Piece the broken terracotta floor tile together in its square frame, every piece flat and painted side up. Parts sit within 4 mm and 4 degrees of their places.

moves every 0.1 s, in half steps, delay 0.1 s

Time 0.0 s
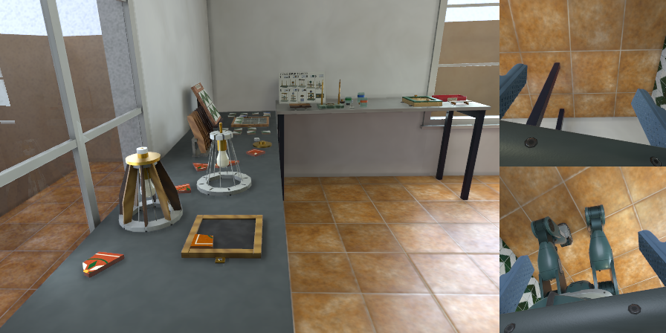C519 R644567371499600500530501595110e695527427 L594578317500600501470500405110e625535249

hold
B501499500
B505497499
B509495499
B514492498
B519489498
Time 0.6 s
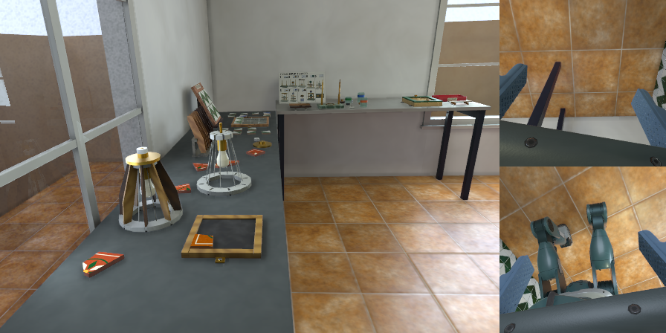C519 R642567374499600500530501595110e692527430 L591578320499600501470500405110e622535253

B523487497
B527484497
B532481496
B536479496
B539478495
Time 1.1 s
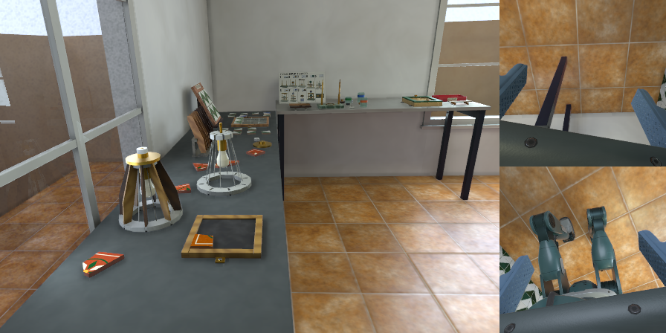C519 R630567389499600500532501595110e681527444 L579578336499600501469500405110e609535268

B542476495
B546473494
B549471494
B552469493
B554468493
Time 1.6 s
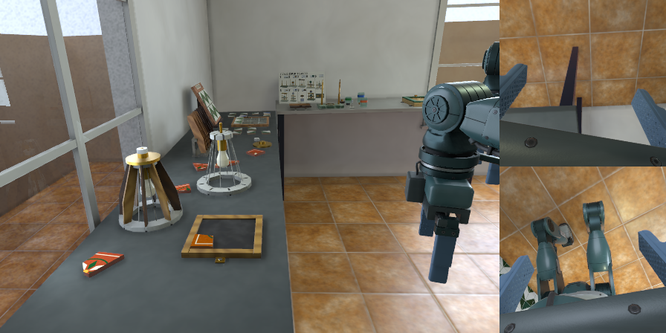C519 R612567414499600500534501594110e664527467 L559578361500600501466500406110e587535292

B557467493
B558466493
B560465493
B561464493
B562464492
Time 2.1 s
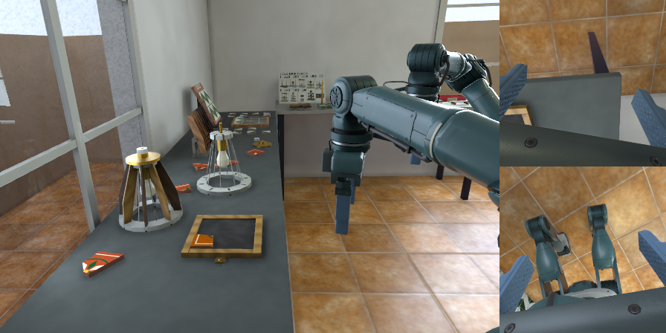C519 R589567445499600500536501593110e643527497 L535578394500600501464500407110e562535324

B563463492
B563463492
B563463492
B563463492
B562464493
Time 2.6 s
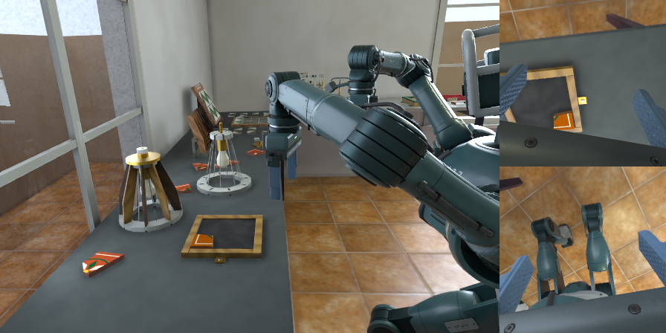C519 R566567479499600500539501592110e622527529 L511578430500600501461500408110e535535360

B560465493
B558466493
B557466493
B556467493
B553469493
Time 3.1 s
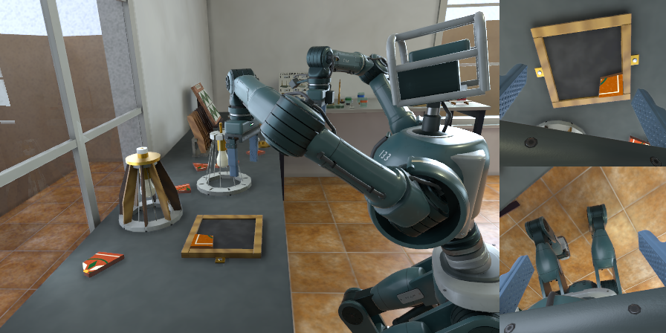C519 R546567512499600500542501591110e603527560 L489578464500600501458500409110e512535393

B550471493
B547473494
B545474495
B541476495
B537478495
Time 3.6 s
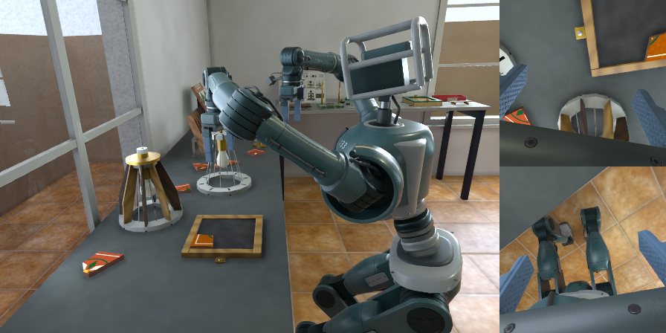C519 R530567537499600500544501590110e589527585 L473578491500600500456500410110e493535419

B533481496
B529483497
B525486497
B520488497
B516491498
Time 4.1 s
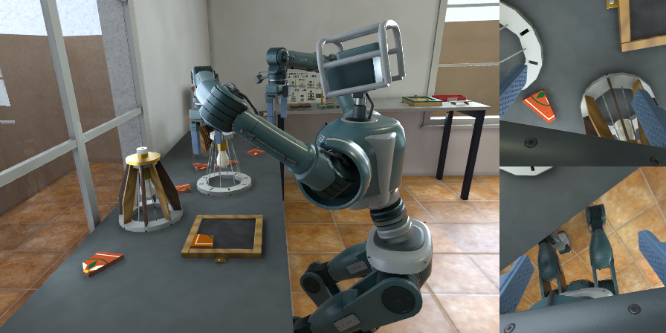C519 R521567553499600500545501589110e580527599 L463578507500600501455500411110e483535435

B512493499
B507496499
hold
hold
hold
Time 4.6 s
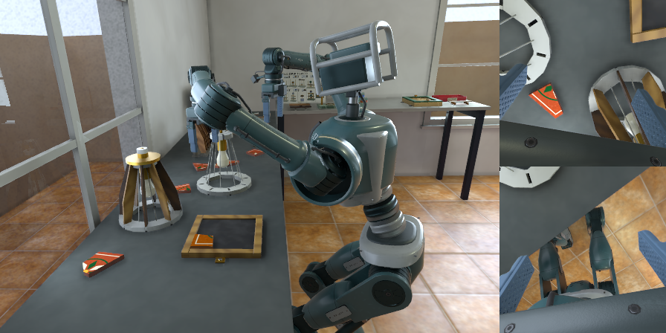C519 R520567556499600500545501589110e579527603 L461578511500600501455500411110e481535439

hold
L498502502500498500477
L491506504500490500500
L482512506500480500500
L473520513500466500500
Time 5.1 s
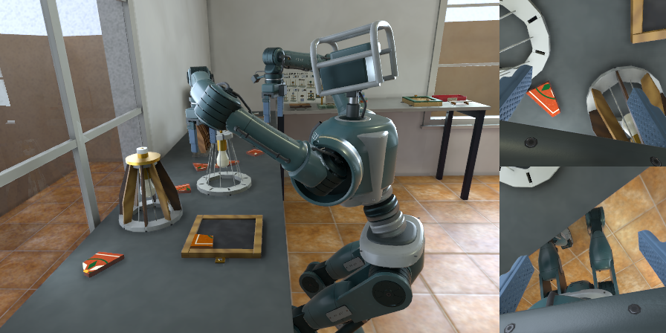C519 R520567556499600500545501589110e579527603 L459579511500600501462500407091e480536440

L464526517500450500500
L464526517500442500500
L466526517500440500500e499500526
L468524518500440500500
L470522516500440502500
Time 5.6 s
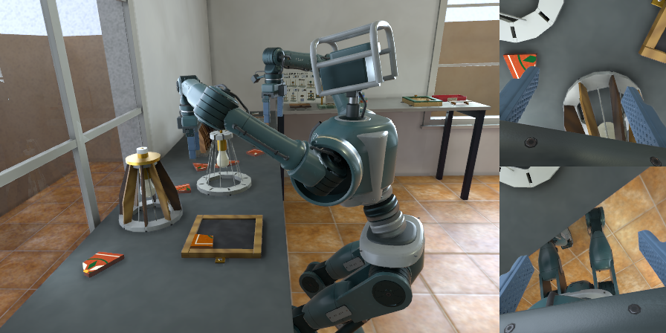C519 R520567556499600500545501589110e578526603 L450586516500600500514500401087e479537447

L472522517500440502500
L476522517500440500500
L478522518500438500500
L478520518500438500500e502500529
L480520518500440500500
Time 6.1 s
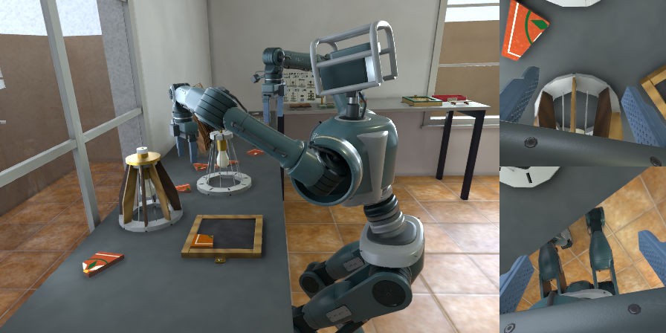C519 R520567556499600500545501589110e578526603 L443592521500600500567500426087e478539455

L480520518500440502500
L480520518500440502500
L482518519500440500500e495520525
L484518519500440500500e493522525
L483520521500438502500
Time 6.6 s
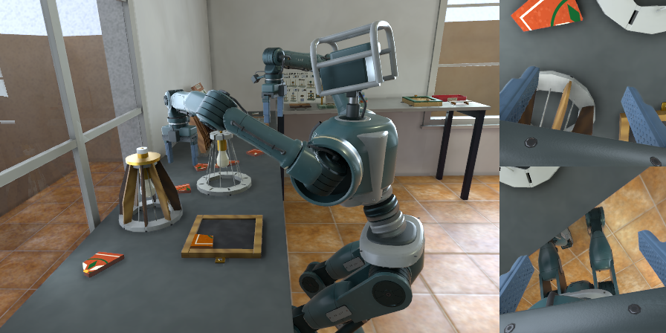C519 R520567556499600500545501589110e579527603 L437598526500600500597500475087e477542463

L483520521500438502500
L483520521500440500500e494526527
L485520521500440500500
L485520523500440500500
L485520523500440502500
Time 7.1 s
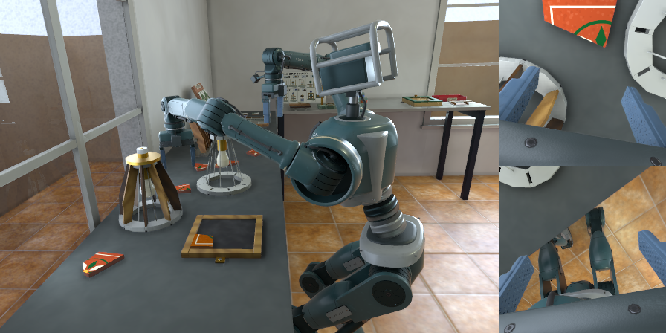C519 R520567556499600500545501589110e578526603 L433603532501600500595500533087e477548471

L487520524500440502500e500528531
L488520526500438500500
L490522529500438500500
L495520532500440502500
L504518531500440502500
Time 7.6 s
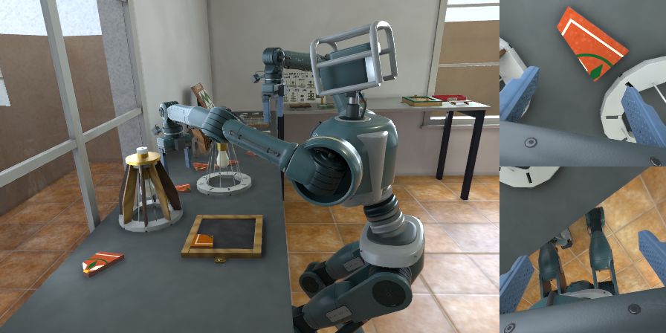C519 R520567556499600500545501589110e578527603 L430609539500600500561500579087e478556482

L516518530500440500500
L525520526500440500500
L523530517500442502500e495506495
L514540509500446502500e491510492
L505540505500458500500
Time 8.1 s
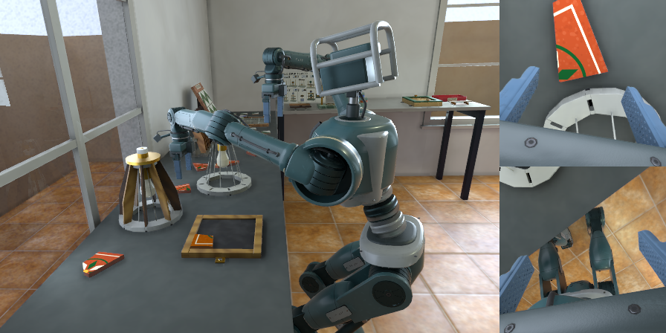C519 R520567556499600500545501589110e579527603 L435617545500600500510500600087e478559484

L502528502500474500500
L502514500
L500502498500498500500
hold
hold
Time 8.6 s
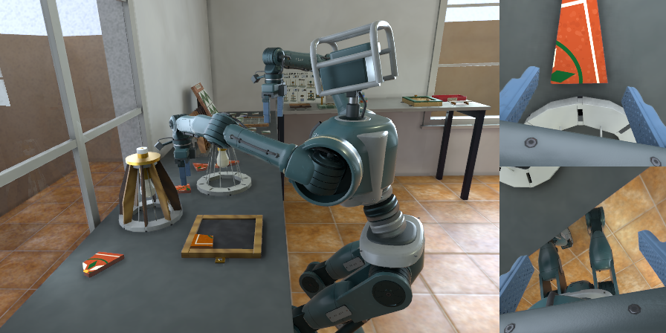C519 R520567556499600500545501589110e578527603 L435620545500600500498500600087e478560484

L500508500502500500500
L502516498
L503522497
L502526498
L502524500
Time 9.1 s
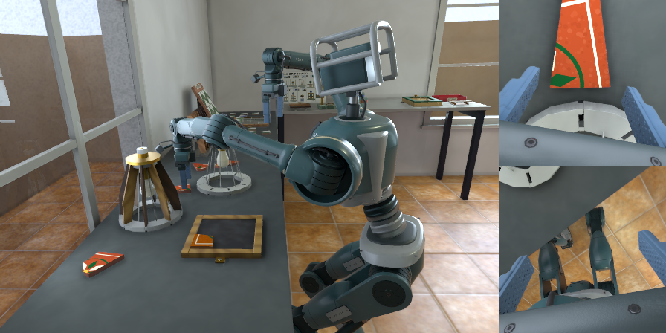C519 R520567556499600500545501589110e578527603 L436625545500600500498500600087e477561483

L502520500500500500490
L500512500
L498506500
hold
hold
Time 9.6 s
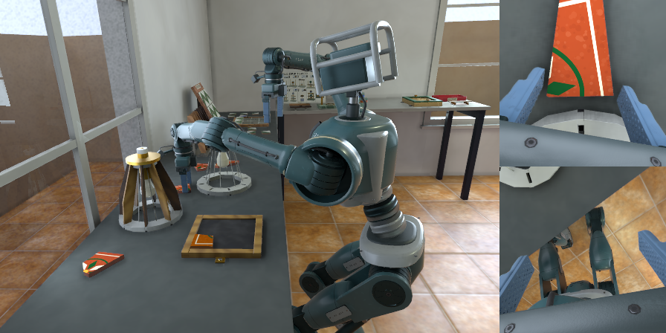C519 R520567556499600500545501589110e579527603 L435628545500600500498500600077e476562483

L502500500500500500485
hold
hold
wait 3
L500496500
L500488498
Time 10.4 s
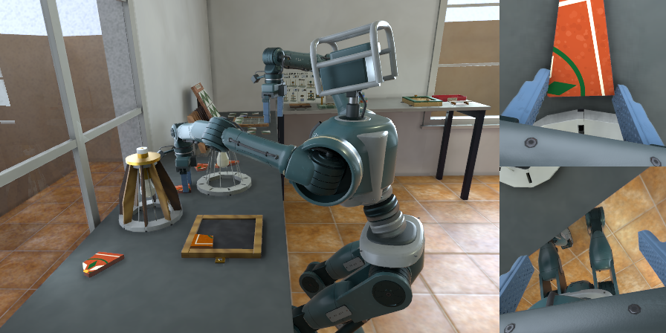C519 R520567556499600500545501589110e578527603 L436628545500600500498500600066e476562483

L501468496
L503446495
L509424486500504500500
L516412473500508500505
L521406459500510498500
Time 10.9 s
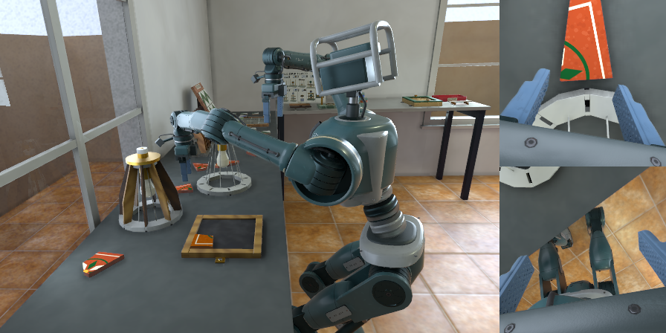C519 R520567556499600500545501589110e578527603 L438612542499600501500499600062e477553477

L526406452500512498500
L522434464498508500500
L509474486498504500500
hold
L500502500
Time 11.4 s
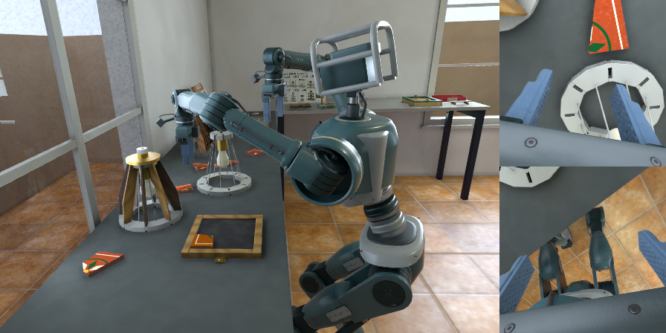C519 R520567556499600500545501589110e579527603 L442598535500600500507500600062e478544469

hold
hold
hold
L496510509500498500525
L492524519500496500500
L487546532500492500500
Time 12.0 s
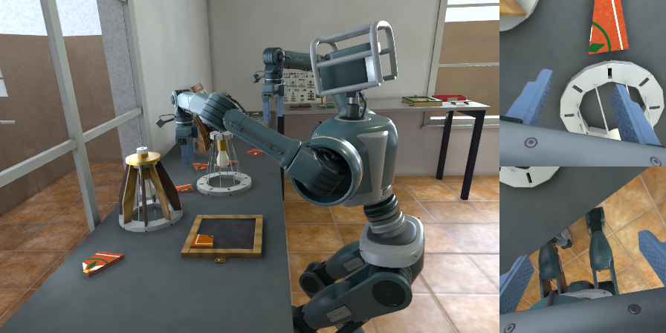C519 R520567556499600500545501589110e579527603 L441599536500600500506500600070e478545471

L483564541500488500500
L483574539500488500500
L487576530500488502500
L492560517500492502500
L498538508500496500500
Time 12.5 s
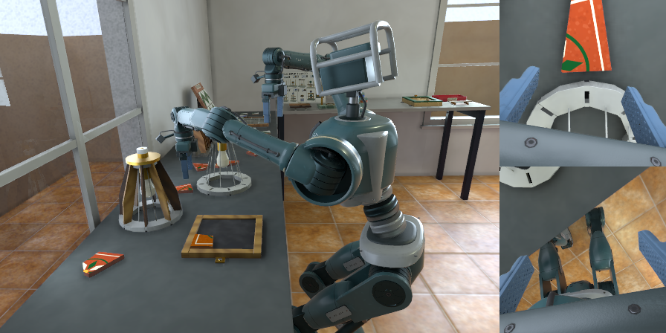C519 R520567556499600500545501589110e579527603 L438617545500600500495500600087e477558482

L500516502
hold
hold
hold
L500506500
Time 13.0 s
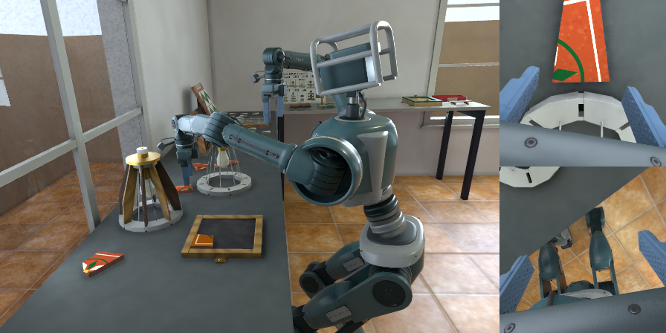C519 R520567556499600500545501589110e578527603 L437620545500600500494500600087e477559482

L500516500
L498524498
L498526500
L500524500
L502518500500498500490
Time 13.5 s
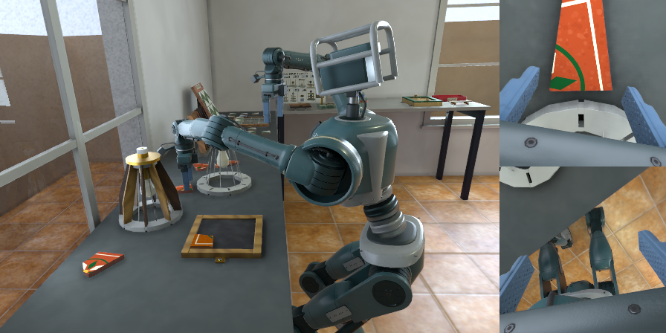C519 R520567556499600500545501589110e578527603 L437626545500600500494500600087e476561482

L500510500
L498506500
hold
hold
L500500500500502500485
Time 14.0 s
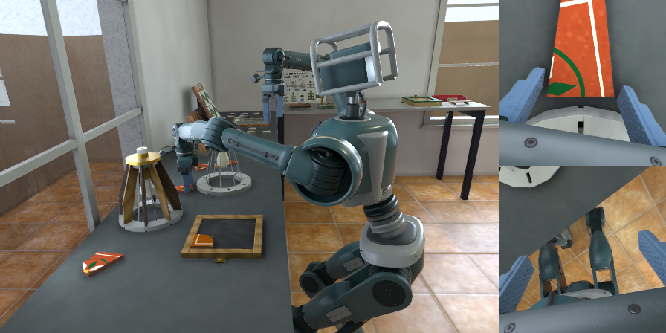C519 R520567556499600500545501589110e579527603 L437628545500600500493500600077e476562482

hold
hold
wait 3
L500496500
L500488498
L498474498
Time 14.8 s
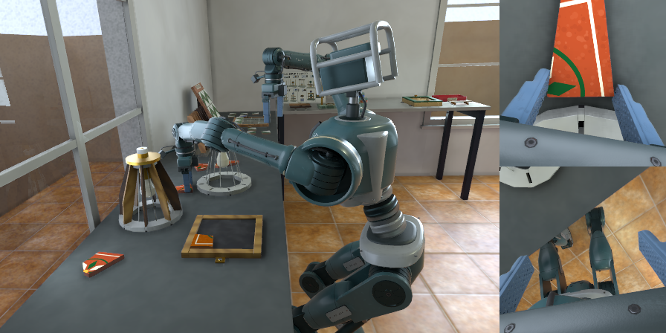C519 R520567556499600500545501589110e578527603 L437627545500600500494500600066e476562482

L497466497
L497468497
L498478498
L498488500
hold
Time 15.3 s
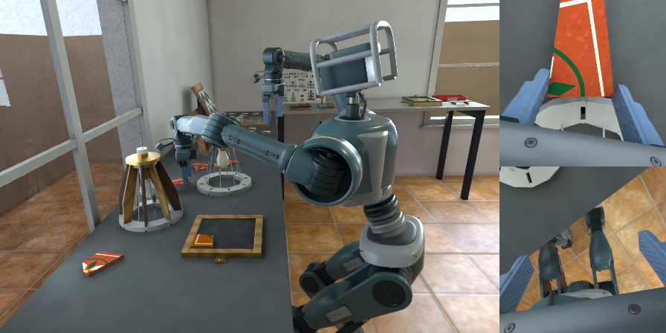C519 R520567556499600500545501589110e578527603 L436620544500600500494500600066e477559481

hold
hold
L500484500
L500464500500502502500
L500434500500504502500
L500412498500508500500
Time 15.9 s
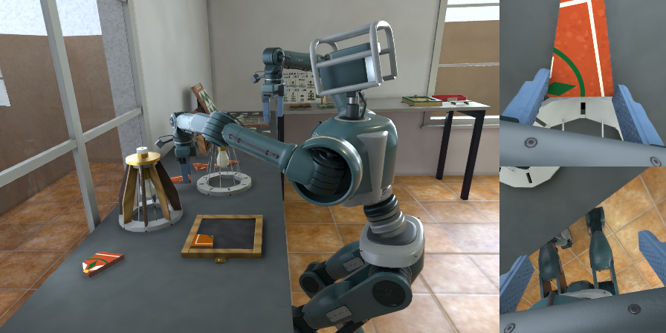C519 R520567556499600500545501589110e578527603 L436615544500600500495500600066e478556482

L504400493500510500500
L510398484500512500500
L525414460500512500500e506438450
L538436435500512500500e499428408
L547462416500514500500e496440385
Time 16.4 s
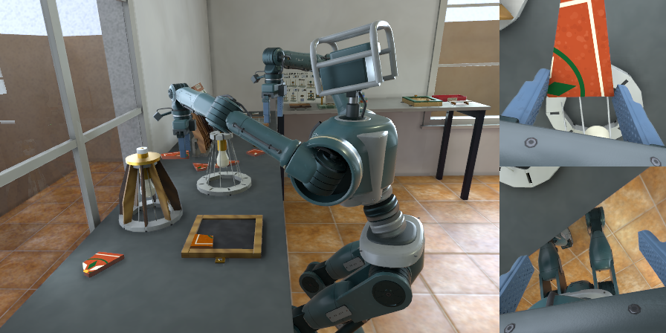C519 R520567556499600500545501589110e578526603 L440590538499600500506500600066e480541472

L554482409500516500500e499456379
L557492406500516498500e503468382
L555496405498516498500
L555504405498516500500
L554514409498516500500
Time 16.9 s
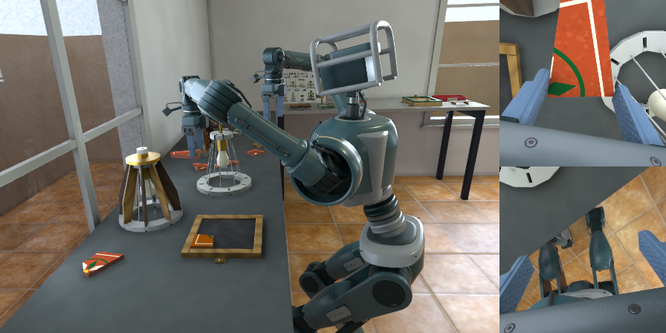C519 R520567556499600500545501589110e579526603 L455586513499600500521500598066e482533440

L552530411500516498500
L548546416500516498500
L545560424498514500500e511530419
L542568429498514500500e511534427
L541572433500514500500
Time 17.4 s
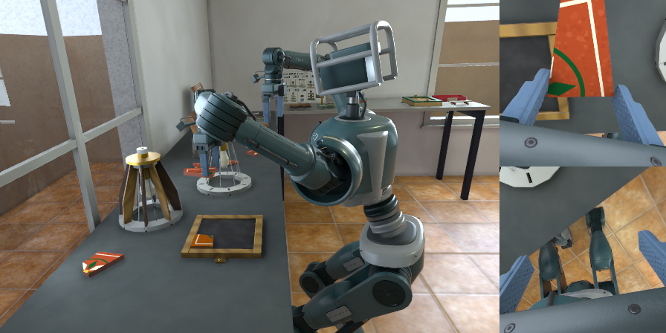C519 R520567556499600500545501589110e578526603 L469598490499600500535500594066e485541415

L541574433500512500500e505566427
L538570437500510498500e508572434
L532568444500508498500e512570441
L523552460e509558459
L513532476498502500500
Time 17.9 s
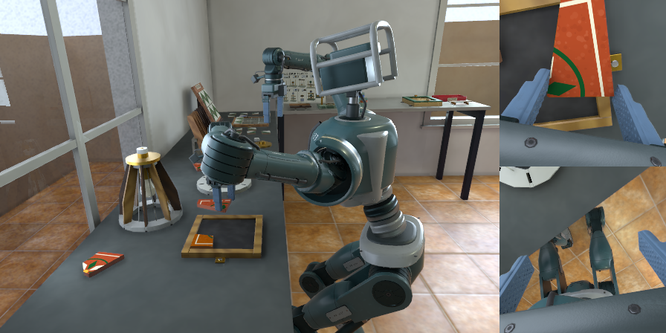C519 R520567556499600500545501589110e579527603 L479617474500600501544499590066e488559398

L506514489
L502504498
hold
hold
L498502500
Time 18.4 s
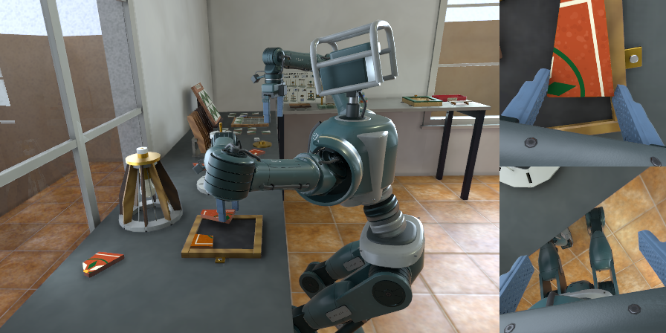C519 R520567556499600500545501589110e578526603 L480620472500600500544500590066e488560397

L496508499
L496512499500502500500
L496512499
L498512500
L500510500
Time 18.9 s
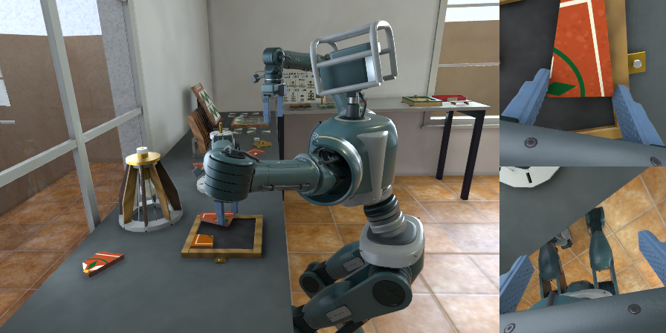C519 R520567556499600500545501589110e578526603 L479623471500600500545500589066e487561397

L500510500
L500510500
L500508500
L500506500
hold
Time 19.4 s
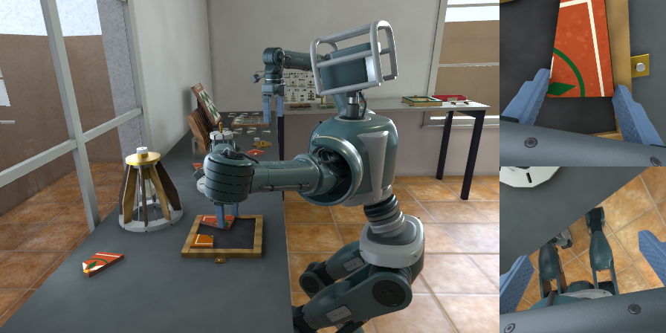C519 R520567556499600500545501589110e579526603 L479626471500600500545500589066e487562397

hold
hold
L498500500502500502510
L498500500502500502508
L500500500500500500500
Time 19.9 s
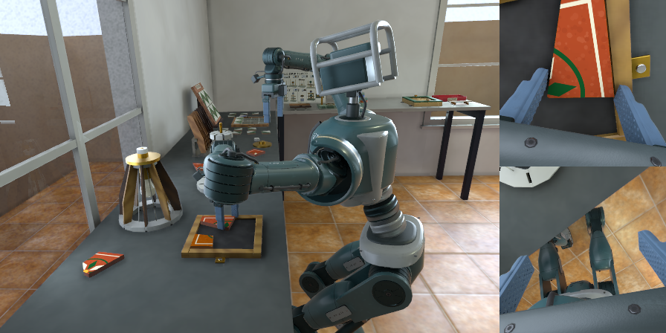C519 R520567556499600500545501589110e578526603 L479626471499600500545500589074e487562397

hold
hold
hold
L498486500
L495470497
L474454486500504500500
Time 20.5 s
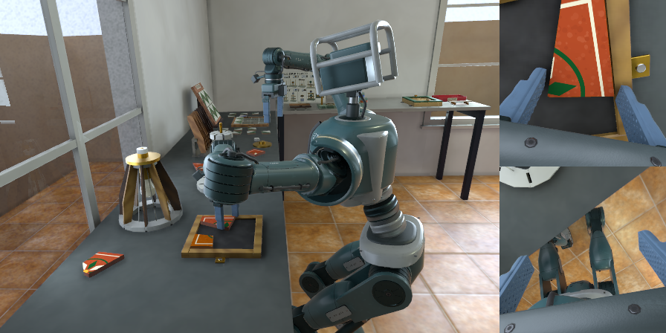C519 R520567556499600500545501589110e578526603 L479624471499600500545500589074e488562397

L450450475500510500536
L430466463500514500500
L417484456500518500500
L410496452500520500500
L410502454500522500500
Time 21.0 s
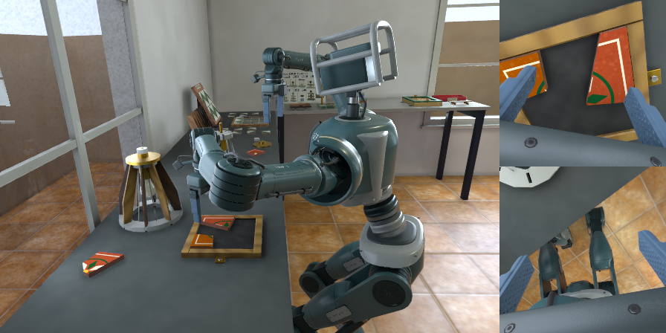C519 R520567556499600500545501589110e579526603 L462615462500600501556499583102e491565392

L412504455500524502500
L410502452498524502500
L410502452498524500500
L410502454500524502500e486490517
L410502454500524502500e483486523
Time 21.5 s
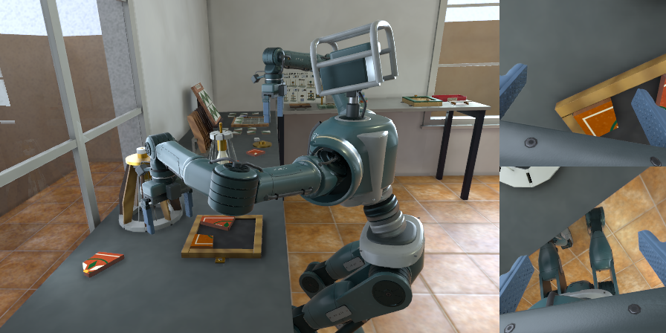C519 R520567556499600500545501589110e579527603 L437615449501600500573499569110e488565395

L410502454500524502500
L410504454500522502500
L410504454500520502500
L413512457500518502500
L422520463500516502500
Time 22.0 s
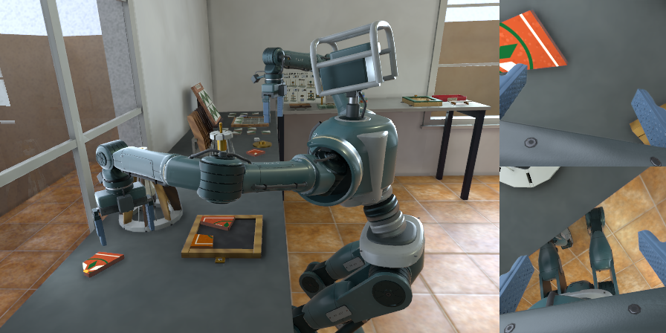C519 R520567556499600500545501589110e579527603 L413616435500600501585499552110e480564406

L446524474498510502500
L468522485498506502500
L485512495
hold
L500502502
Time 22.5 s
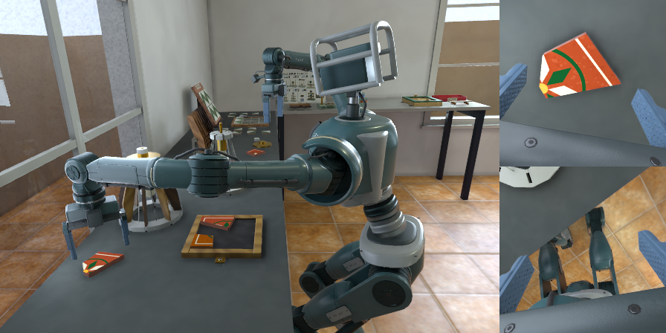C519 R520567556499600500545501589110e579527603 L403621430500600500589500546110e476566413

hold
hold
L500506500
L500514498
L502522498500498500500
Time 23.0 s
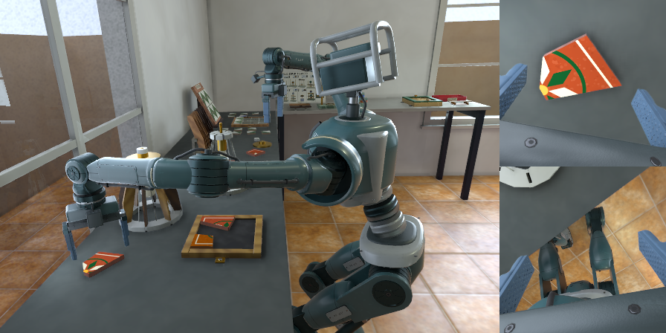C519 R520567556499600500545501589110e578527603 L403622430500600500589500546110e476566412

L502526498
L500524500
L500518500500500498496
L500510500
L500506500
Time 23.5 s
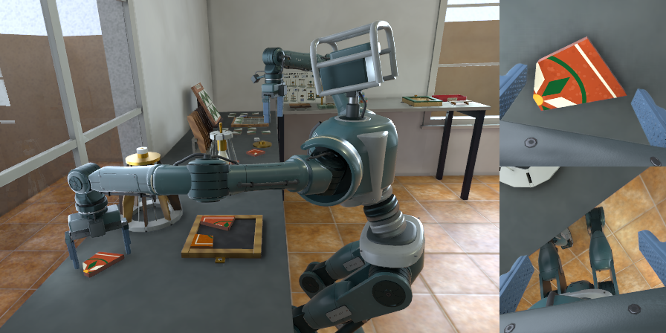C519 R520567556499600500545501589110e578527603 L403627430500600500588500547106e475568412

hold
hold
L500500500500500502485
hold
hold
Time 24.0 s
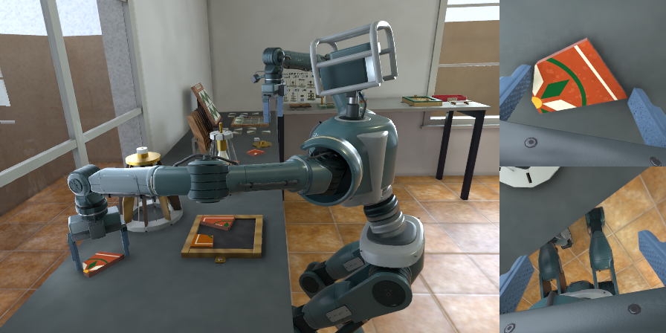C519 R520567556499600500545501589110e578527603 L403628430500600500588500547096e476569411

hold
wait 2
L500494500
L502488500
L505470503500496500500
L514454509500488500500
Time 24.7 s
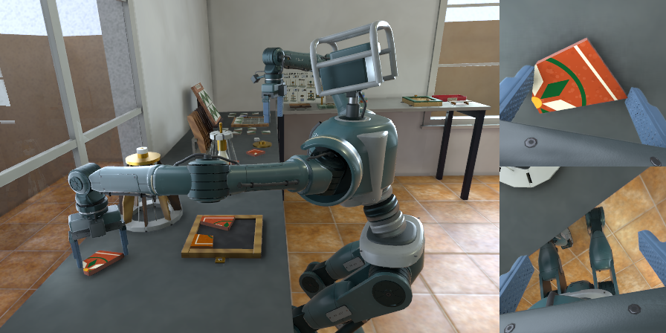C519 R520567556499600500545501589110e579527603 L403625430500600500588500548096e476567411

L542452523500470500500e523472470
L566460535500454500500
L577474541500444498500
L577490541500438498500
L574498538500434498500
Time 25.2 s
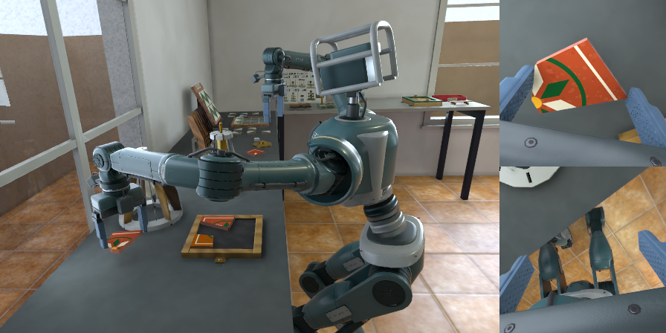C519 R520567556499600500545501589110e578527603 L420616439500600500559500580096e484563400

L572498538500434498500
L568498537500436500500
L566498536500436500500e516500483
L566498536500436498500e513498486
L568498537500434498500e510498490
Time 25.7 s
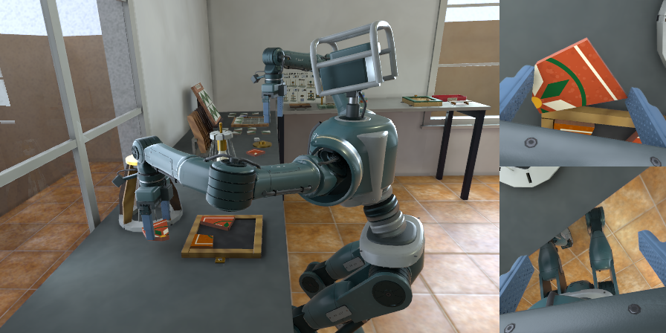C519 R520567556499600500545501589110e578526603 L438616450500600500502500600096e489564394

L572500538500434498500
L575500541500436500500
L579506541500440500500
L575514541500446498500
L555520530500462498500e495506503
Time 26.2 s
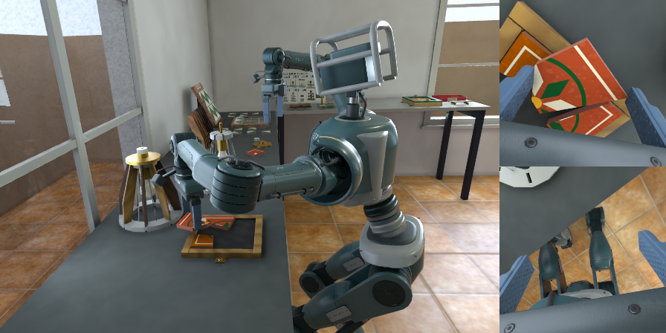C519 R520567556499600500545501589110e578526603 L459617461500600500447500585096e491565393

L533522517500478498500e495510503
L515514507500490498500
hold
hold
hold
L498504500500498502500
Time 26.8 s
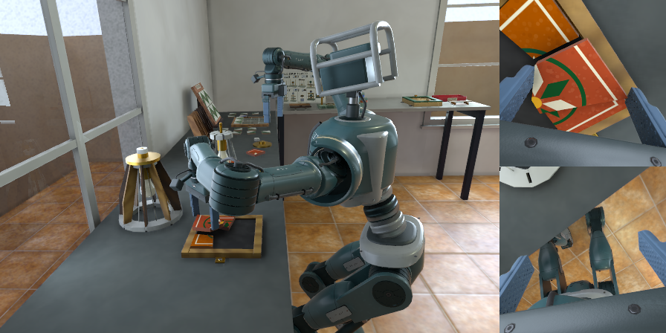C519 R520567556499600500545501589110e579527603 L463620463501600500439500579096e490566393

L498510500
L500514500
L502512498
L507508497
L509506498
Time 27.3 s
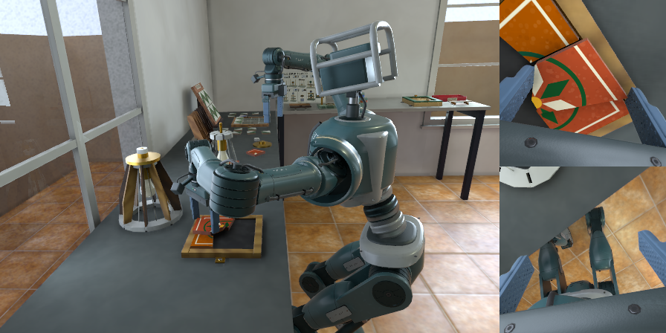C519 R520567556499600500545501589110e579527603 L464623463500600500438500578096e490567393

L507506497
L504506499
hold
hold
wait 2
L500498498500500500510
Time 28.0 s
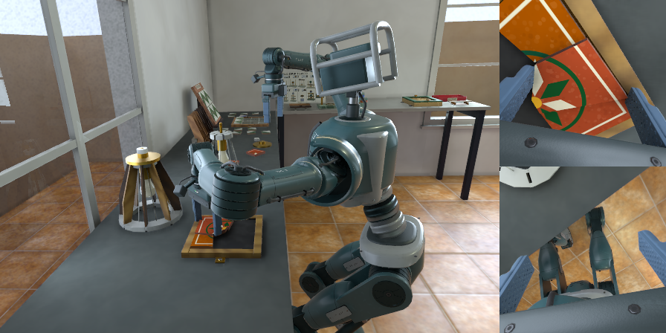C519 R520567556499600500545501589110e579527603 L465625463500600500438500578096e491568392

L500498498500500500508
hold
hold
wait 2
R497506514500504500479 L500488500
R493516531500510500500 L500472500
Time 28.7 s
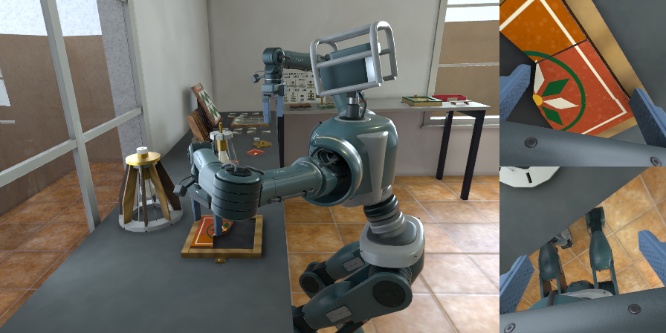C519 R519568557499600500546501589107e579527603 L465623462500600500438500578104e491568392

R490528557500520500500 L500450502
R485536579500530500500 L500436500
R483542590500538500500e520526529 L500444500
R482544592500544500500e519524525 L500464500
R482544594500550500500e516526522 L500484500
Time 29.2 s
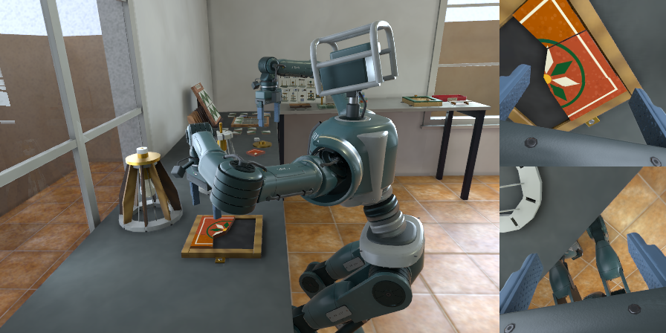C519 R515578579499600500571501571089e583534611 L465610462500600501438500578104e491564392

R480544594500554498500
R480544594502556498500
R482546594502558500500 L500500500
R482544594502560500500
R482544594500560500500
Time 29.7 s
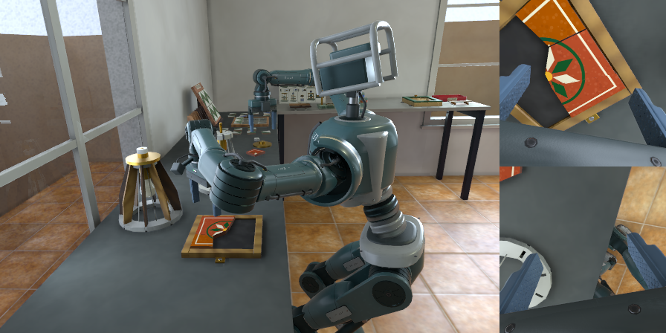C519 R510590605500600500597500523089e584542616 L465609462500600500438500578104e491564393

R480544594500560500500
R480544596502560500500
R480544594502558500500e477536513
R482544594502554500500e472542515
R482546594502550500500
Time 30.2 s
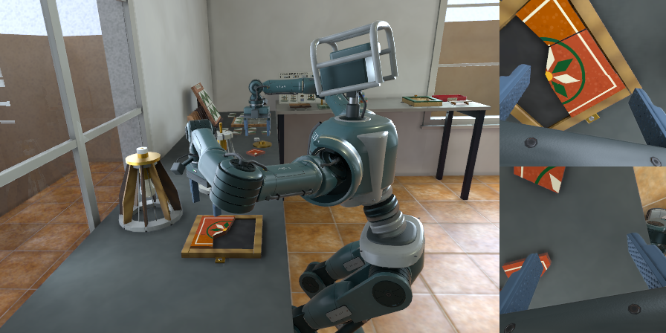C519 R504602632500600500595500468089e579550619 L465609462500600500438500578104e491564392

R481550588502546500500
R484562574500540500500
R488568559500532500500
R491556535502522500500e483538504
R496538511502512500500e494528507
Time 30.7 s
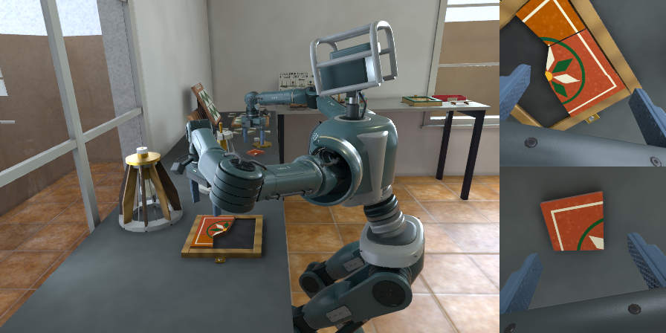C519 R500618650500600500578500437089e569560620 L465609462500600500438500578104e491564392

R498520500
hold
hold
R500498500
hold
hold
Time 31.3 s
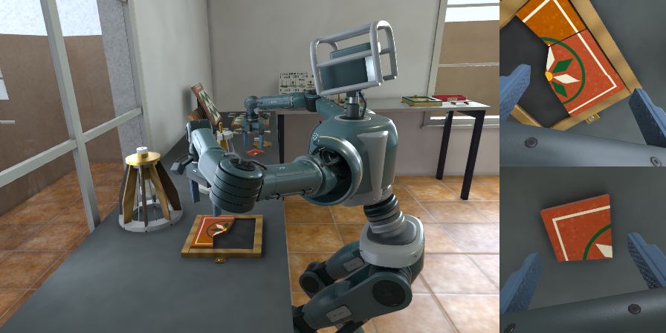C519 R500621650500600500577500436089e569562620 L465609462500600500438500578104e491564392

R500506500
R500514502
R502522502
R500524500
R500522500
R500516500500502500490
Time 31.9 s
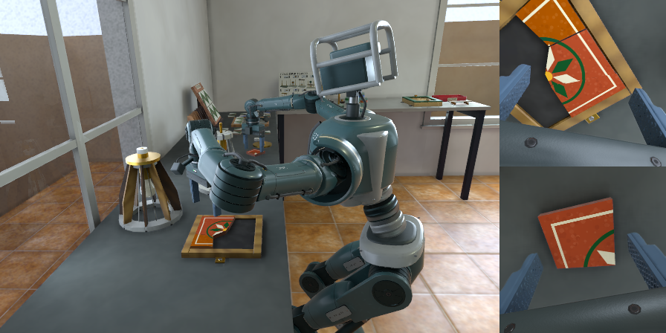C519 R500625650500600500577500436089e569564621 L465609462500600500438500578104e491564392

R500510500
R500506500
hold
hold
R500500500500500500485
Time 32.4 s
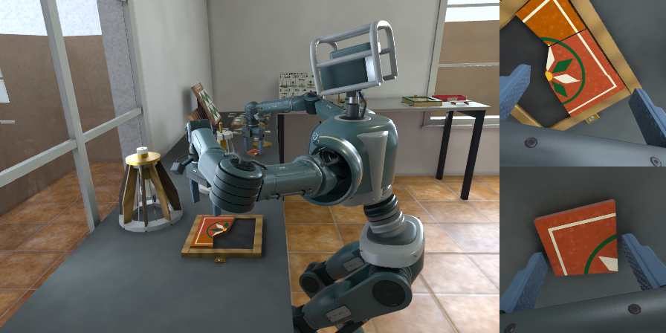C519 R500627650500600500576500435079e569565621 L465609462500600500438500578104e491564392

hold
hold
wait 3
R500496500
R500488498
R501472494
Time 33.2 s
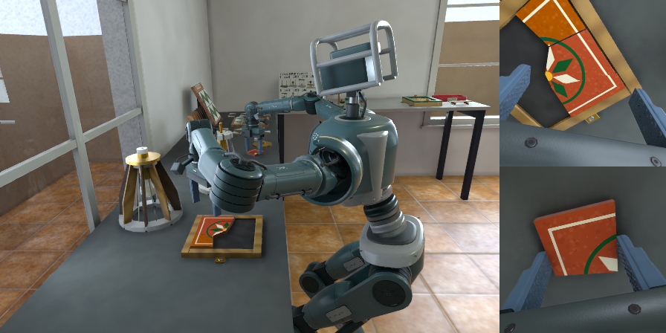C519 R500627650500600500576500435068e569564621 L465609462500600500438500578104e491564392

R501458486502504500500
R502452460502512500500
R506456432500522500500
R509470412498528500500
R508486404498532500500e529474498
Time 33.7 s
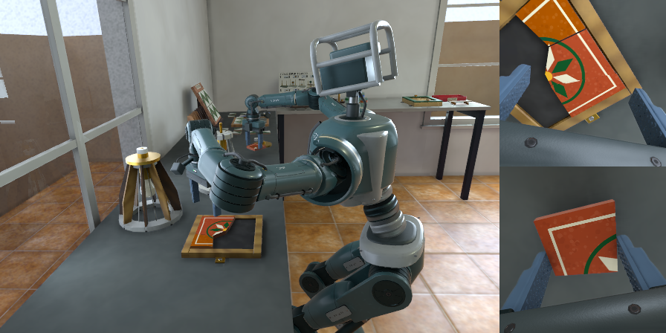C519 R501616639500600501568501426068e576558621 L465609462500600500438500578104e491564392

R509494400500538500500
R509494398500540500500
R509494400500542500500
R507494399500546500500
R507494399498548500500e493472486
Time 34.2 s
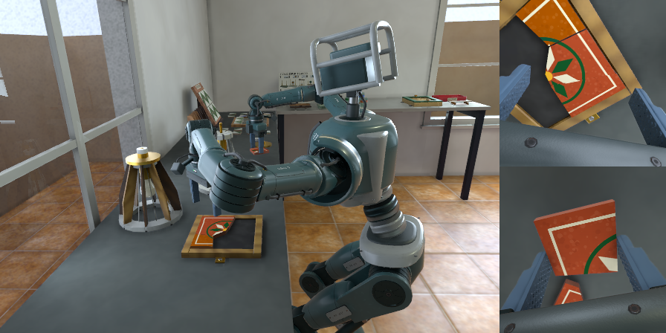C519 R504615611500600501536501407068e579552620 L465609462500600500438500578104e491564393

R509494400498548500500
R509496400500548500500
R509496400500548500500
R509494402500548500500
R509494400500548500500e468462467
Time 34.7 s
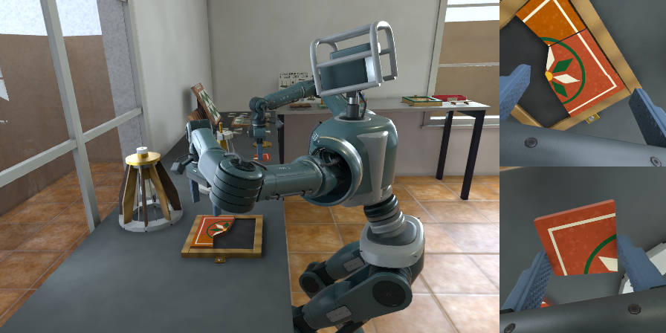C519 R507614583500600501492501400068e573544614 L465609462500600500438500578104e491564393

R509494400500546500500e466458460
R509494400498542500500e462460457
R509494400498540500500
R509496402500536500500
R506496405500530500500
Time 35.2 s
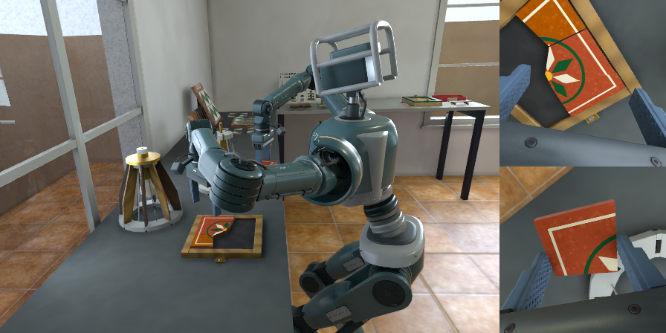C519 R509612555500600501453500412068e562533601 L465609462500600500438500578104e491564393

R507494411500526500500
R505496436498518502500
R504498460498510502500
R502498482
hold
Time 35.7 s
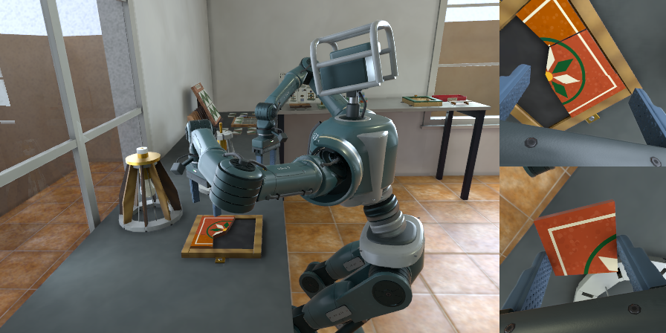C519 R511612537499600500438500421068e556528591 L465609462500600500438500578104e491564393

hold
hold
B500501503
B500503512
B500505525
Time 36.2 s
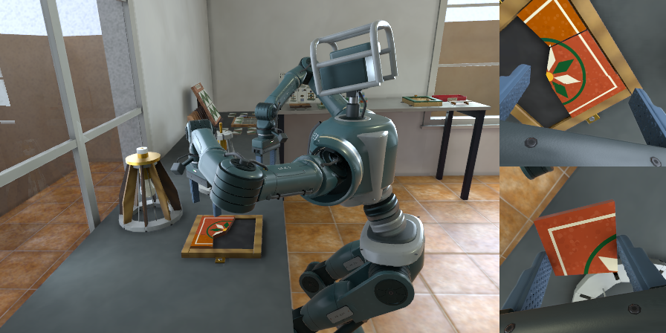C519 R510612536499600500439499420068e554528591 L465609460500600500437500577104e492564391

B499508538
B499510550
B499512559
B498514566
B498515571
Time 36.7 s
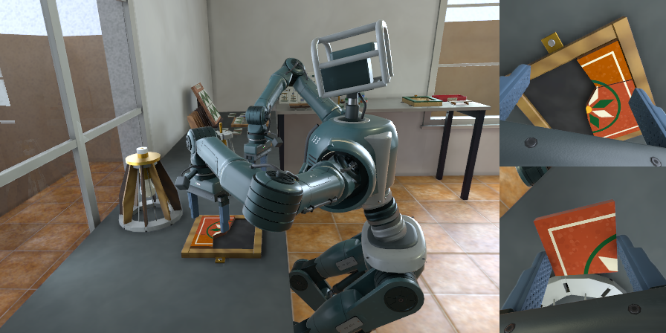C519 R501612516499600500456500410068e534528578 L472609433500600500423500564104e512564370

B498516574
B498516574
B498515572
B498513566
B499512559
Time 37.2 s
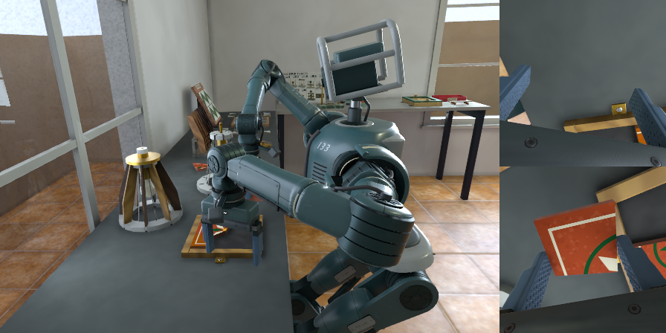C519 R496612485499600500483500402068e510528554 L491609397500600501408499540104e547564348

B499510550
B499508538
B500506526
B500503513
hold
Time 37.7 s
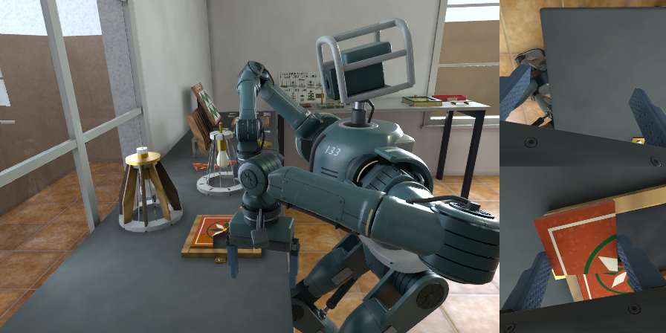C519 R496612470499600500496500400068e501528540 L502610382500600501404499528104e565564341

hold
hold
hold
hold
R498500500
R490504500
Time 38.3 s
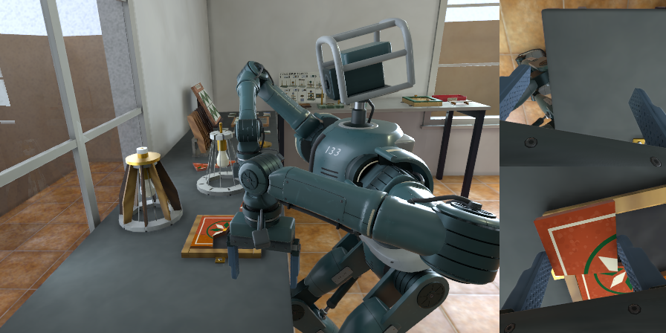C519 R496612470499600499496499400068e501528540 L502609383500600500404500528104e564564341

R480512500
R470524498500502500500
R466532497500504500500
R476532499
R490524500
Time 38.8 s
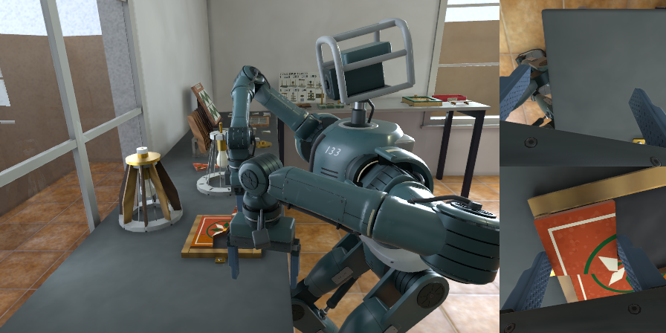C519 R489618470500600500494500400068e497532539 L502609383500600500404500528104e564564341

R498514500500500500500
hold
hold
hold
R503502497
R501506494
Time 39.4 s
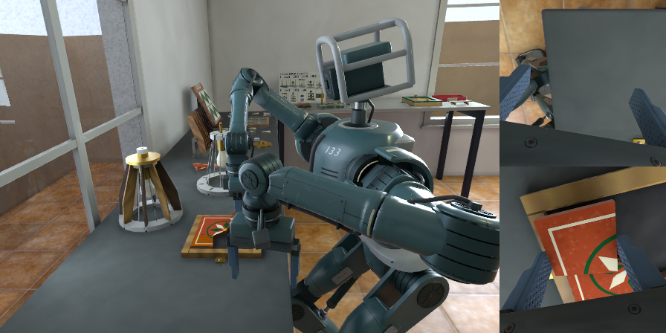C519 R489620469500600500494500400068e497533538 L502609383500600500404500528104e564564341

R501510494
R501512494
R500512498
R498510500
R498510502
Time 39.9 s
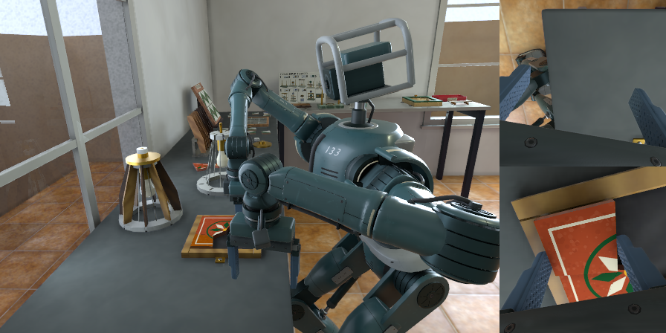C519 R489623468500600500494500400068e496534536 L502609383500600500404500528104e564564341

R498510500
R500508500
R500506500
hold
hold
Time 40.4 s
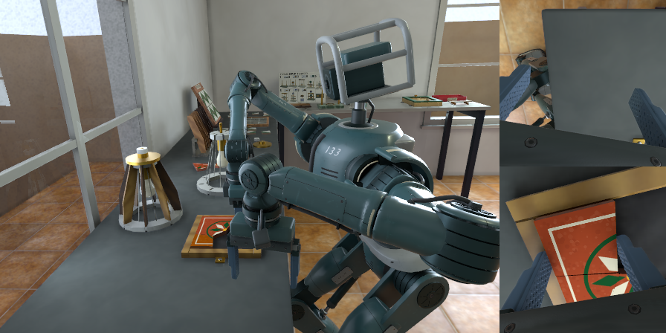C519 R489626468500600500494500400068e495535535 L502609383500600500404500528104e564564341

hold
R500500500500500500510
R500500500500500500508
hold
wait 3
R500484500
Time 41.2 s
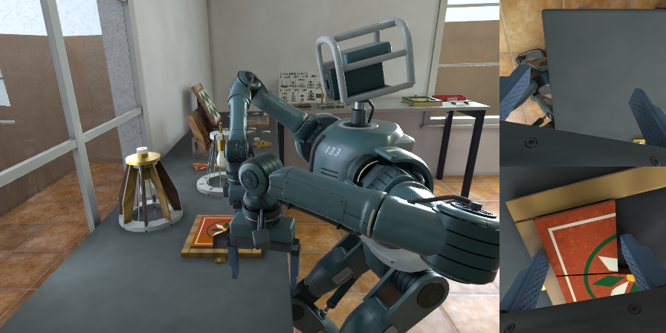C519 R489626468500600500494500400076e495535535 L502609383500600500404500528104e564564341

R497464503
R491436512500502500500
R483414523500502500521
R474406535500502500500
R466412546
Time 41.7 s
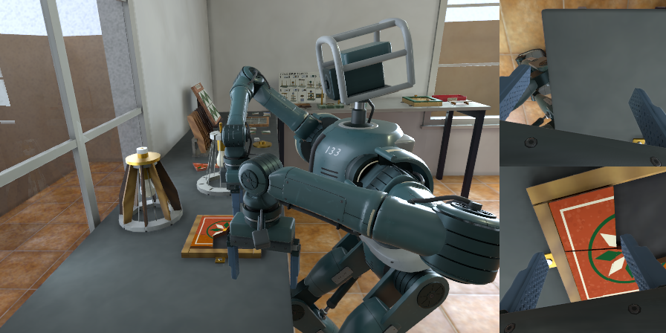C519 R486610472499600499493499400082e500531545 L502609383500600500404500528104e564564341

R462414553500504498500
R462414555e530488543
R460414553500504500500
R460416553502504500500
R459418559502504500500
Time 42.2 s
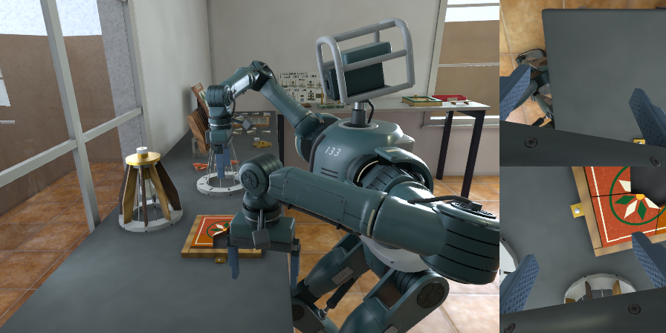C519 R476585487500600499490499401097e507528557 L502609383500600500404500528104e564564341

R460424565500504500500
R459438575500504500500
R459456585502504500500
R459476596502506500500e514512538
R462492600e516516542
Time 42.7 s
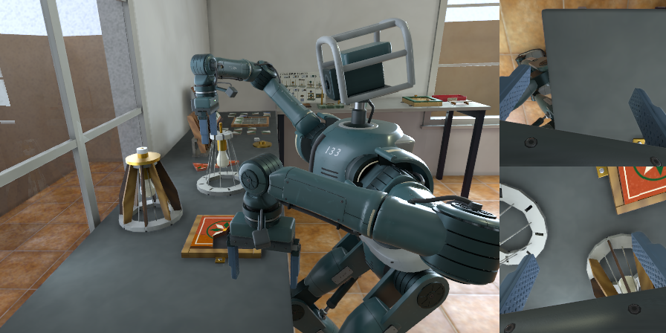C519 R464568508500600499486499401097e512530566 L502609383500600500404500528104e564564341

R464500603500504500500
R464502603500506500500
R464502603502506500500
R464502603502504500500
R464504603502504500500e506516520
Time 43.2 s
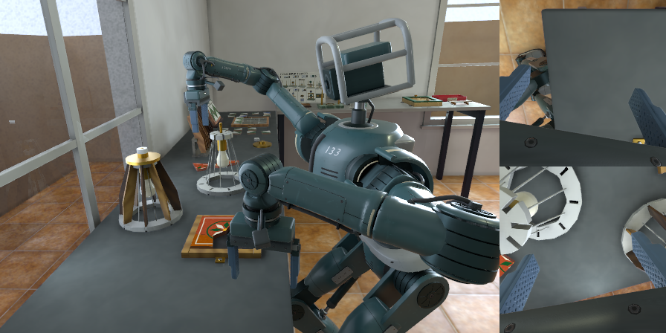C519 R454567536500600499481499402097e514537577 L502609383500600500404500528104e564564341

R466506603500506500500
R469514600
R471530598502504500500
R478550592502504500500
R486566583502504500500
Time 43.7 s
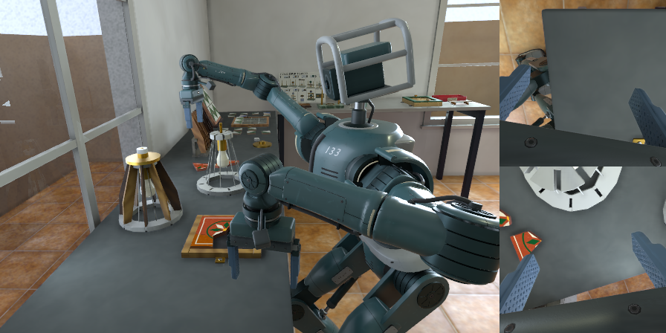C519 R445572564500600499477500403097e514544582 L502609383500600500404500528104e564564341

R492578574500504500500
R496584567500504500500
R496586565502504500500
R496586565502504500500
R498588565500504500500
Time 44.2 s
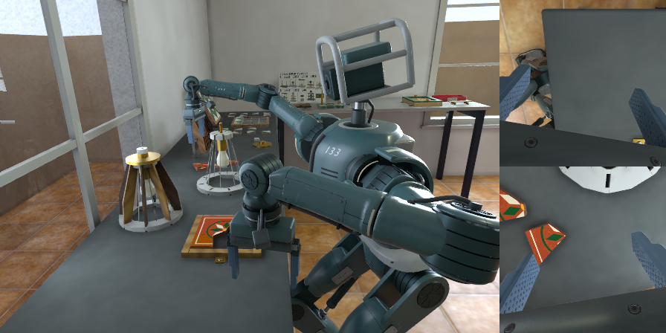C519 R443595584501600500474500404097e517555590 L502609383500600500404500528104e564564341

R498586565e504552521
R495582562500502502500e501544515
R494578556500504500500e497534505
R496558540e496526501
R495536523e494522501
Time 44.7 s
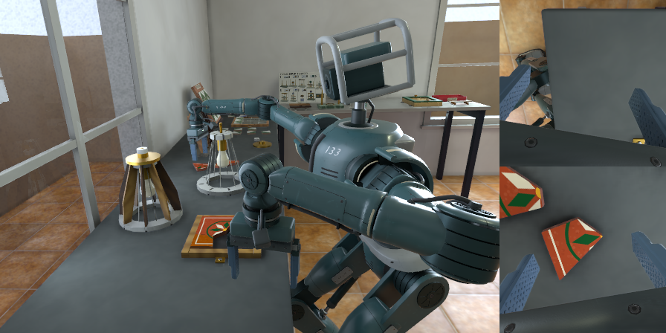C519 R442618601501600499471500404097e516566593 L502609383500600500404500528104e564564341

R498516512
hold
hold
hold
R497504497502500502500
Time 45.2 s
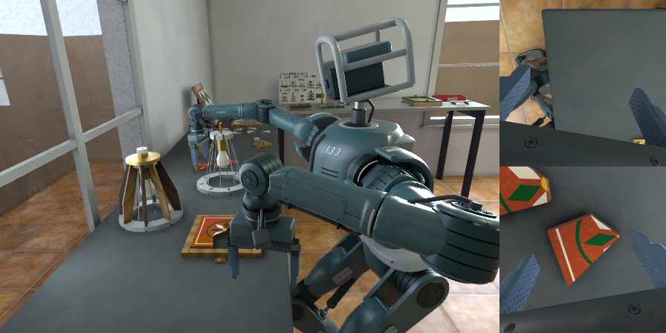C519 R441621603501600500471500404097e516568593 L502609383500600500404500528104e564564341

R495512497
R495518497
R497522497500498500500
R498520498
R500516498500500500490
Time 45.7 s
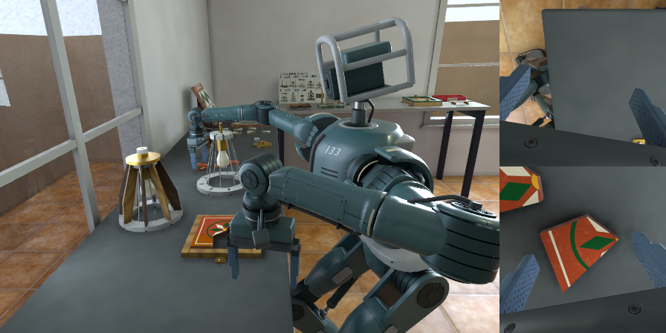C519 R440626602500600500472500404097e515569593 L502609383500600500404500528104e564564341

R500510500
hold
R500502500
R498500500500500500485
R500500500
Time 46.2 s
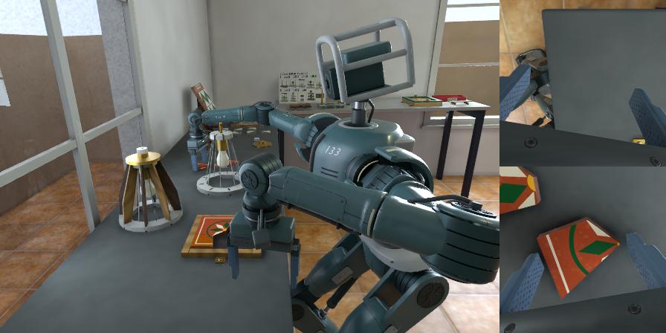C519 R440627602500600500471500404079e515570593 L502609383500600500404500528104e564564341

hold
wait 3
R500496500
R498488498
R499468496500496502500
R499448487500492500500
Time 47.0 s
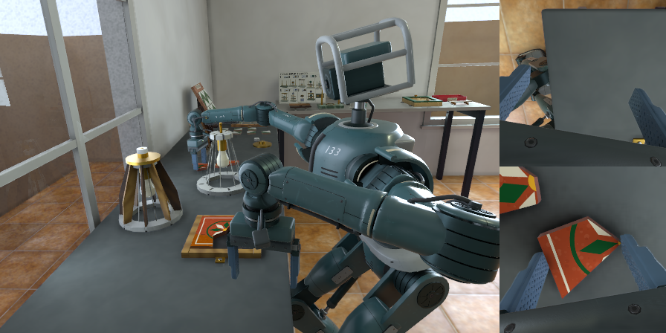C519 R440625602500600500472500404076e515569593 L502609383500600500404500528104e564564341

R500432469500482500500
R498422451500470500500
R500422434500464500500
R500428422500460500500e493466486
R499432418500454500500
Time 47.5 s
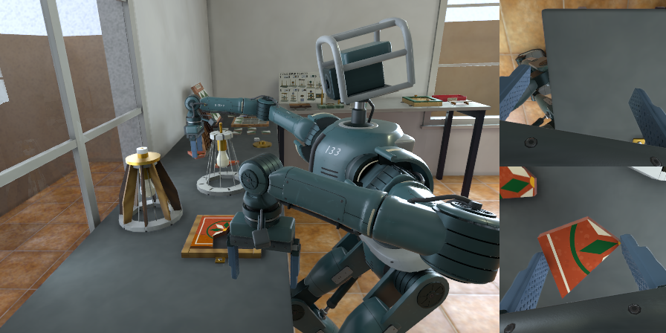C519 R440606589499600500496500400076e515562591 L502609383500600500404500528104e564564341

R497432416500450500500
R499434416498448500500
R502438415498446498500
R505448409500444498500
R511460402500440500500
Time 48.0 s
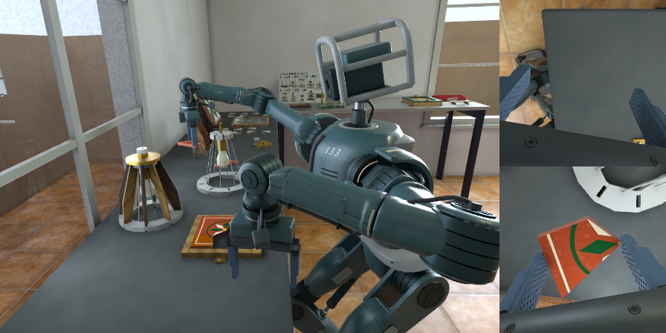C519 R440588566500600500545500410076e510554584 L502609383500600500404500528104e564564341

R517474401498438500500e488478479
R521486400498438500500
R521494402500440500500
R523500403500438500500
R523500403498438500500
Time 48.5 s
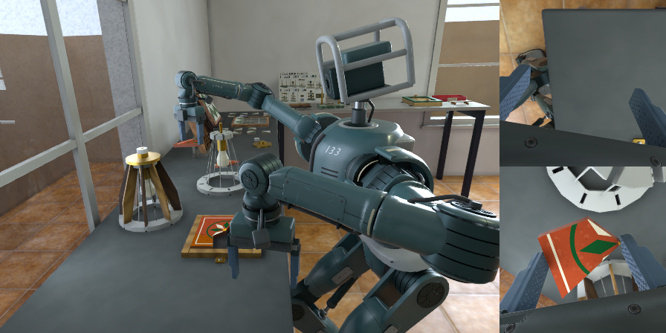C519 R446583538499600501587501451076e506549578 L502609383500600500404500528104e564564341

R523500403498438500500
R522498405498438500500e478484461
R524498405500438500500
R524498405500438500500
R523500403500438500500
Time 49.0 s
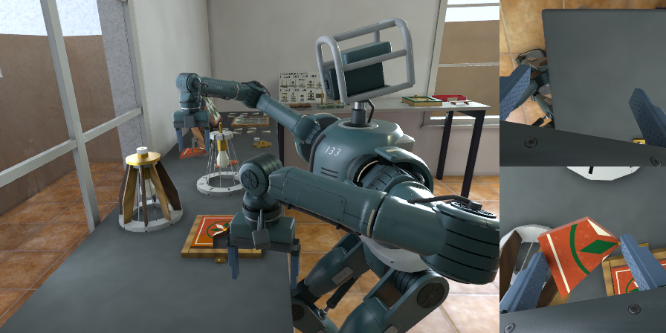C519 R453583511499600500600501510076e499546567 L502609383500600500404500528104e564564341

R523504401498438500500
R527508400498438500500
R531520404500440500500e476498440
R532532409500440500500e478502442
R534546415500442500500e476512448
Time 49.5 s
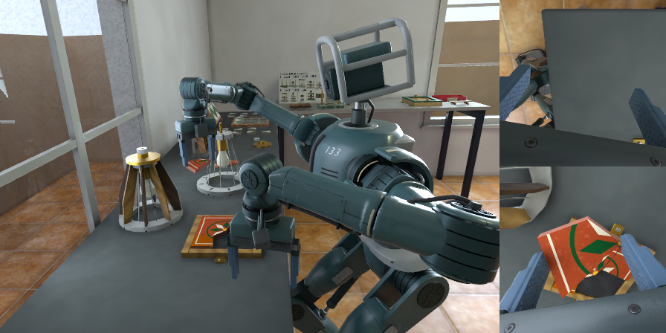C519 R461587484499600500577500564076e491546550 L502609383500600500404500528104e564564341

R537556420500444500500e476520450
R539564424500446500500e478526450
R538564426498450500500e479530446
R538564426498454498500e481528443
R538566426500458500500
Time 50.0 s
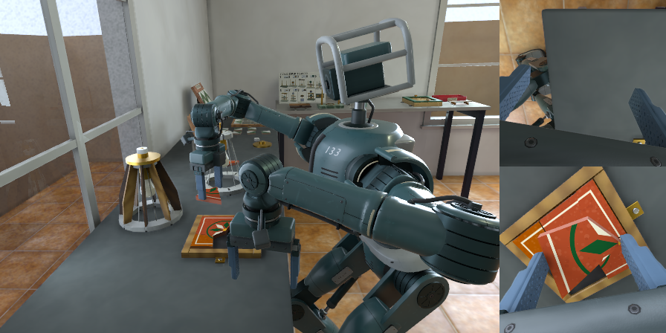C519 R471603462499600500535500594076e485553535 L502609383500600500404500528104e564564341

R535568432500464500500
R529564439498468500500
R519548457498478500500
R509530475500488500500
R504514491
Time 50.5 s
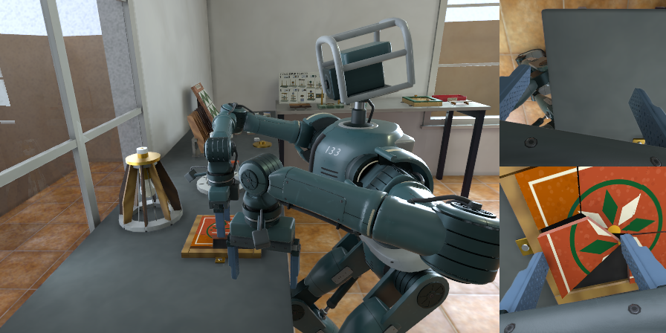C519 R479619447500600500506500600076e483560522 L502609383500600500404500528104e564564341

R501504496
hold
hold
R500502502
R500506502498500502500
R500510502
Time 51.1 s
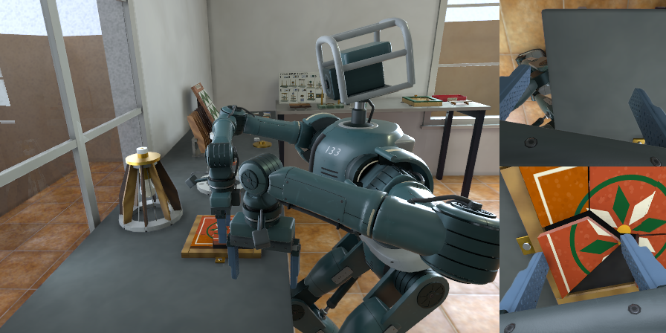C519 R479621446500600500505500600076e483561522 L502609383500600500404500528104e564564341

R498510502
R496508501
R496508501
R498508502
R500506502
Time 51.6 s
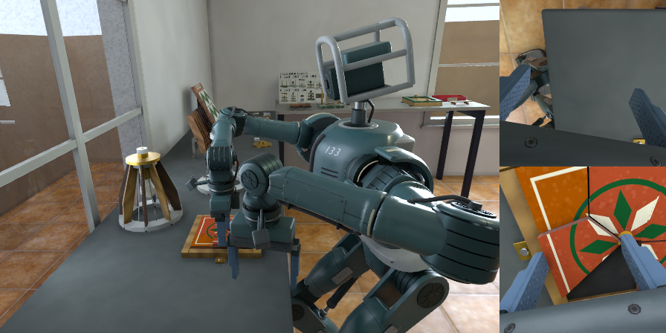C519 R479624446499600499505501600076e483562522 L502609383500600500404500528104e564564341

hold
R500500500
hold
hold
R500500500500500500510
R500500500500500500508
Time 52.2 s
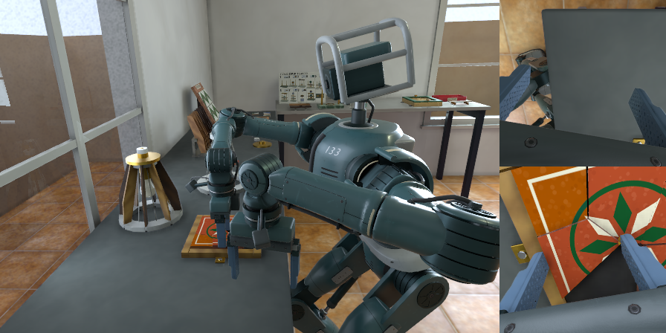C519 R479624446499600499505501600081e483563522 L502609383500600500404500528104e564564341

hold
hold
hold
hold
R500484500
R499464506500502500500
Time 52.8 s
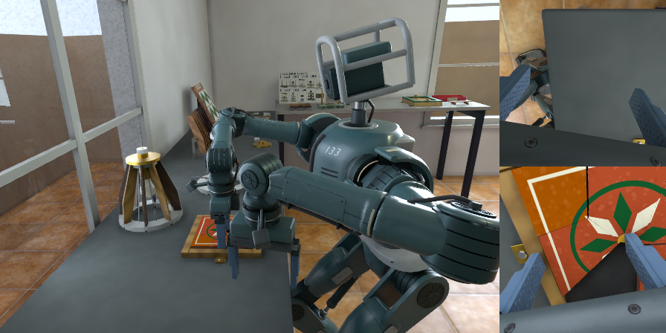C519 R479623446499600499505501600084e483562522 L502609383500600500404500528104e564564341

R497438522500508500500
R498422540500516500508
R495420562500522500500
R496428579500524500500e519458574
R494434587500526500500
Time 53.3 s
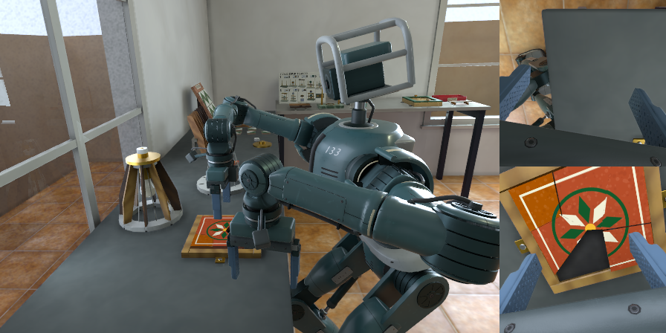C519 R477604460499600499521502598092e486552536 L502610383500600500404500528104e564564341

R493438589502528500500
R493438589502530498500
R493438589500534498500
R493438589500536500500
R493438589502536500500e539480566
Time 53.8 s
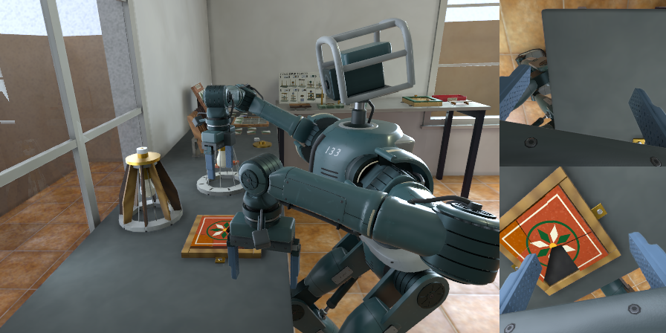C519 R475586484498600499549502587092e494546557 L502609383500600500404500528104e564564341

R495438589502538498500e540482560
R493440589502538498500e543484556
R493444592500540500500e552478554
R494450595500542500500e558476553
R493464601502542498500e559482551
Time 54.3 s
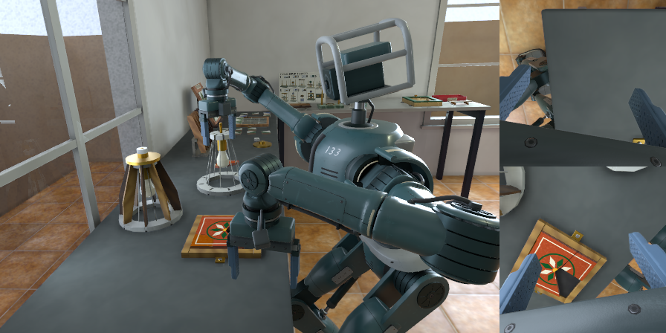C519 R474570510499600500578501562092e507541573 L502609383500600500404500528104e564564341

R492476605502542498500e559490549
R492488605500542500500e553508550
R492496607500544500500e543524550
R491500609502544500500e535530546
R492502607502544500500e532530540
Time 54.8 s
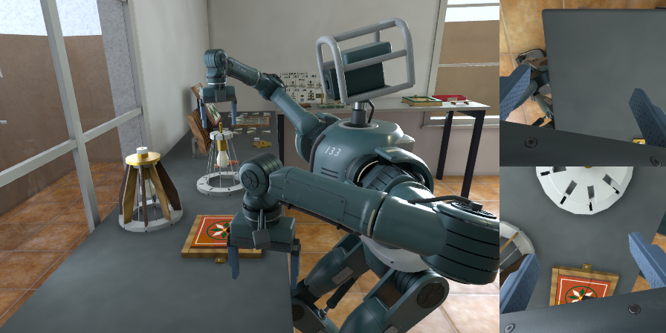C519 R471567539499600500597501525092e521544587 L502609383500600500404500528104e564564341

R494504607502544500500e538520533
R492502607500544500500e544506526
R492500607500544500500e541500519
R492502607502542498500e534498513
R491504609502542498500e527498510
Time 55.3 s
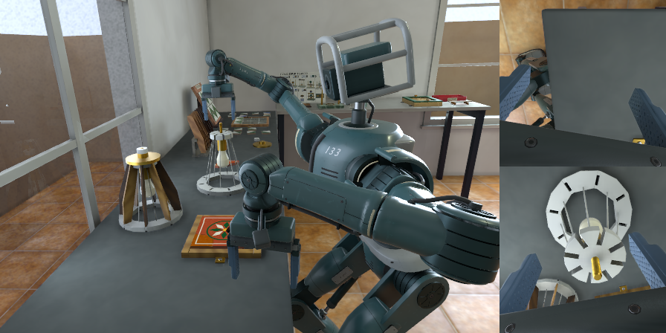C519 R469567570500600500599500483092e531547594 L502609383500600500404500528104e564564341

R491502609502542500500e519500508
R489502608502540500500e512496502
R489502608502540500500e502498500
R490512606502540500500e493508503
R491530598502538500500e488524508
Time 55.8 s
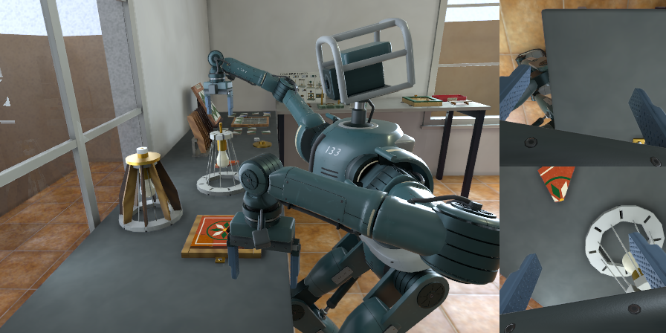C519 R467569599500600499584500446092e534548596 L502609383500600500404500528104e564564341

R492558576502536500500e492548517
R496586548502534500500e500570527
R497600524502532500500e510580529
R498606508502530500500e515580526
R502606500502528500500e520572521
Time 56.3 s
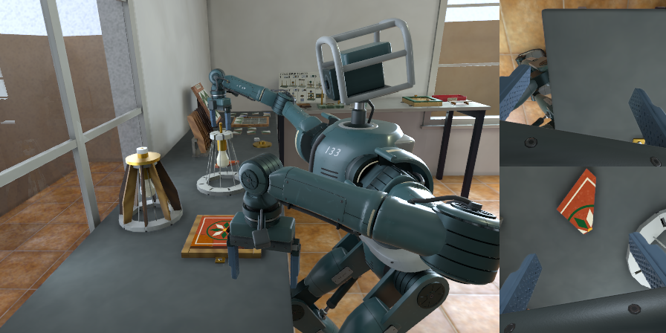C519 R465592612500600500563500422092e534566602 L502609383500600500404500528104e564564341

R502606500502526500500
R501602506500524500500
R500594510500520502500
R499568512500514502500
R499542512500508500500
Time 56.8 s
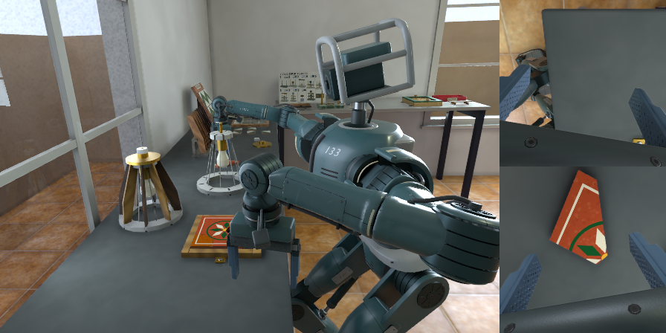C519 R465618614500600500545500411092e539577605 L502609383500600500404500528104e564564341

R501518506
R500504502
hold
hold
R500506500
R498514502
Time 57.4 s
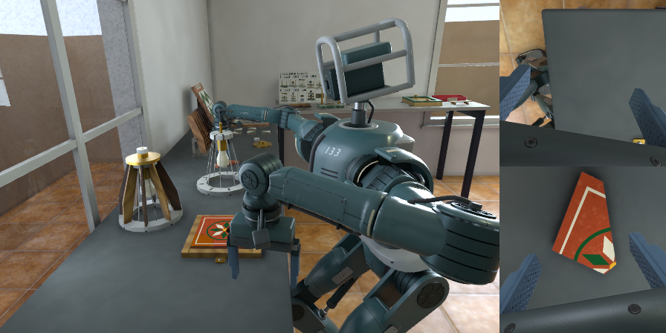C519 R465620615500600500544500410092e539577605 L502609383500600500404500528104e564564341

R500522502
R500524502
R500520502
R500516500500500500490
R500512500
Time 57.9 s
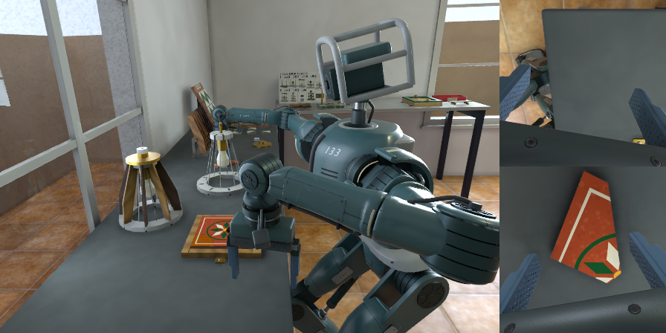C519 R465626615500600500544500410092e540578605 L502609383500600500404500528104e564564341

R500506500
R500502500
R500500500500498500485
hold
hold
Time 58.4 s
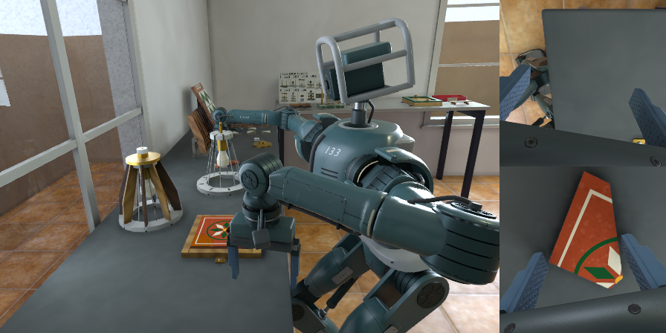C519 R465627615500600500545500411072e540578605 L502609383500600500404500528104e564564341

hold
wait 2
R500494500
R500486500
R499466496500502500500
R500444492500504500500
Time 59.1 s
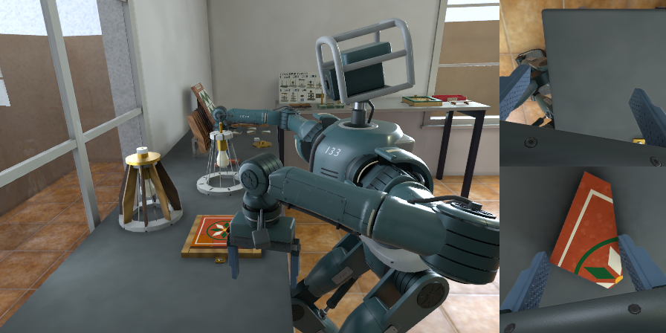C519 R465624615500600500544500410071e539578605 L502609383500600500404500528104e564564341

R503422478500506500500
R505408466500510500500
R508404455500514500500
R509408449500514500500
R508424453500512500500
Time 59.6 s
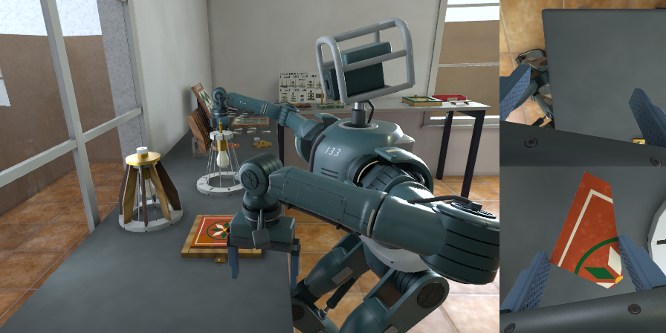C519 R467600605499600500535500406071e537573604 L502609383500600500404500528104e564564341

R504440460498510498500
R504446464498510498500e491462492
R503436458500512500500e498442489
R507420448500514500500e504422482
R510410443500518500500e505412475
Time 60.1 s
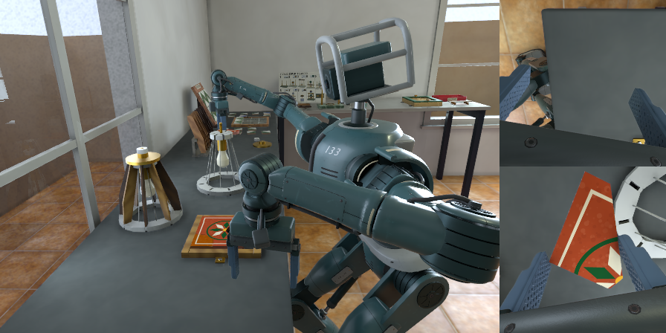C519 R468581593500600500524500403071e536560601 L502609383500600500404500528104e564564341

R510406443500520500500e505414468
R509410440500520500500e502416464
R508416434500520500500e503420458
R510428422500522500500e500434459
R515444409500522500500e499450465
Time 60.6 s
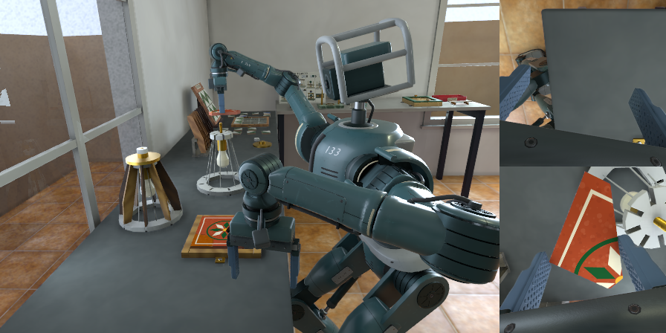C519 R472558574500600500504500400071e536538591 L502609383500600500404500528104e564564341

R517466401500522500500e493468474
R518484395500524500500e483486482
R519496394500524500500e474496486
R517498393498524500500e469496483
R517498393498524500500e462496478
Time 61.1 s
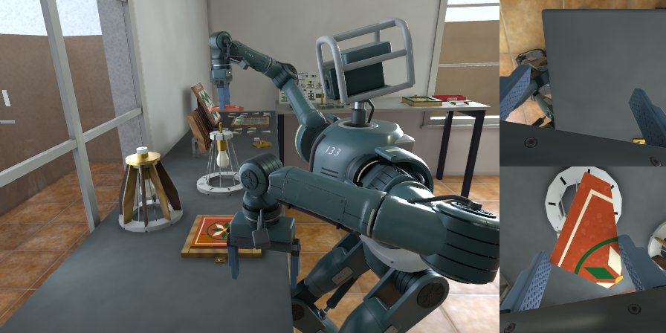C519 R477553545500600500482500402071e531532585 L502609383500600500404500528104e564564341

R517500393500524500500e468484469
R517500391500524500500
R517498391498524500500
R517500391498524502500
R517502393498524502500
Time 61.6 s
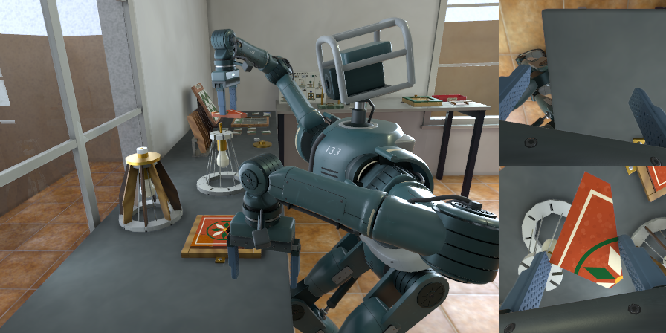C519 R482553516500600500460500408071e525524572 L502609383500600500404500528104e564564341

R516512395500522500500e492462433
R516526397500522500500e489470436
R514546407498522500500e472492451
R513568419498522500500e468500460
R511582431498522502500
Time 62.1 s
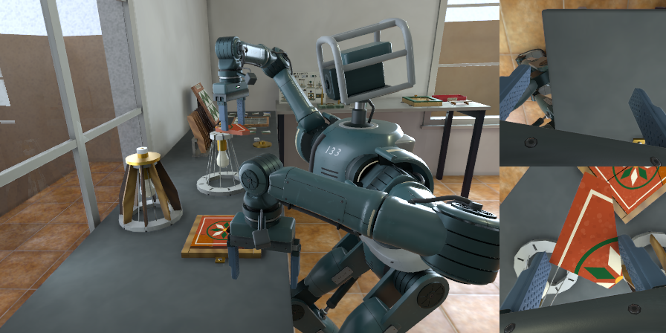C519 R486563489500600500441500419071e520518556 L502609383500600500404500528104e564564341

R509588437498520502500
R509592440500518500500
R508592442500518500500
R509590440498518500500
R508588442498518500500
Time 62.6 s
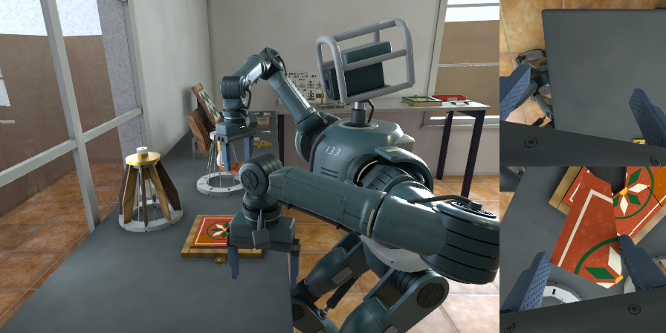C519 R489588472500600500427500431071e512519542 L502609383500600500404500528104e564564341

R508590442500516502500e479506428
R509590440500514502500e480510422
R510588443498512500500e478518422
R507584446498512500500e479524426
R505568456500508502500
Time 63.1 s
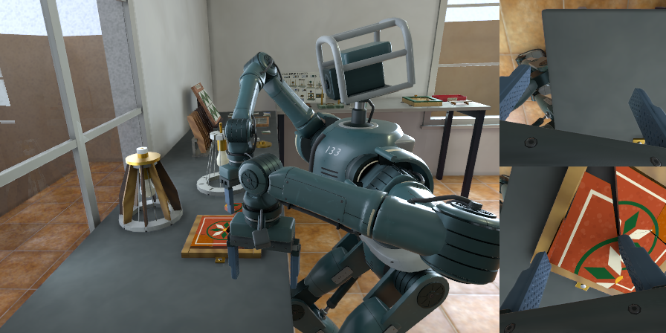C519 R492613456500600500418500442071e506523521 L502609383500600500404500528104e564564341

R504544470500506502500
R503522484
hold
hold
hold
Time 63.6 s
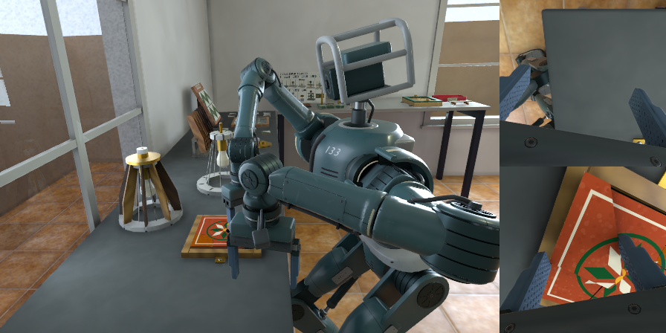C519 R493620452499600500417499444071e505525515 L502609383500600500404500528104e564564341

hold
R500504500
R500510500498498500500
R500514502
R500512502
R497510503
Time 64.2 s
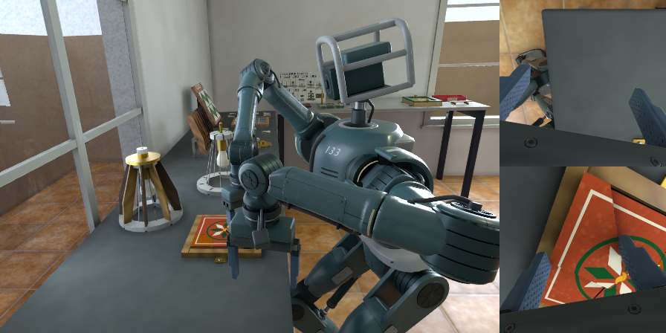C519 R492622452500600499417499444071e504526515 L502609383500600500404500528104e564564341

R493508505
R495506503
R498504502
hold
hold
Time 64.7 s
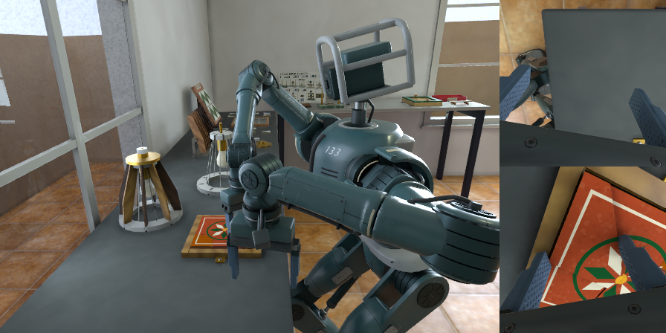C519 R491624453500600499417499444071e504527515 L502609383500600500404500528104e564564341

R500500500
hold
R500500500500500500510
R500500500500500500508
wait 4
R500486500
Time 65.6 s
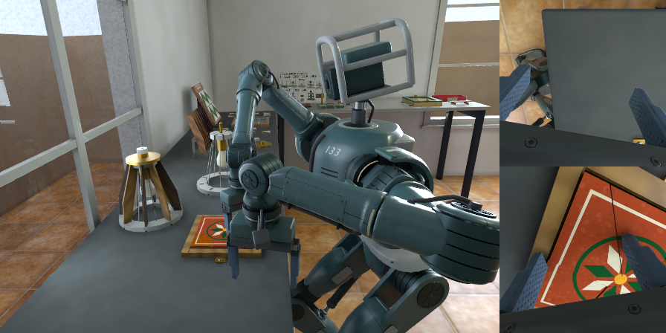C519 R491624453500600499417499444079e504527515 L502609383500600500404500528104e564564341

R498468502
R494446507
R488428516500500500531
R480418526
R476420536
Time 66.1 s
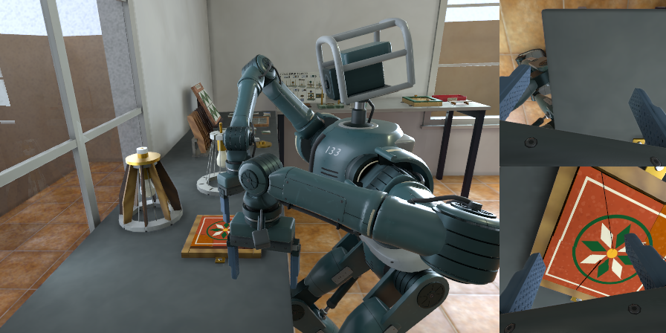C519 R489608456499600499417499444093e507522523 L502609383500600500404500528104e564564341

R472426543
R468428546
R468432546
R470436545
R476452534
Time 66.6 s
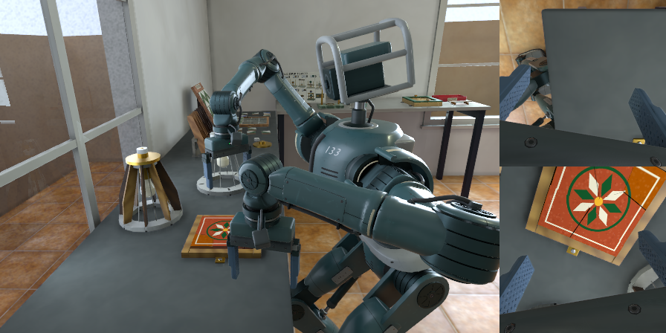C519 R481588469500600498417499444110e511519537 L502609383500600500404500528104e564564341

R486472519
R494488509
hold
hold
hold
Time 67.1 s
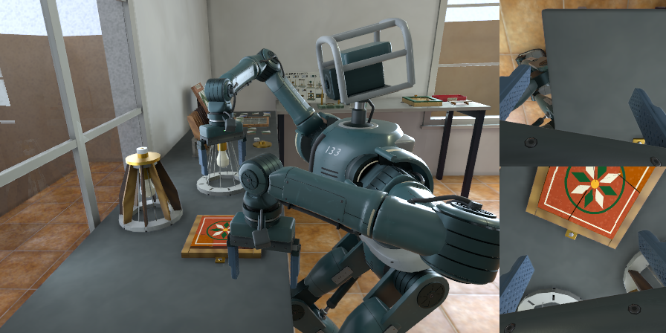C519 R479584471500600499417499444110e511519540 L502609383500600500404500528104e564564341

hold
hold
hold
hold
hold
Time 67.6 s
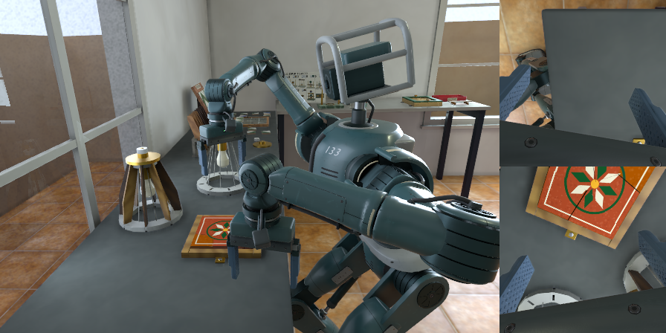C519 R479585471499600499417499444110e511519540 L502609383500600500404500528104e564564341

done
